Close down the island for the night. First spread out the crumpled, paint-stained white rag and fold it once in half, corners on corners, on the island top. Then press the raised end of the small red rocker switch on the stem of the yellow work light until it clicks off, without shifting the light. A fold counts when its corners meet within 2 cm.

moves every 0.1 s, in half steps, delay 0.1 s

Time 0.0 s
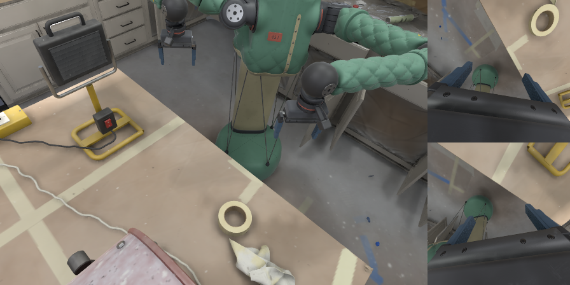C551 R473662480500600500400500498110e410593590 L572658388500600500400500498110e685618444

R503498503 L503496503
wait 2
R501498503 L501498503
R499498502
R499500502499502497500e490516487
R499500502e487522488
R499502502499502497500e487524488
R499502502499502497500e487524488
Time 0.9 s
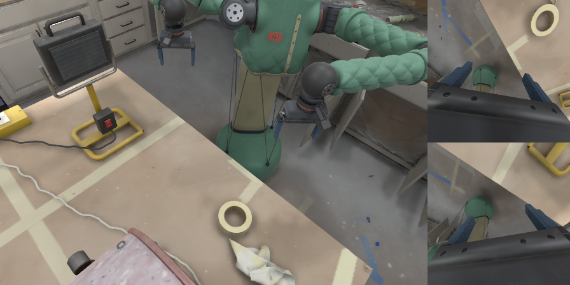C551 R472662480502600500400502499110e409595590 L571659388500600500400500498110e685618444

R499504502498502495500e487526490
R497504501498502495500e487528490
R497504501498502495500e486534488
R498506499498502495500e484536487
R499508497498502495500e485536485
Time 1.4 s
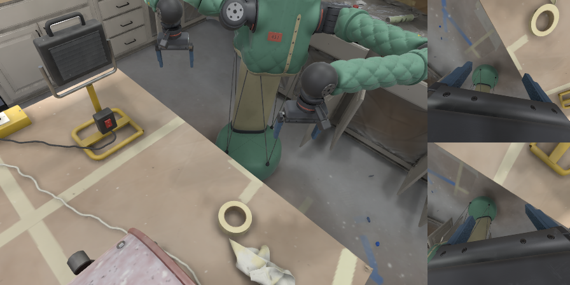C551 R471664480506600498400506501110e407600592 L572659388500600500400500498110e685618444

R501510498499502493500e485538485
R501510498499502493500e483544484
R502510496499502493500e481546483
R502512496499502493500e483544482
R504512495499502493500e483544482
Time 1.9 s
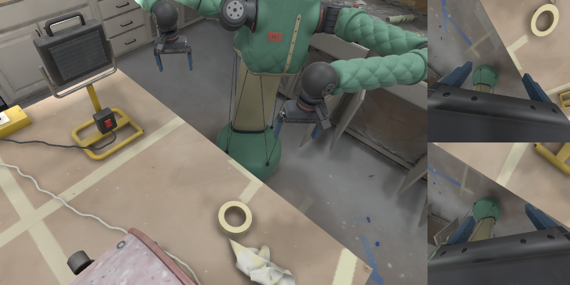C551 R471668478513599497401513503110e404609592 L571658388500600500400500498110e685618444

R507512494497502492500e482552480
R508514492497502492500e483552478
R508514490499502491500e482554475
R511514489499500491500e484552472
R513514488497500492500e486550471
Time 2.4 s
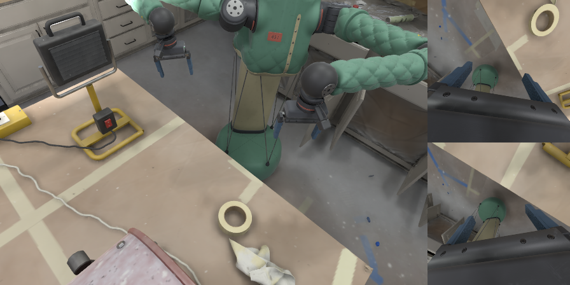C551 R472672476520598495402521504110e401619590 L572659388500600500400500498110e685619444

R514514486497500492500e487550469
R517514485499500491500e487552464
R519514484499498491500e488550461
R520514482499498493500e488548461
R523512481499498493500e490546457
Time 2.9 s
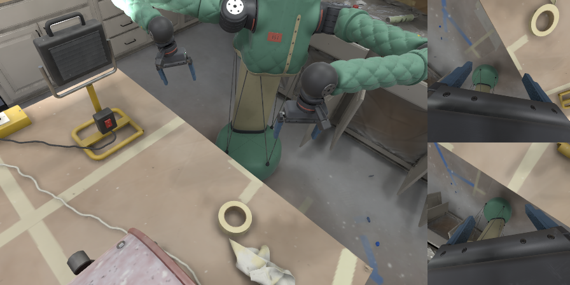C551 R476677471528596494404528503110e398631585 L572659388500600500400500498110e685619444

R525512480499498493500e492546451 L503496503
R528512479499496493500e492546451
R531512478499496493500e494544448
R531510478498496495500e496536446
R533508479500496496500e498526447
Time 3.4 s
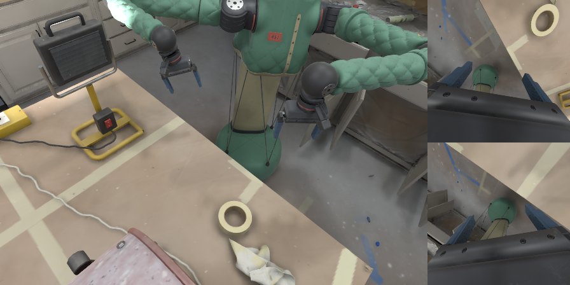C551 R482681465534594494406534500110e396642575 L572658388500600500400500498110e685618444

R535506478500496496500e498524443
R535506478500494496500e498524441
R536504476499494497500e501520440
R537504478499494497500
R537502478498494499500
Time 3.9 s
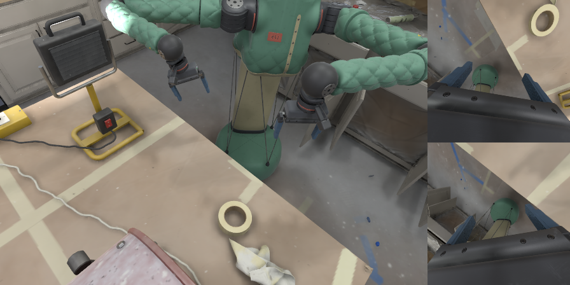C551 R491683458538593496407537496110e396647563 L572658388500600500400500498110e685618444

R537500478500494500500e506510438
R537498478499494502500e508502438 Le486504497
R537498478499494502500e510498439
R540494477498494504500e511492435
R543492474498492504500e513482427 Le484504496
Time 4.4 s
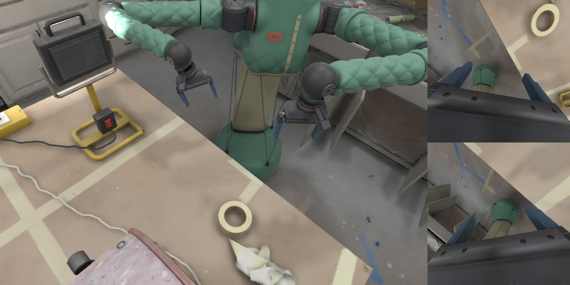C551 R499684453538593497408537491110e397649551 L572659388500600500400500498110e685618444

R538496477498494504500e513484438
R532494481498494506500e515482443
R531490483498494506500e513474447
R528492485498496506500e517472449
R526492485500496506500e516468450
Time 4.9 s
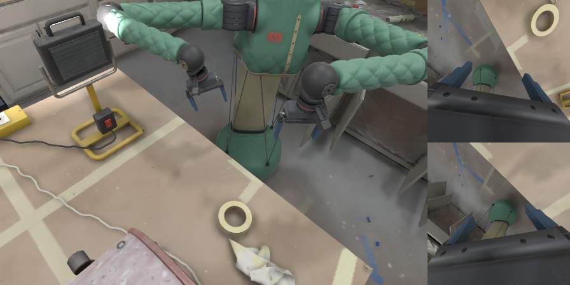C551 R508683446534594498407533485110e400644537 L572658388500600500400500498110e685618444

R523492486499496508500e515470454
R521490485499496508500e517470453
R518492488499498508500e516464461
R516490487497498507500e516462466
R513488488496498509500e516462467
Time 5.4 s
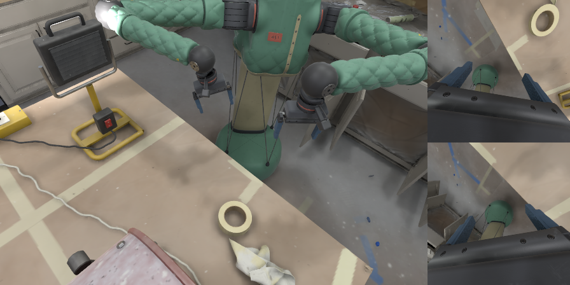C551 R513682442527596498405526482110e404635527 L572659388500600500400500498110e685617444

R511488489498498510500e516466467
R509488489498498510500e517460470
R506488490499498508500e517460475
R504486491496500509500e518460477
R503488493496500509500e517462479
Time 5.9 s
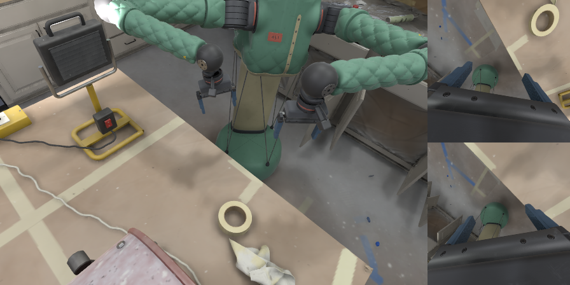C551 R515680438520598497404519480110e407625522 L572658388500600500400500498110e685617444

R501488492498500510500e518462477
R500488494499500508500e517464481
R499488493497500507500e518464483
R499488493497502507500e517466485
R498486495497502507500e517468485
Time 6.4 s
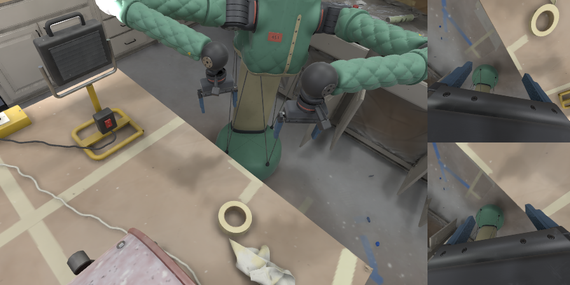C551 R514678436512599494403511480110e410615520 L572658388500600500400500498110e685617444

R497486497499502508500e514472486
R495488496499500508500e514472486
R495490496498500506500e515472489
R497490497498502506500e513476490
R496488498e513480490
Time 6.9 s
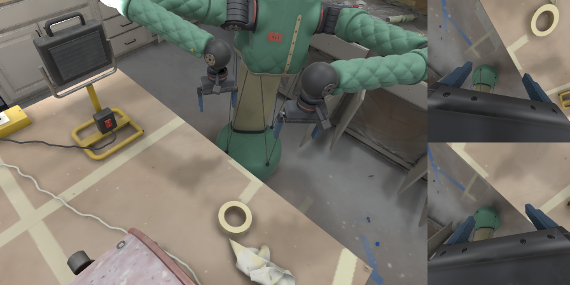C551 R512675434506600493402504481110e413608519 L572658388500600500400500498110e685617444

R498490499498502504500e511484489
R498490499498500504500e511484489
R498494499498500504500e512486487
R498494499
R499494502499502502500
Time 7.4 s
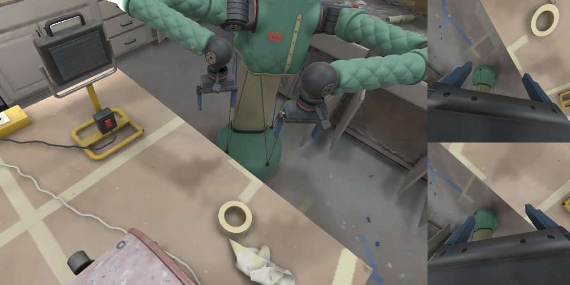C551 R511674433503600492402501482110e415603519 L572658388500600500400500498110e685617444

R501494503499500502500
hold
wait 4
R503494503
R504494506
hold
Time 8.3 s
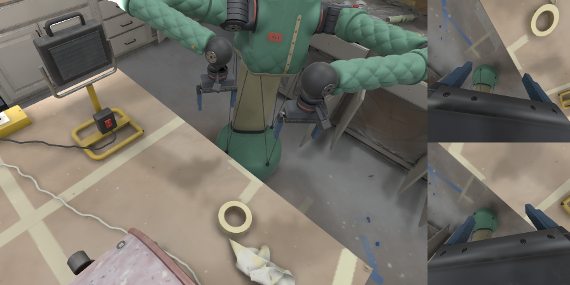C551 R511673433502600492402500482110e415603519 L572658388500600500400500498110e685617444

R503496503
hold
R502496501500500500491
R507508468e522488463
R515522422497498501483e542478431
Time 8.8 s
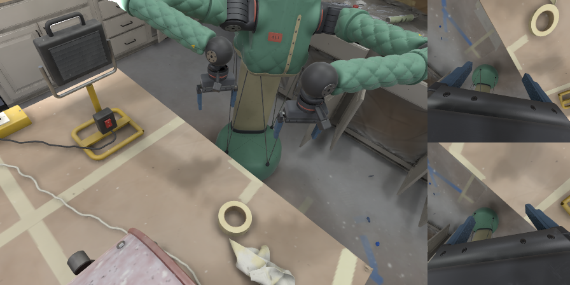C551 R511673432502600492402500482110e415603519 L572658388500600500400500498110e685617444

R520532389496494500500e557480409
R522536379496494498491e559490405
R519536380496494498500e561500404
R518532384496494500491e562506407
R517530386496496500500e564512407
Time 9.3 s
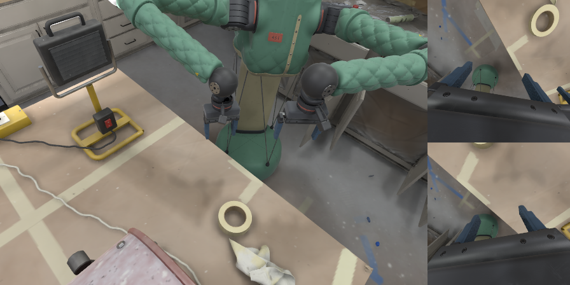C551 R516683403503599490403500478076e427598500 L572659387500600500400500498110e685617444

R519530385494496498491e567518406
R521532381494494498500e569526405
R519534380494494500492e573532407
R520536378496494500500e577538408
R519534380496496500491e579546409
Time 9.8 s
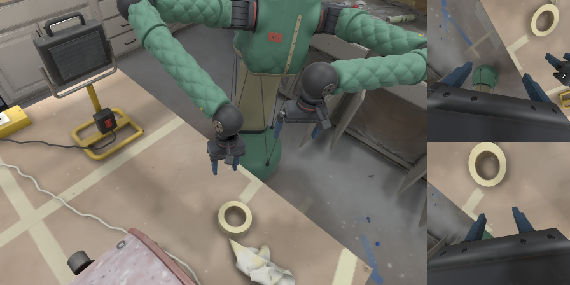C551 R520692372504599487404500473058e442601479 L572659388500600500400500498110e685617444

R519534380494496498500e582552411
R518534382494494498491e585558414
R519532385494494500500e589568416
R519530385496496500500e597574417
R515522417496496500500e579562435
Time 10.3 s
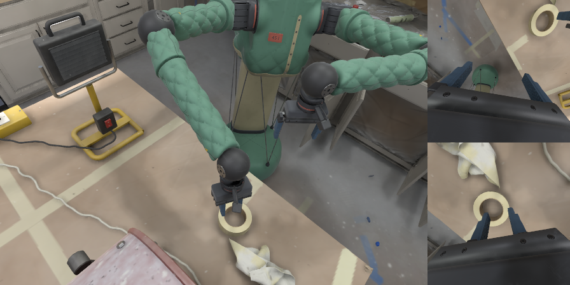C551 R524702341505599485405500468040e461612460 L572658388500600500400500498110e685617444

R509508463e548538463
hold
R500492506
hold
R502496501
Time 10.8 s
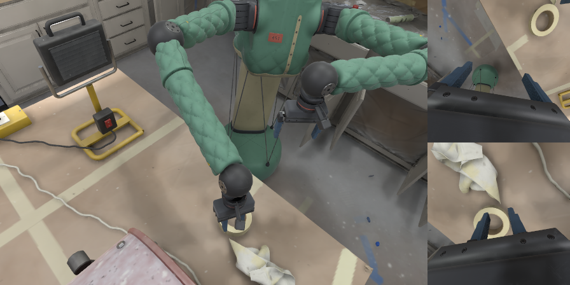C551 R525705333506598484406500467040e468617454 L572658388500600500400500498110e685617444

R504506495500502500493
R507530488
R509554482500500500486
R510564480e545562464
R507558483e543556468
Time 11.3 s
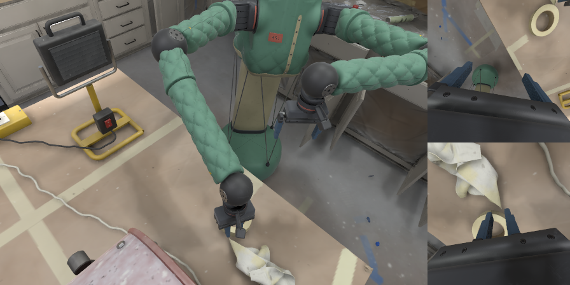C551 R527713329506599484406500467026e471621451 L572659388500600500400500498110e685617444

R506548492e537552472
R503540499e529550477
R502536501e527546481
R501532503
R501518503
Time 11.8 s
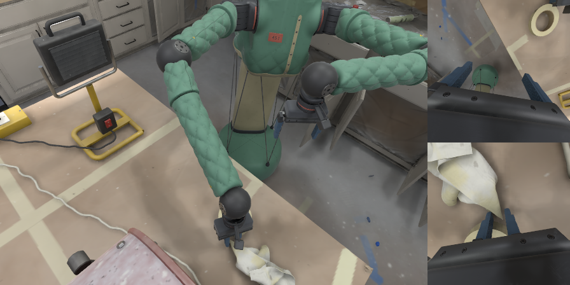C551 R527726327506598484406500467026e475629448 L572658388500600500400500498110e685617444

hold
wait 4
R501494503
hold
hold
hold
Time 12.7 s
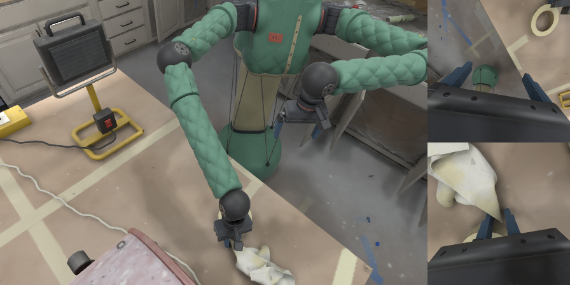C551 R527727327506598484406500467026e475630448 L572658388500600500400500498110e685617444

R501496503
R501498503
R501500503500500500474
hold
hold
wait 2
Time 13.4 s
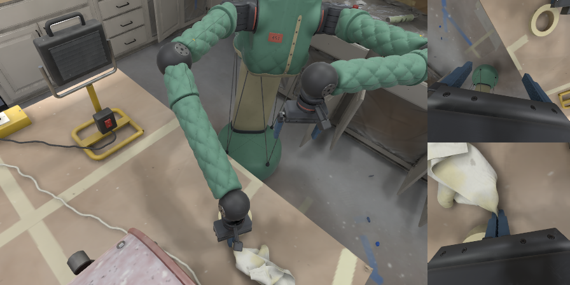C551 R527728327506598484406500467002e475631448 L572658388500600500400500498110e685617444

R502500501
R502502501
R504502502
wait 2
R503504503
hold
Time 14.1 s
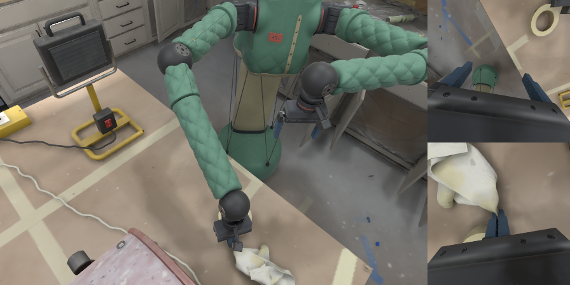C551 R527728327506598484406500467002e475631447 L572658388500600500400500498110e685617444

hold
R503458503500506500500 L492496494484508507497
R503412503498512499500e512476496 L481496488469514511500
R503380503497514497500e510458502 L479492487464516513500
R501380507499516497500e515462500 L480490490463518515494
R499384508499516497500e515466500 L479492487463518515500
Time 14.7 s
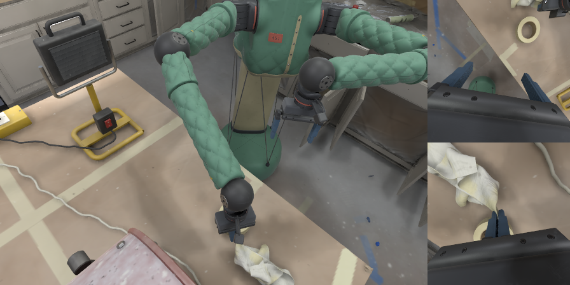C551 R527711327506598482403501475002e474623450 L568658385492598481401493508101e688617445

R499386508498516499500e514466502 L478494485463518515497
R493384512499518497500e507462509 L476494484462518514500
R491384522499522497500e501460513 L476492486462518514497
R488380530497526497500e494456519 L475490487463518515500
R486380535497526497500e493456521 L477490488463518515497
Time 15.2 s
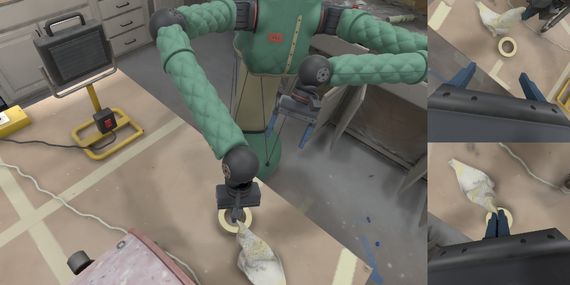C551 R525682330505598480400503492002e470607456 L561657380474584453405487528095e694620446

R482380538497526497500e493456523 L479490489463518515500
R485384537499526497500e500458522 L479490489463518515497
R486384535499526497500e491480518 L477488488463518515500
R485382537498526495500 L477490488463518515497
R483386536498526495500 L476488490463518515500
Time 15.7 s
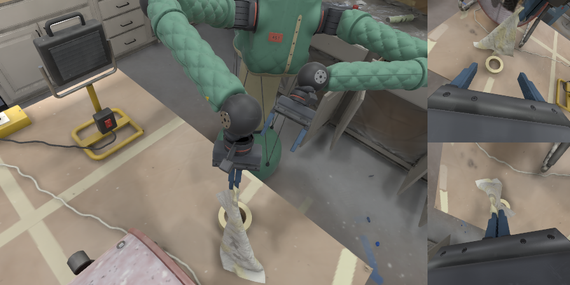C551 R521651339503597476401506515002e464593467 L554655377455561434413487548086e700627447

R484382534497524497500 L475488492462518514497
R490392530498522499500e517466511 L477488493462518514500
R492402525498518499500e524466504 L480488492462518514497
R498416516e526478495 L481486494463518515500
R501426509500504500500e529488488 L481488494466516514500
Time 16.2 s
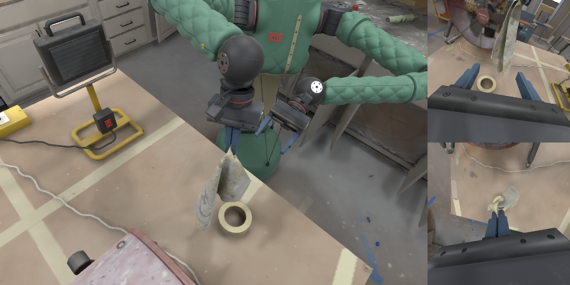C551 R517624346500597474406509534002e461582475 L548652374437530428424496564080e704641446

R500434504e532492485 L488494497479510509500
R499442502500500500500e533494483 L496496500491504505500
R500458504
hold
hold
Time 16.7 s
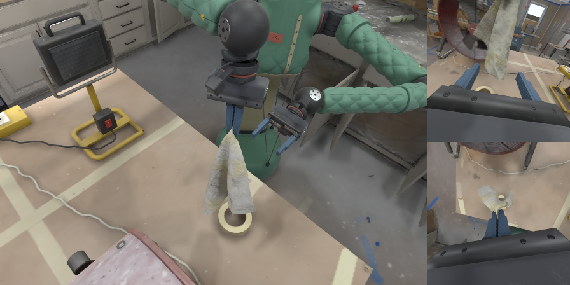C551 R516611347501597474407510534002e464577477 L545652373432517429428500569080e704651446

hold
hold
hold
R505498504 L503494503
R505498504 L504492506
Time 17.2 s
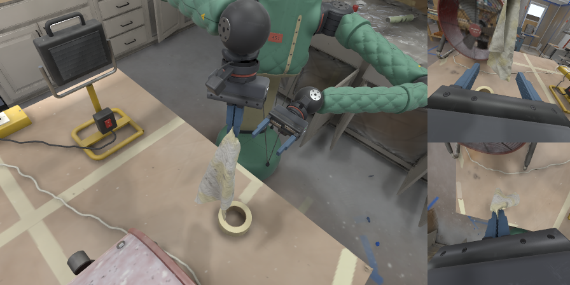C551 R517611347500597474406510534002e464577477 L545652373432517429428500569080e704652446

hold
hold
R504496502
hold
hold
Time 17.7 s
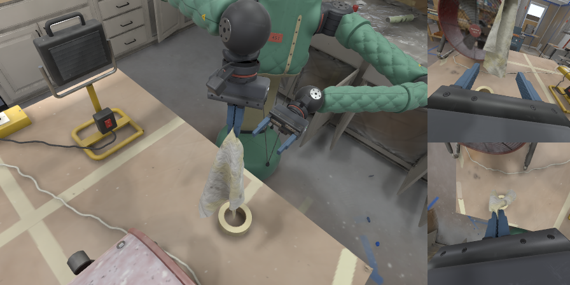C551 R517611347500597474406510534002e464577477 L545651373432517429428500569080e704651446

hold
hold
hold
hold
hold
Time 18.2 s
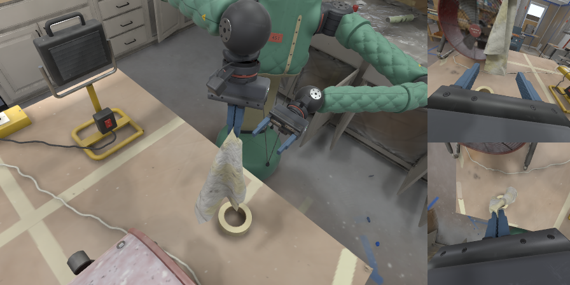C551 R517611347500597474406510534002e464577477 L545651373432517429428500569080e704651446

hold
hold
hold
hold
hold
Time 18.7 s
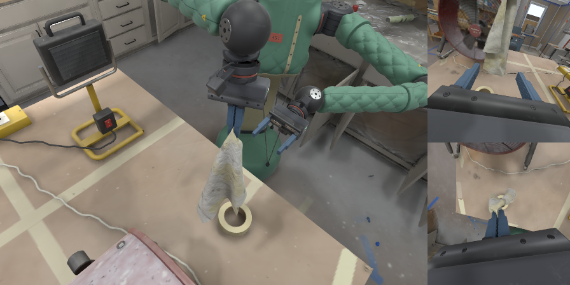C551 R517611347500597474406510534002e464577477 L545651373432517429428500569080e704651446

hold
hold
hold
hold
hold
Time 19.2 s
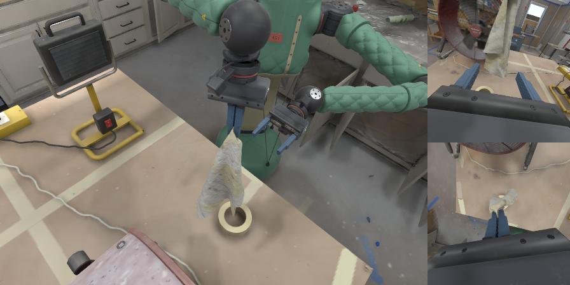C551 R517611347500597474406510534002e464577477 L545651373432517429428500569080e704651446

hold
hold
hold
hold
hold
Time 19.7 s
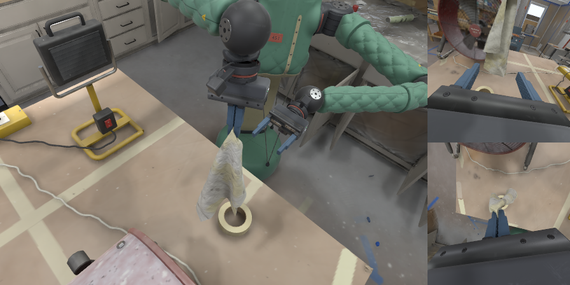C551 R517611347500597474406510534002e464577477 L545651373432517429428500569080e704651446

hold
hold
hold
hold
hold
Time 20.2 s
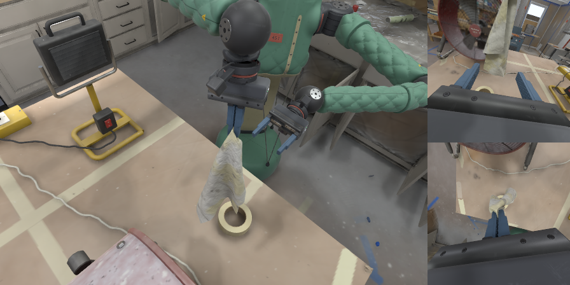C551 R517611347500597474406510534002e464577477 L545651373432517429428500569080e704651446

hold
hold
hold
hold
hold
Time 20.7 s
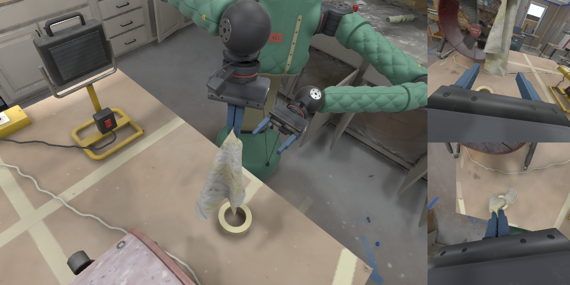C551 R517611347500597474406510534002e464577477 L545651373432517429428500569080e704651446

hold
hold
hold
hold
hold
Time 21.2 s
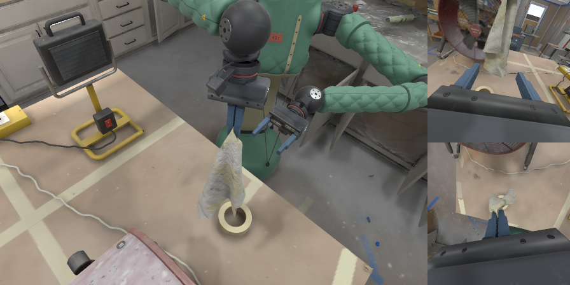C551 R517611347500597474406510534002e464577477 L545651373432517429428500569080e704651446

hold
hold
hold
hold
hold
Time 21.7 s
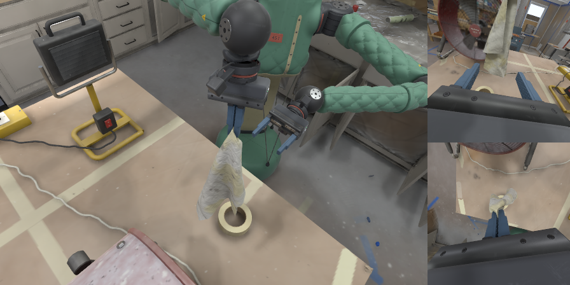C551 R517611347500597474406510534002e464577477 L545651373432517429428500569080e704651446

hold
hold
hold
hold
hold
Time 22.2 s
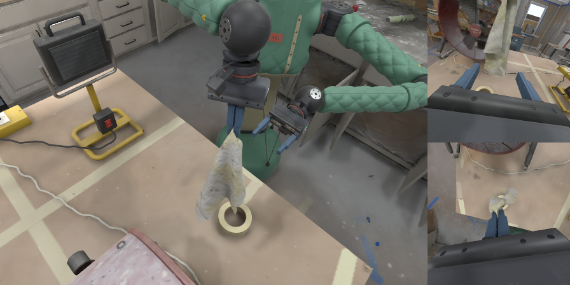C551 R517611347500597474406510534002e464577477 L545651373432517429428500569080e704651446

hold
hold
hold
hold
hold
hold
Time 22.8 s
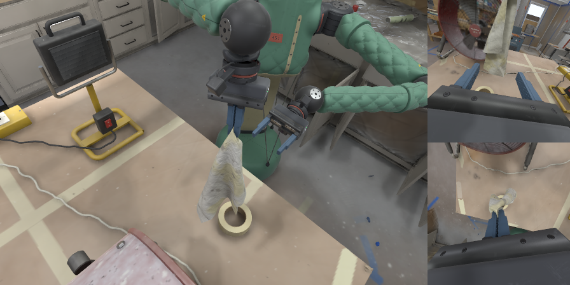C551 R517611347500597474406510534002e464577477 L545651373432517429428500569080e704651446

hold
hold
hold
hold
hold
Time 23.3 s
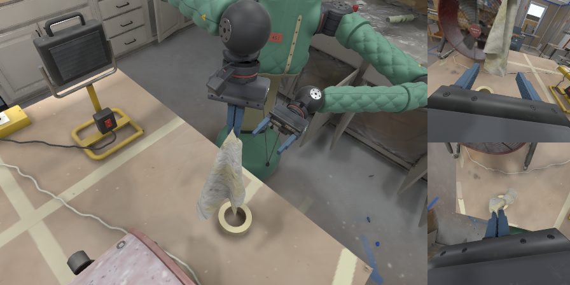C551 R517611347500597474406510534002e464577477 L545651373432517429428500569080e704651446

hold
hold
hold
L485494494504480500494
L467490484507460499487
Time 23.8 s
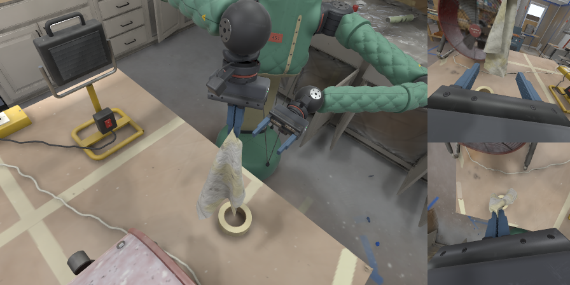C551 R517611347500597474406510534002e464577477 L546651373433517428427500568080e704651446

R500496504 L455490484510450498500
L459490485510448498494
L460490488512446498500
L461488488512448498493e371460477
R507494505 L463488489509448499500e370428485
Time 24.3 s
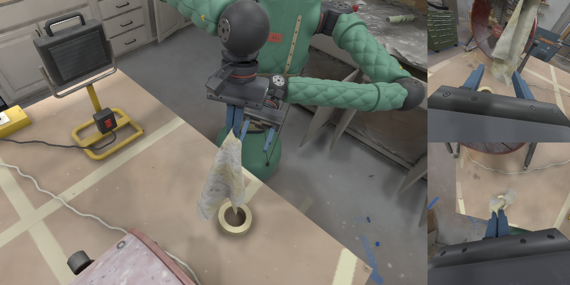C551 R516611347501597474406510534002e464577477 L534650368470526408405497531054e678649438

L463486491509448499494e362404495
L463486491510448498500e355404505
R503498503 L464488494512448498493e353414515
L466490493512448498500e349424524
L472490490510450498497e355442531
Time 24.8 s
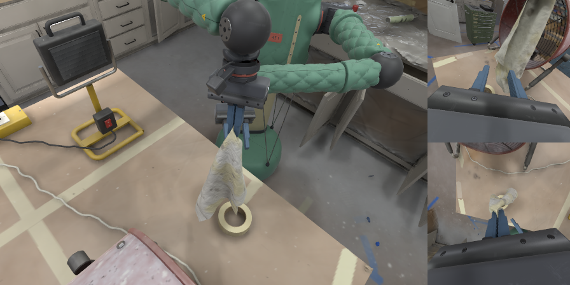C551 R517611347500597474406510534002e465577477 L524648365513535407401497485041e645626439

L482494486507460499500e379476526
L491500481506472500500e407508516
L505508472504484500500e446528506
L514510467e470530500
L517514464e484532498
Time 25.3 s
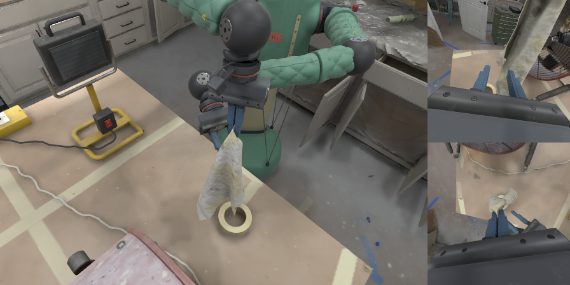C551 R517611347500597474406510534002e465577476 L520649359538539416409500459038e621617444

L520516461
L518516462
L519514465
R500496504 L513508479
hold
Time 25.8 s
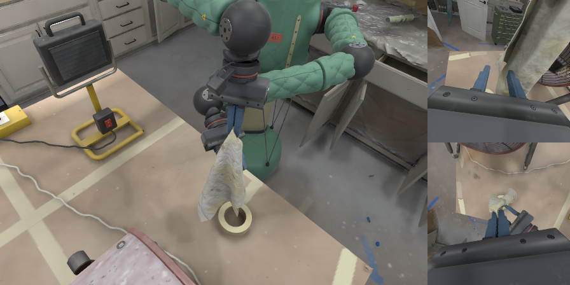C551 R517611347500597474406510534002e465577477 L524653349538539416409500459038e621621443

hold
L503496503
hold
hold
L501498503499500502462
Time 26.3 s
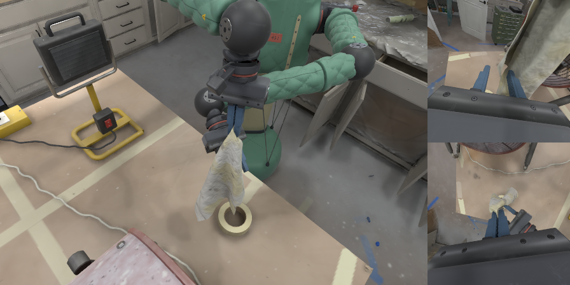C551 R517611347500597474406510534002e465577477 L525653348538539416409500459038e622621443

hold
R503496503
hold
hold
hold
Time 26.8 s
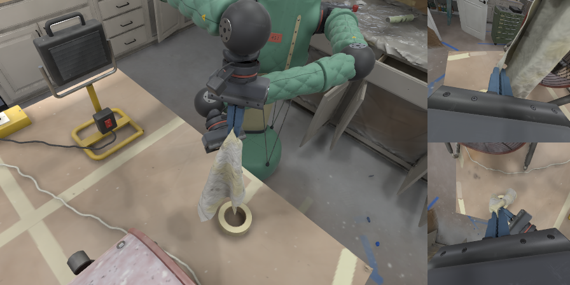C551 R517611347500597474406510534002e465577477 L525654348538539416409500459002e622622443

hold
hold
hold
hold
L502496505
hold
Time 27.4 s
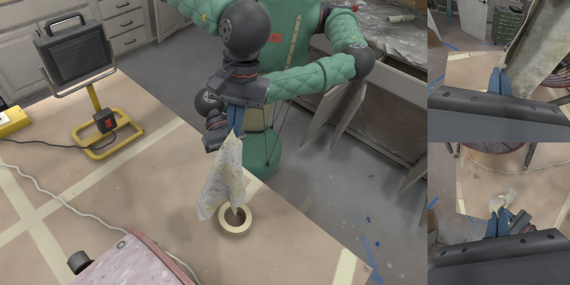C551 R517611347500597474406510534002e465577477 L525654348538539416409499459002e622622443

hold
hold
hold
hold
hold
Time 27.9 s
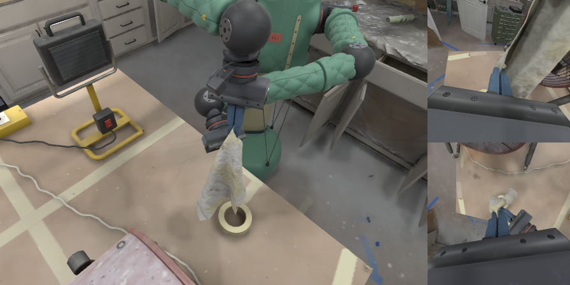C551 R517611347500597474406510534002e465577477 L525654348538539416409499459002e622622443

hold
hold
R499504502501484507500 L509490515510514498500
R495514502503468514500 L513482525519526495500
R497520503503460519500e513522475 L521476528525530497500
R497520503503458519500e512520477 L520478530525530497500
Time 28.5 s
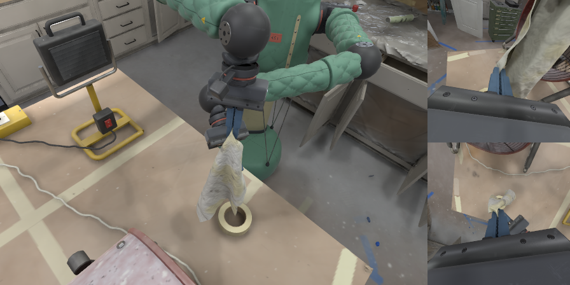C551 R516613347499597475403505524002e465578476 L526652350531544416406504467002e628619442

R493520501503458519500e513522475 L520480530525530497500
R491520501503460519500e510526476 L516480530526530495500
R491520501503458519500e512524477 L514480529526532495500
R491518501503458519500e511522479 L517480531526532495500
R495518502501460518500e509520478 L519480532525530497500
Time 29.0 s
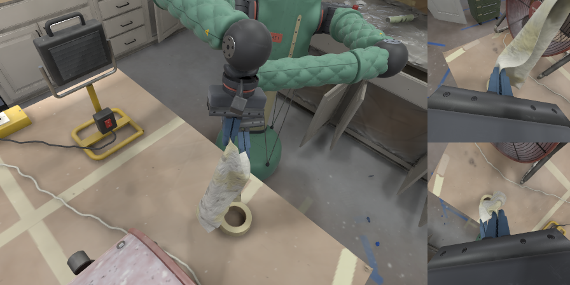C551 R514619346492597476402488485002e464580475 L530648358510562422401512496002e645616441

R496518500501458520500e509520478 L519478534525530497500
R496518500503458519500e509522478 L519480534523530497500
R493518501503460519500e509522478 L519480534523530497500
R494518500503460519500e508522480 L519480534526530495500
R492520499503458519500e506524481 L520480534526530495500
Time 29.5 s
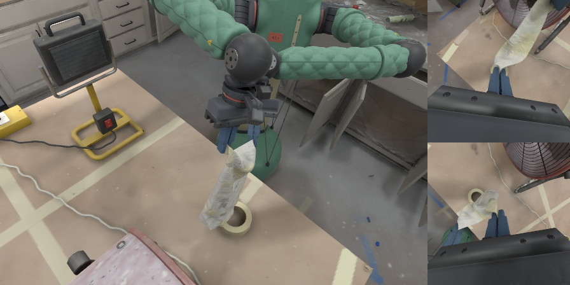C551 R512625346485595474417474451002e463582474 L534643366493577437404513526002e658615441

R494520500503458519500e506522481 L520478536526530495500
R493520501503460519500e505520483 L520478536526532495500
R496518500503460519500e504520484 L520476536525532497500
R496516500501458518500e502522484 L522478537523530497500
R496516500501458518500e502522484 L522480535524530495500
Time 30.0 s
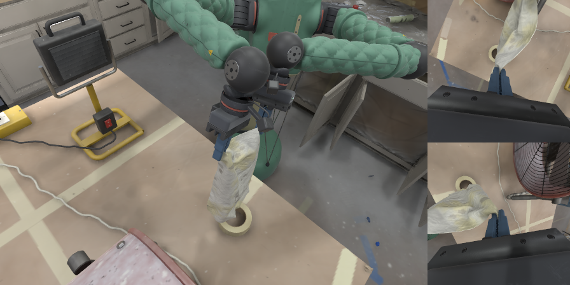C551 R509631345480593470446464424002e460585474 L539638374482590460416507554002e665616441

R494516500503460519500e504520484 L520478534524528495500
R496510500502476512500 L512484522516518498500
R501502503
R503496503 L505498504
R503494503500500500500
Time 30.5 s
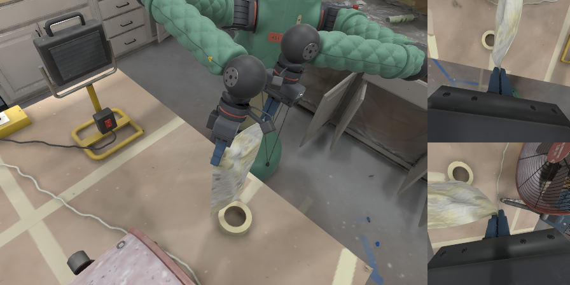C551 R508635344477591466472461412002e458586475 L542635380479595478428500569002e666617441

hold
hold
R503496503
hold
hold
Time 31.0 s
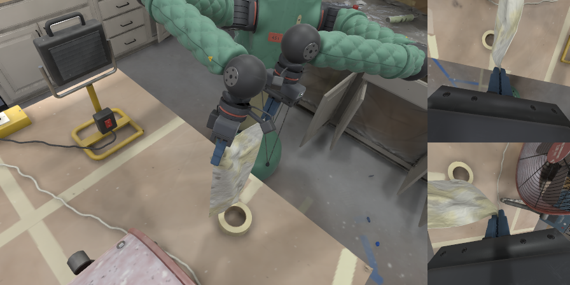C551 R508635344477591466472461412002e458586475 L543635380479595478428500569002e667617441

hold
hold
hold
hold
hold
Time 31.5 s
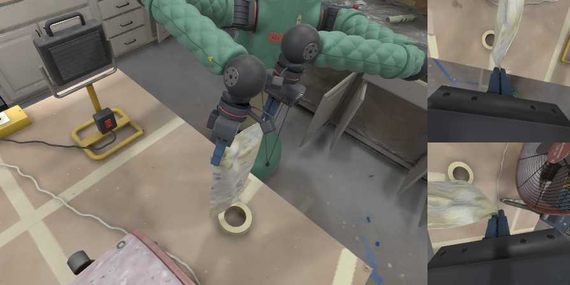C551 R508635344477591466472461412002e458586475 L543635380479595478428500569002e667617441

hold
hold
hold
hold
hold
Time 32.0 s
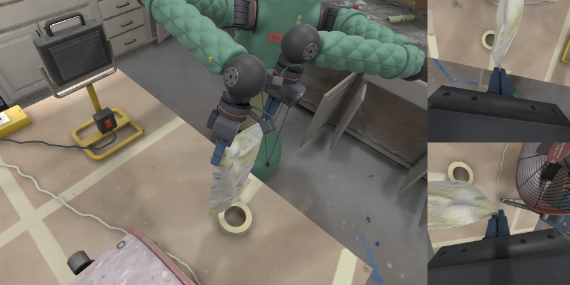C551 R508635344477591466472461412002e458586475 L543635380479595478428500569002e667617441

hold
hold
hold
hold
hold
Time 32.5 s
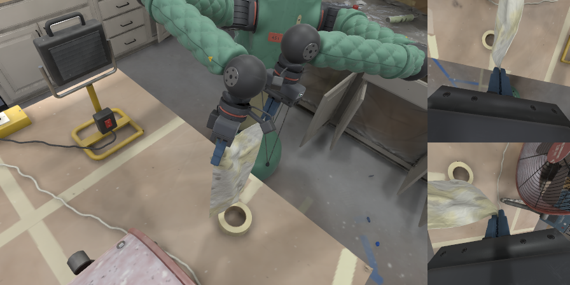C551 R508635344477591466472461412002e458586475 L543635380479595478428500569002e666617441

hold
hold
hold
hold
hold
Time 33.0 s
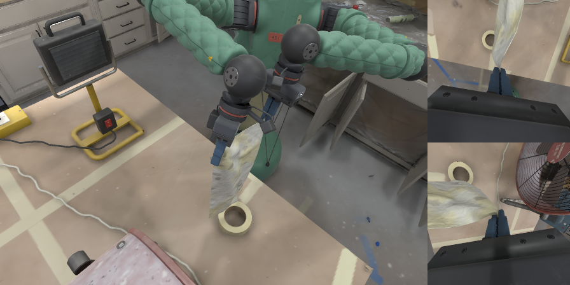C551 R508635344477591466472461412002e458586475 L543635380479595478428500569002e666617441

hold
hold
hold
hold
hold
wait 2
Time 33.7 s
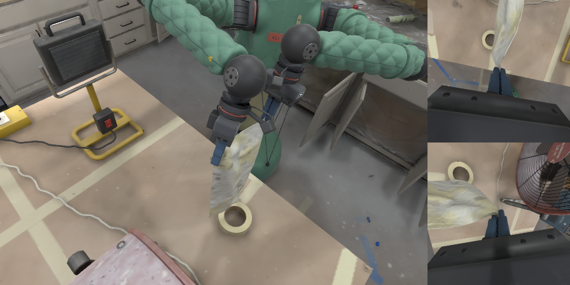C551 R508635344477591466472461412002e458586475 L543635380479595478428500569002e667617441

hold
hold
hold
hold
R481532520498498504500 L486532524497502501500
R458566539499496508500e461532510 L466566546
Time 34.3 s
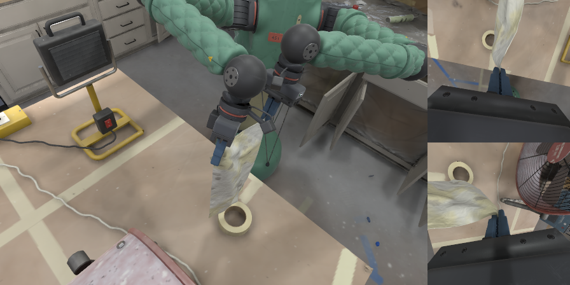C551 R508636344477591466472461412002e458586475 L542635381478595477428500569002e667617441

R439576553499496508500e448534522 L447578560497504501500
R438562561499496508500e440548525 L438562565497504503500
R438558567499496508500e430564527 L438558567
R437560569499496508500 L437560569497502503500
R440560566500496506500 L439560568
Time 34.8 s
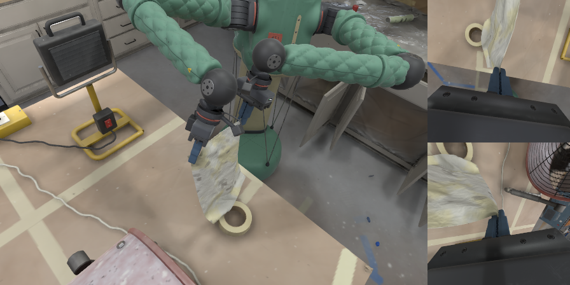C551 R492654359472589464479457412002e441595485 L527654396477594475429501571002e662625439

R442566567501498507500 L444566568497502503500
R445566564501498509500e445566534 L445564564e449548492
R445566564499496508500e446570536 L444566561499504502500
R443572565499496508500 L441572564499504502500
R444570563499498508500 L444570563497502503500
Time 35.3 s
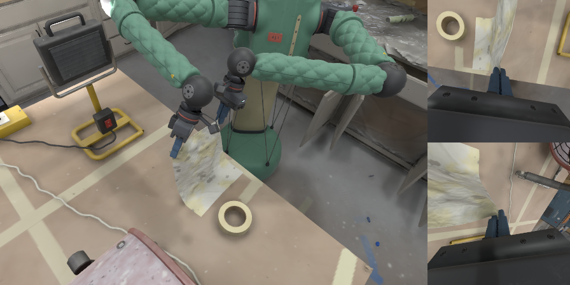C551 R476672375467586462484455412002e423609499 L512672413475593474431502572002e652634437

R449570561500498506500e455570540 L447570565497502503500
R453566556500498506500e461568538 L455566557497502501500
R451572556500498506500 L453572556497502501500
R454572554500496506500 L454572554497502501500
R454572553500496506500e472556541 L454572553497502501500
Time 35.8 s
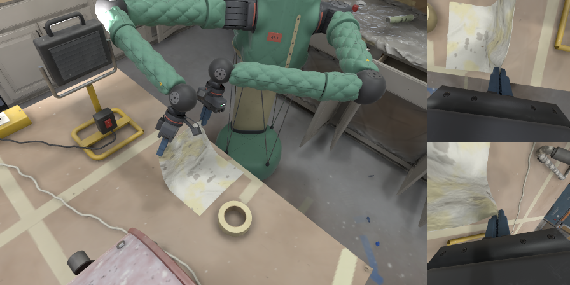C551 R462692390463584461489454412002e411625513 L498692428473592472432503573002e640642437

R457570552500498506500e475558539 L455570551499504502500
R459566548500498506500 L459566548498502504500
R462562545498496506500 L462564545497502503500
R466556540498498506500 L466560540
R470550535498498504500 L472554536
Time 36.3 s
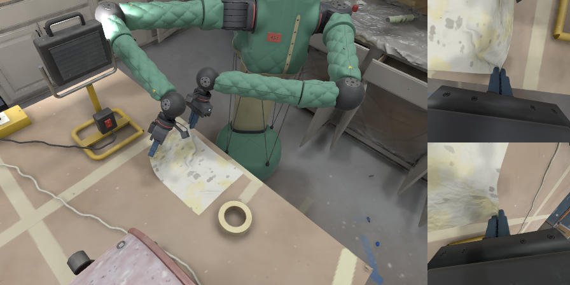C551 R451710403459582459493453412002e404638527 L486711440471591470433503574002e628652438

R474548531500498504500 L476552531
R479542526e495526513 L479548526499502502500
R481538525498500504500e495524513 L479544524
R482534523498498504500 L482540523
R490520513 L489524515498502499500
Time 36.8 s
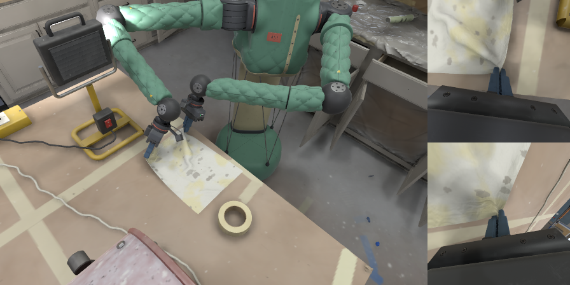C551 R444723410457580458495452412002e401645534 L479725447471591470433503575002e620660440

L498506506
hold
hold
hold
hold
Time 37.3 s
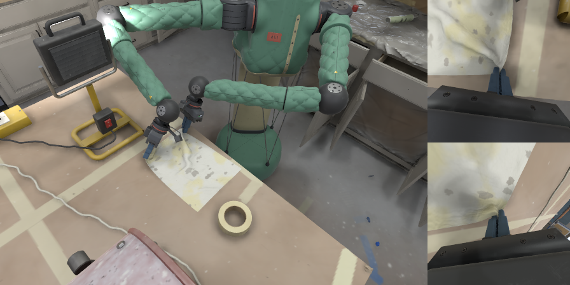C551 R443725411457580458496452412002e400646536 L478727448471591470434504575002e618661441

R498496504
R499494502
R499494502
hold
hold
hold
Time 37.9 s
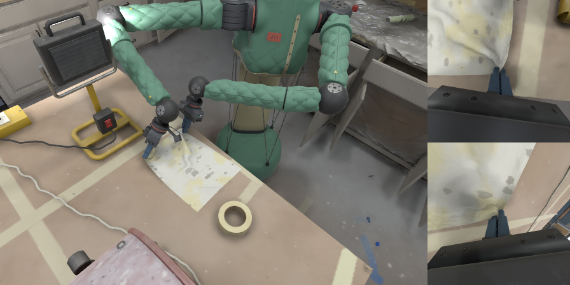C551 R442725411457580458496452412002e400646536 L478727448471591469434504575002e618661441

hold
R504496502e503508488
Re502514490
Re501516492
R501496503e502516494 Le492508503
Re500516494
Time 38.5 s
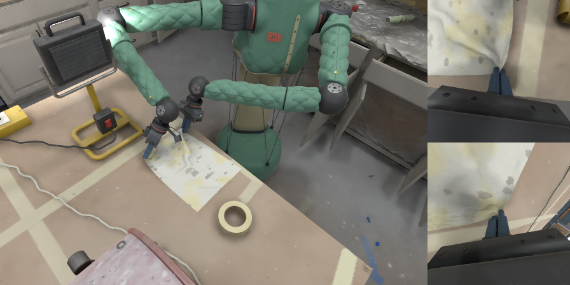C551 R442725411457580458496452412002e400648537 L478727448471591470434504575002e618661441

hold
Re502518494 Le492508503
hold
Re502520494 Le492508503
L501498503
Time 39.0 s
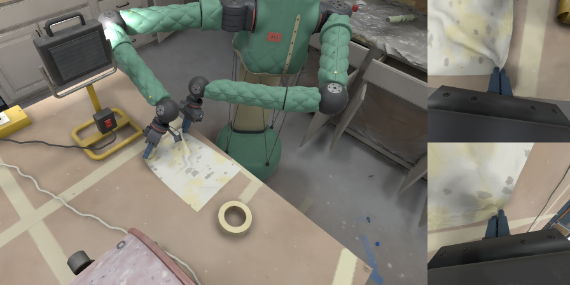C551 R442725411457580458496452412002e400652537 L478727448471591470434504575002e618661441

Re502518494 Le492508503
hold
Re502516496
hold
Re505522493
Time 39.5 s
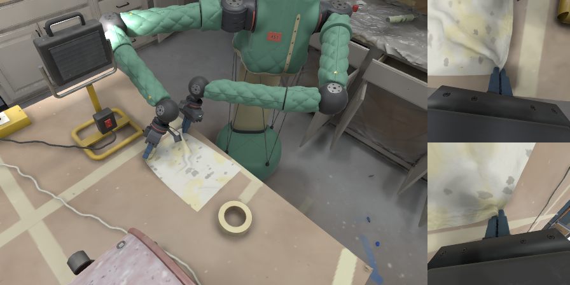C551 R442725411457580458496452412002e400655538 L478727448471591470434504575002e618661441

hold
Re502522496
hold
Re502520496
hold
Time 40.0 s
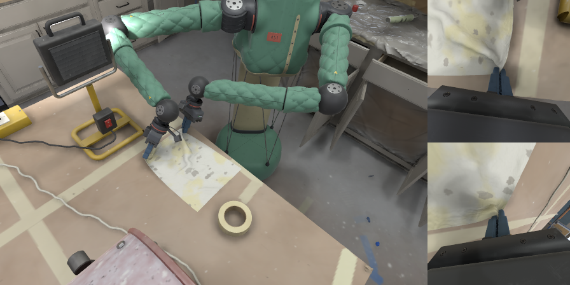C551 R442725411457580458496452412002e400658539 L478727448471591469434504575002e618662441

Re505524493
hold
Re504526495
hold
Re504526495
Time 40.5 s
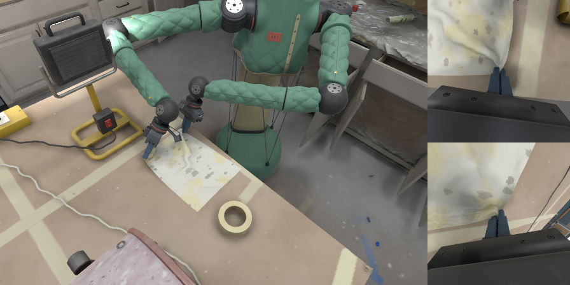C551 R442725411457580458496452412002e400662540 L478727448471591470434504575002e618662441

hold
Re504524495
Re503524497
Re503526497
Re503526497
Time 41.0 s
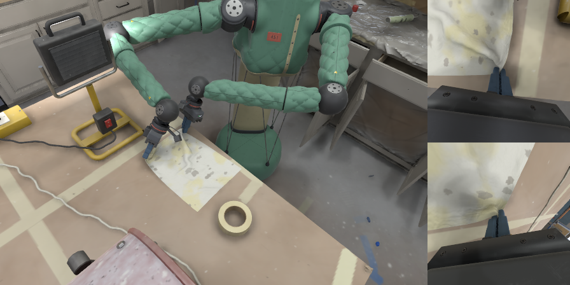C551 R442725411457580458496452412002e400666541 L478727448471591470434504575002e618662441

Re506532496
hold
hold
hold
hold
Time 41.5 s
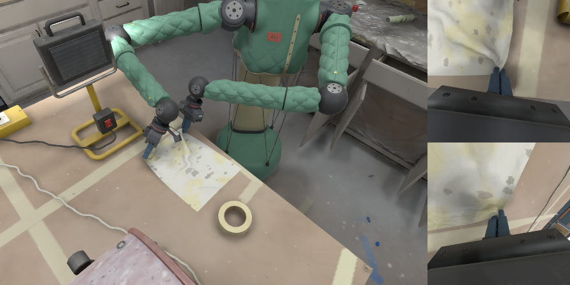C551 R442725411457580458496452412002e401670541 L478727448471591470434504575002e618662441

R502496501500500500512 L501496503500500500512
hold
hold
R503496503
R498496504 L502498505
R481496505 L494498519
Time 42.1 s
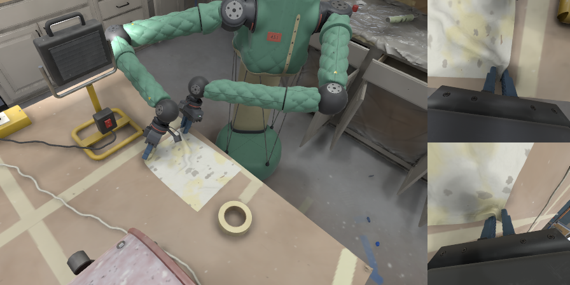C551 R442725411457580458496452412014e401670541 L478727448471591470434504575014e618662441

R465494505 L487494531
R465486507500500500503 L486486535500500500503
R482472508500500500509 L495472524500498500509
R516452504 L510446502e505488498
R545438497500498500503 L527428481500500500503
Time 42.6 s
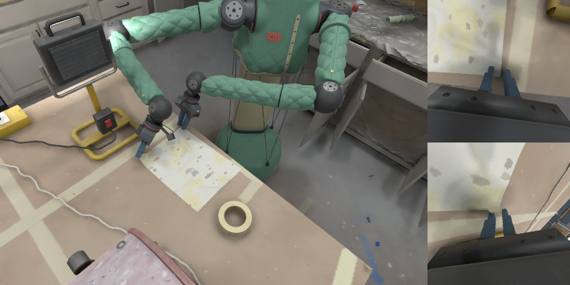C551 R436723412457580458496452412023e399666545 L476724454471591469434504575023e614660442

R562444480507488499500 L545436464503500499500
R568462465515480495500 L556458454506498496500
R570480451520472493500 L563478446507498494500
R572488441522468494504 L567488443509498493504
R571490438522468494500 L569492442509496493500
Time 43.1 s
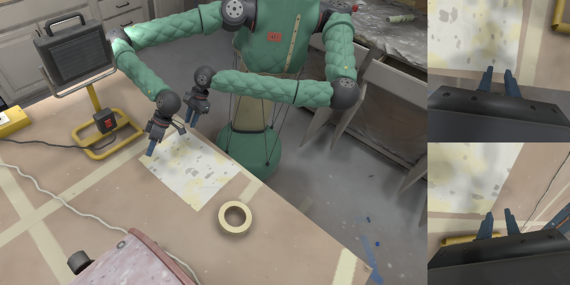C551 R451712405465585461507460408026e403673533 L487712444473592472433503574026e626654439

R573490439520468493500 L572492441509496493500e551508493
R574490442520468493500 L573490444508498492500e550510495
R576490441523468492504 L574490442508498490504
R574490442523468492500 L571490443509496493500
R572492441520468493500 L572492441509496493500
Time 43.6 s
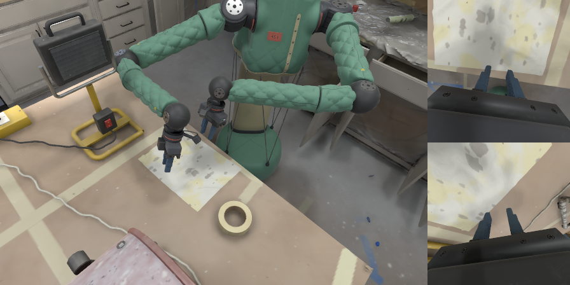C551 R469710388481594471532478408034e415682509 L505710428481596479431502573034e642653437

R570488440520468493500 L572490441508496492500
R571488443520468493504 L569490442508498492504
R573488444522468494500 L571490443509498493500
R571488443522468494500 L573490444509496493500
R571488443520468493500 L571490443508496492500
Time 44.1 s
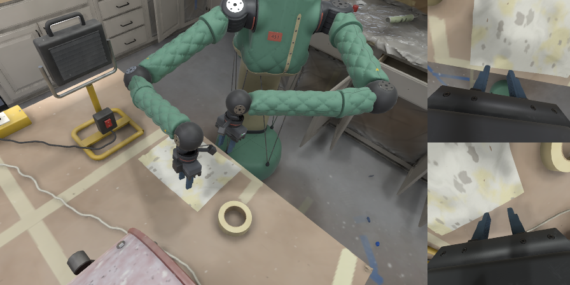C551 R488709371494599487558493418038e432686485 L524709412487598487429500571038e656652436

R564490449518472492500e576482416 L565490447508498492500
R540490471510482496500e548482446 L539492468
R511492494503494499503e523494475 L514494493501500498503
Re511498489
hold
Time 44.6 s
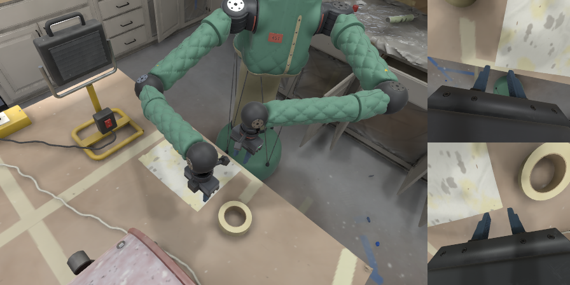C551 R500708361500600500572500431038e444682471 L536708401492599493428499570038e663651436

hold
hold
R504498502 L502500501
L501498503
hold
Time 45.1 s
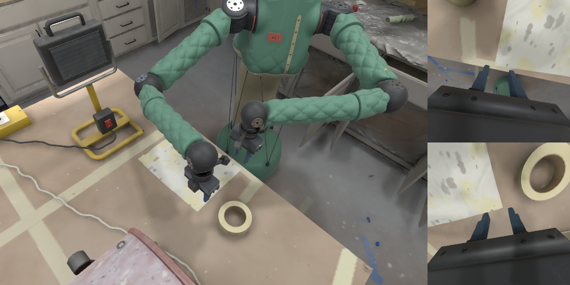C551 R500708361500600500572500431041e444682471 L536708401492599492428500569041e663651437

hold
hold
R497530497500498500500 L504532502507498494500
R492564492 L504564502513496488500
R490576492502498501500 L502576501512496487500
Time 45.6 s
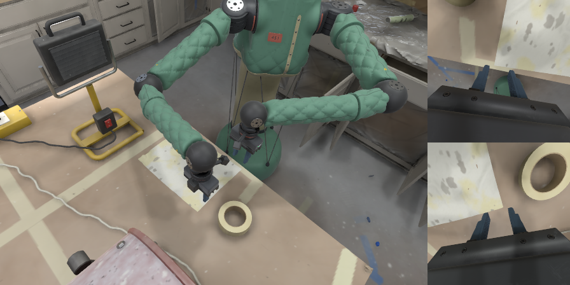C551 R500709361500600500572500431041e444683471 L536710401494600494428500569041e662652436

R493562495500498500500 L500562500508498492500
R500548500 L504550502
R502540505 L505542504
R503522503 L505524504
R501506503
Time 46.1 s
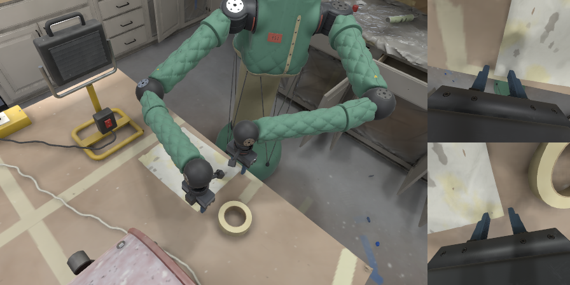C551 R498727359500600500573500432041e444689473 L536727401500600500427500568041e658660437

hold
hold
hold
L501496503
R504494502
hold
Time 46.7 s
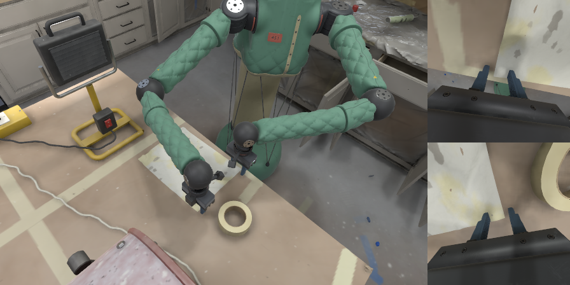C551 R498728359500600500573500432041e444690473 L536728401500600500427500568041e658661437

hold
hold
L501498503
R503498503 L501500503
R503500503500500500460 L502502501500500500460
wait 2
R502498501
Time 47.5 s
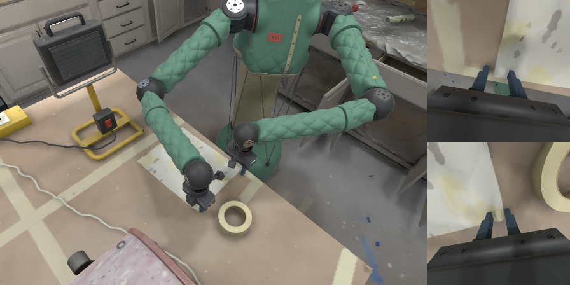C551 R498728360500600500573500432016e444690473 L536728401500600500427500568033e658661437

hold
R502500501 L504502502
hold
R501502503
hold
hold
L504504502
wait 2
R484488517496500505500 L487490516497500503500
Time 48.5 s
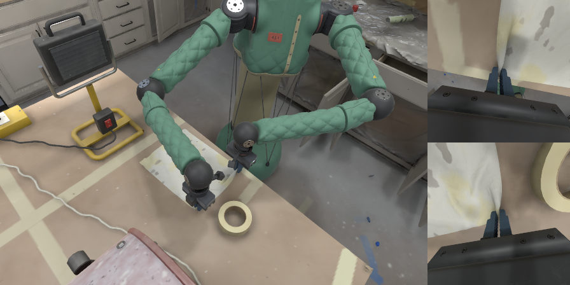C551 R498728359500600500573500432007e445690473 L536728401500600500427500568006e657661437

R467474532492500510500 L469478533491500505500
R456462543488500513500 L456464544490500509500
R452458547487500512500 L452458547489500511500
R448456552485500515500 L447456550488500513500
R444456553481500520500 L443456554485500515500
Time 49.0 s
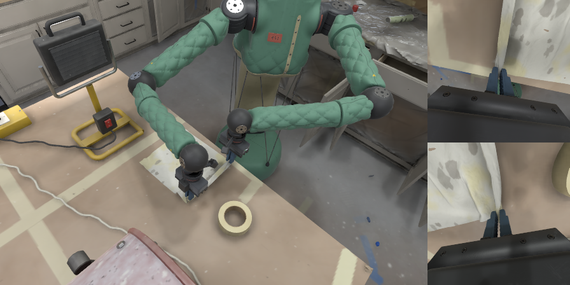C551 R488722368491599491573500432007e435687482 L526722409493599493427500568006e655658436

R441458554480500522500 L440458555483500515500
R438460557480500522500 L438460557483500515500
R435464558480500522500 L435466558484500517500
R436474556482500518500 L438474557485500515500
R439486555486500514500 L440488557489500511500
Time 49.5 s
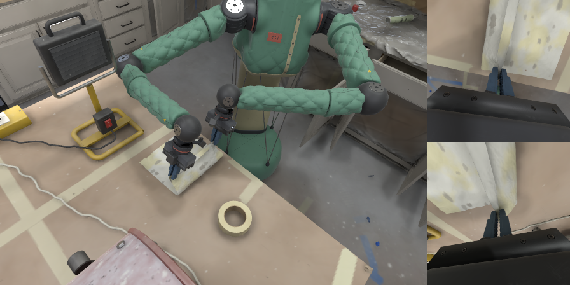C551 R472712382472592473573502432007e419680499 L510712424480595478426500568006e648654436

R440498557492500508500 L440498557493500506500
R440510555496500505500 L440510555497500503500
R440516555497500503500 L440518555497500503500
R442520556497500503500 L440522555
R446518551497500503500 L446520551497500503500e432530513
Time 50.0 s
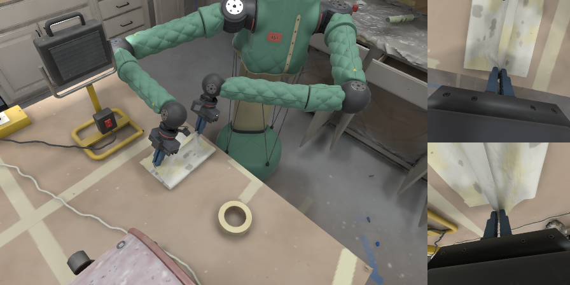C551 R455714397467588467573502432007e408674520 L493715438476593473426500568006e634655438

R467510532 L467510532e455524510
R490502513 L490502513
hold
R504496500
hold
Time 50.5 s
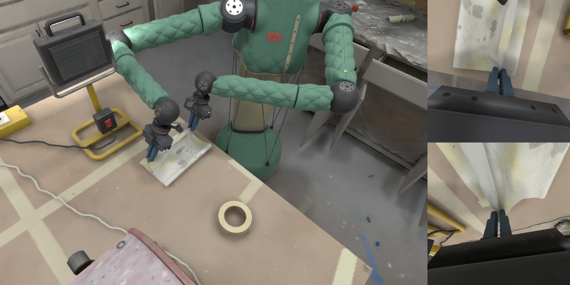C551 R449717402466588466573502432007e404670529 L487717444475593472426500568006e626658439

hold
R494514504 L495516507
R487534505 L488536508
R484544507 L484546508
R487540505 L484540507
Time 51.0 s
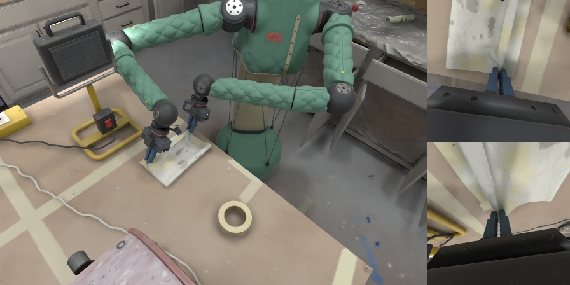C551 R447722403466588466573502432007e403670531 L485722445475593472426500568006e624660440

R492524503 L493524506
R498506504
hold
hold
L502498501
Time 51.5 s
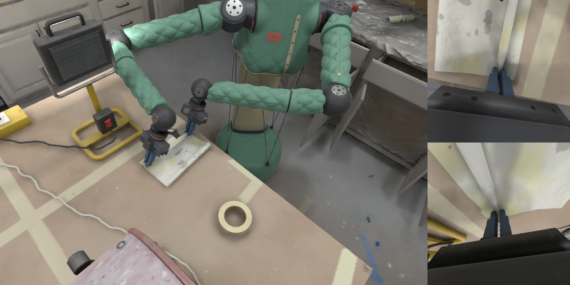C551 R446726403466588466573502432007e403671532 L484727445475593472426500568006e622663440

hold
hold
R501498503
L501498503
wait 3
R502496501499500502510 L501498503500500500510
R502496501499500502507 L501498503500500500508
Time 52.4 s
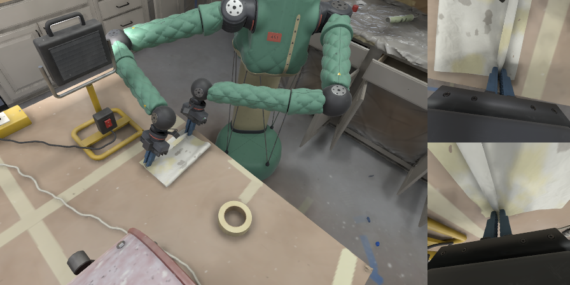C551 R445727403466588466573502432007e403671532 L483727445475593472426500568006e622663440

R501498503
L504498502499500502497
L504498502499500502493
hold
R495496507 L494498508500500500509
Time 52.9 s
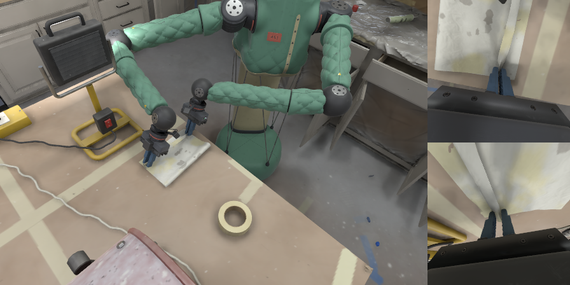C551 R445727403465587466573503432014e403671532 L484727445474592472426500568005e622663440

R480496518 L481498520
R468496526 L471498529
R464496529 L468498535
R468490526500502500506 L472492532500500500505
R475482524499506502500 L475484529
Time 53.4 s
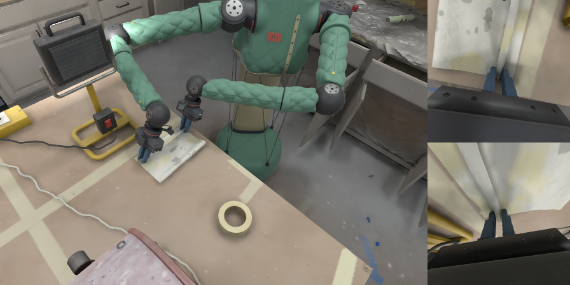C551 R439727408465587466573503432014e401667538 L478727451475593472426501568019e616663442

R485462522500512506525 L483462519502500501521
R503434519497520512500 L494432510e483484504
R514410514495528517520 L501410503500500500521
R517404516494530519500 L504404502
R514424514497524514500 L501424503
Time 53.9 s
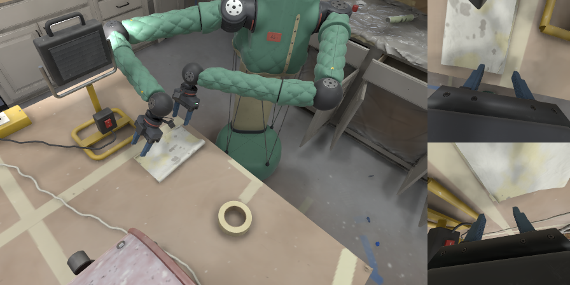C551 R437712412452583470561507421060e400664539 L475712453475593472426500568060e612657443

R505460509497512507500 L500460504
hold
hold
R504496502
hold
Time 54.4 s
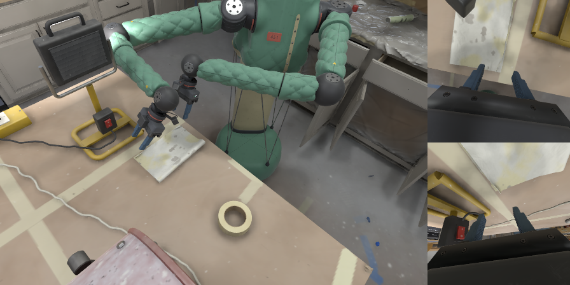C551 R438706414446580473554508416060e401665536 L474705454475593472426500568060e612652442

hold
R506494502 L504496502
R506494502 L504496502
hold
hold
R507522479500486496460 L519526486503500497460
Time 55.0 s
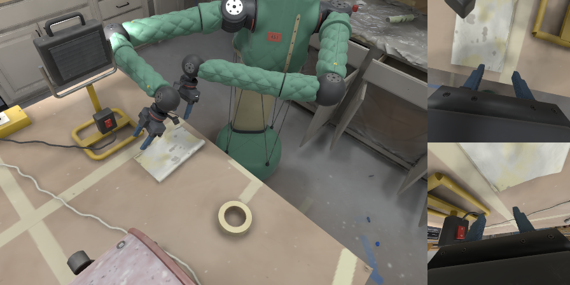C551 R439705414446580473554508416060e401665535 L475705453475593472426500568060e612652442

R513550458497474492460 L536554470509500493460
R516566446495466491460e502512494 L547570459513498490460
R514562450493468491460 L543564464511498489460
R506554470494478493464 L525558480508500492463
R496548494497488497500 L507548499503500497500e489540506
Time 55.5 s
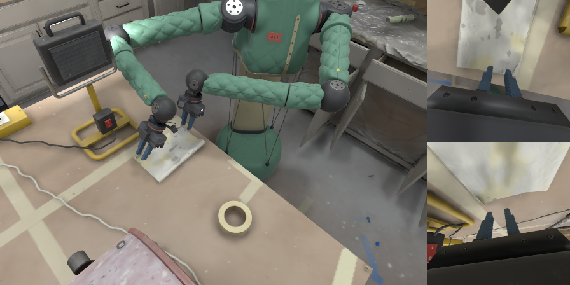C551 R441717403458582461570502429018e402667535 L483718446481596479426500567019e618658441

R487532510 L490532513e476536510
R482516518 L481516520
R483504521 L477502525
R480498522 L476498527
R481496520 L477498525
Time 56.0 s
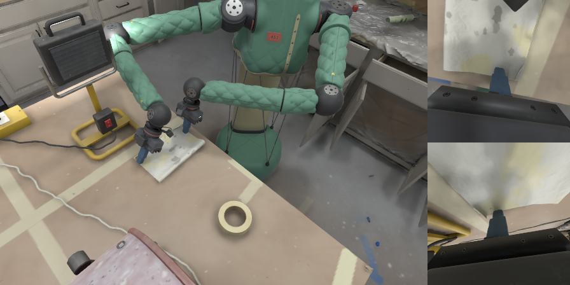C551 R437726405461582458574500433000e400665539 L480726448483597481426500567000e615664442

R482496518 L477498525
R484498517 L480498522
R484498517 L482498518
R486500518500498500500 L484498517
R488494519500500500500 L486494518500500500510
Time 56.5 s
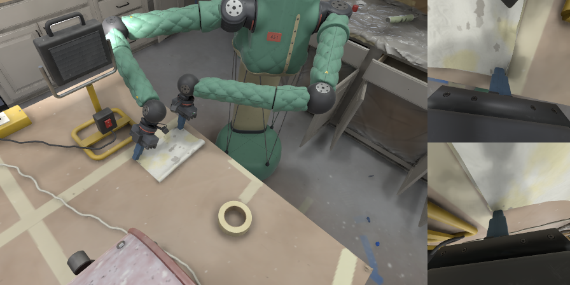C551 R432726409461582458574500433000e399662545 L474727454483597481426500567000e608664444

R501470518498506504500 L493472512500500500507
R517446518497512507500 L497444507499500502532
R529432514501520509500 L501428503496500505500
R530428510503526508500 L504426500492500508540
R531426504506530507500 L505426498491500507533e501476498
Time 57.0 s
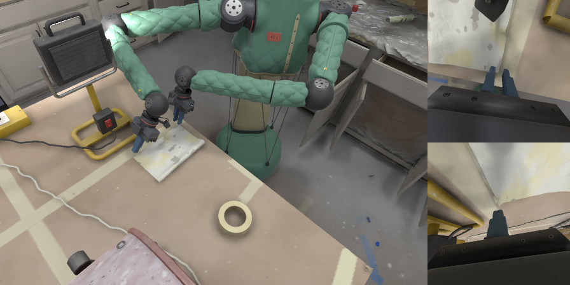C551 R433717413455580460568503427000e399660546 L471718456481596480426500567027e606659445

R526432504506528507500 L505432498491500505500e503480499
R518454503504518506500 L504454502494500504500e500486500
R507480503503508503500
hold
R501496503 L500496504
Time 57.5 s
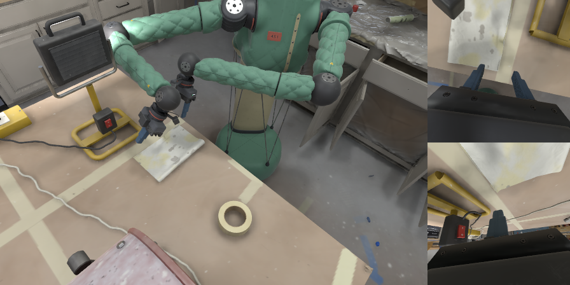C551 R438705414445579473554509416000e401664536 L472705455477594474426500567060e608653444

L501496503
hold
hold
R499498502 L501498503
R499498502
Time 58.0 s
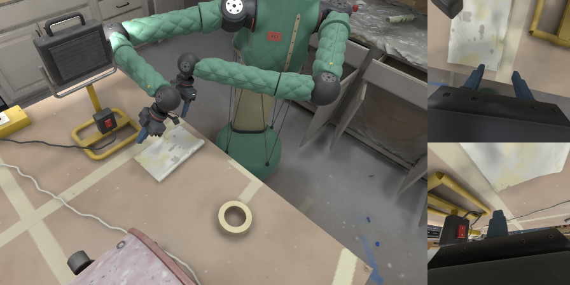C551 R438705414445579473553509416000e401664535 L472705455477594474426500567060e608652444

hold
L501496503
hold
R491492507496506505500 L521486502499500502500
R466488519489516515500 L556470506496502505500
R450484527486524524500 L581458508492502508500
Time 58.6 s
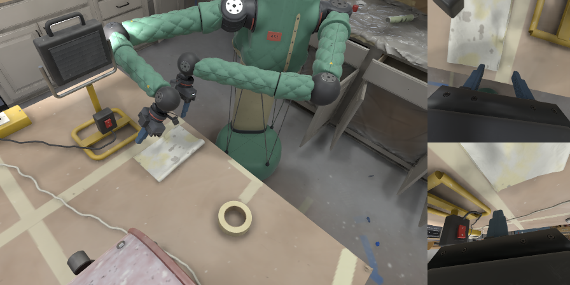C551 R437705414443578473552509415000e401664536 L473704456477594474426500567060e609652443

R447482530485526526500 L589454509490502509500
R443482528485528526500 L589454509490502509500
R440482529483528525500 L589454509492502508500e584488485
R442484530483528525500 L588454508492502508500e583492489
R442484530485528526500 L588454508491502507500e584488491
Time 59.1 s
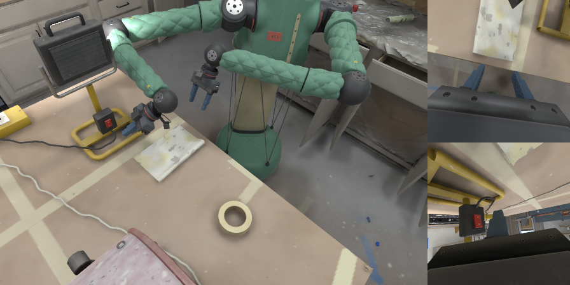C551 R423701421423560480529505405000e400663540 L495694457469589467427500569060e632646438

R456484523489522521500 L570462507493502506500e567488495
R482490512494510510500 L534482506e527504498
Le503508499
hold
R503498503
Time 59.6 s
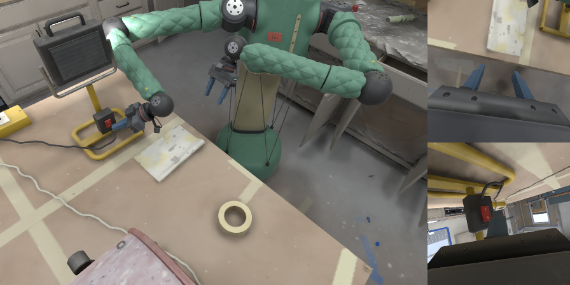C551 R413699426413547487514500401000e399662542 L508686458465586464428500570060e646643436

R497494507
R490496513
R484498517 L505496504
R482498518
R482498518
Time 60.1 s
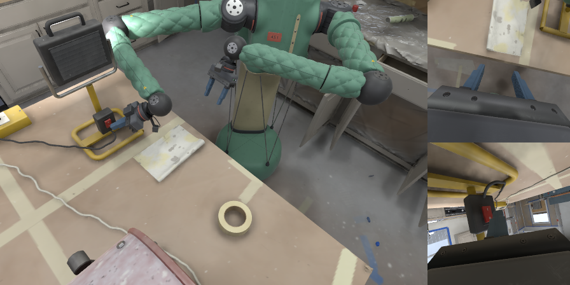C551 R411700427413547487514500401000e399661545 L508687458465587464428500569060e646643436

R484498517
R490498513
R494496510
R492496510
R492498510 L501498503
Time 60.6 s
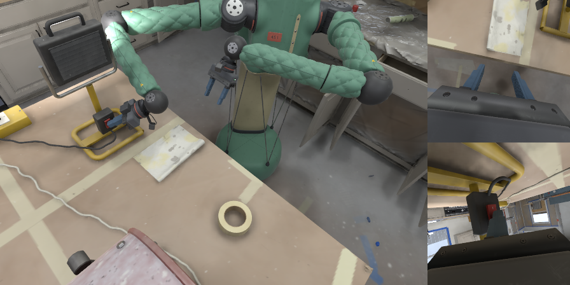C551 R408700430413547487515500401000e398658549 L508687458465587464428500569060e646643436

hold
R494498508
hold
hold
hold
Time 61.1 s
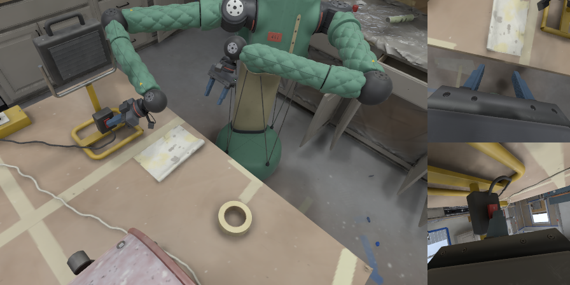C551 R407700431413547486515500401000e398657551 L508687458465587464428500570060e646643436

R515496489500502500510
R534494471500502500517
R548486457
R551474456500502500524
R553462455
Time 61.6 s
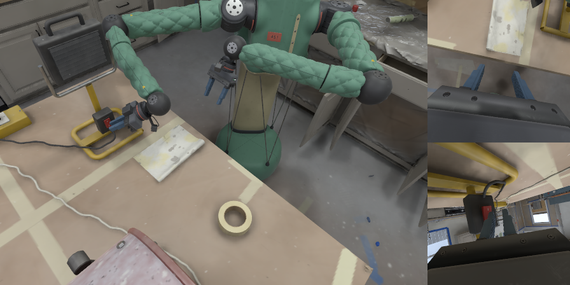C551 R412699426413547487514500401017e399662543 L508687458465587464428500570060e646643436

R550454458500500500522e523526429 L503496503
R539462468e517500444
R525472482e510478459
R515482489e506470470
R515482489e505466472
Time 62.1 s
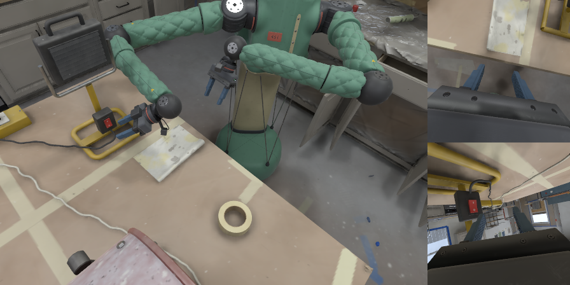C551 R422691416413547488514500401060e403664530 L508687458465587464428500569060e646643436

R518482488e509470467
R519482486e509470469
R513486490e508482475
Re503490486
hold
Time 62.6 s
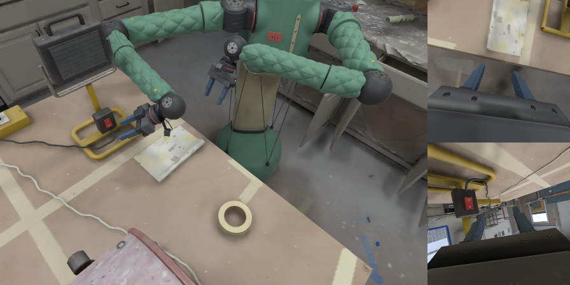C551 R426688412413547488514500401060e404655524 L508687458465587464428500569060e646643436

hold
hold
hold
hold
hold
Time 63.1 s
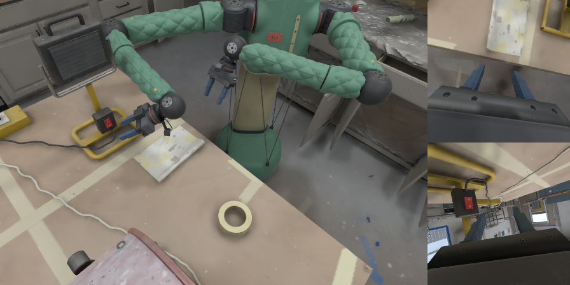C551 R426688412413547488514500401060e404655524 L508687458465587464428500570060e646643436

R503496503
hold
hold
hold
hold
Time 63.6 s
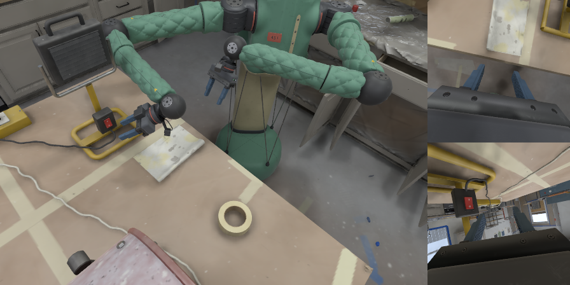C551 R426688413413547488514500401060e404655524 L508687458465587464428500569060e646643436

done
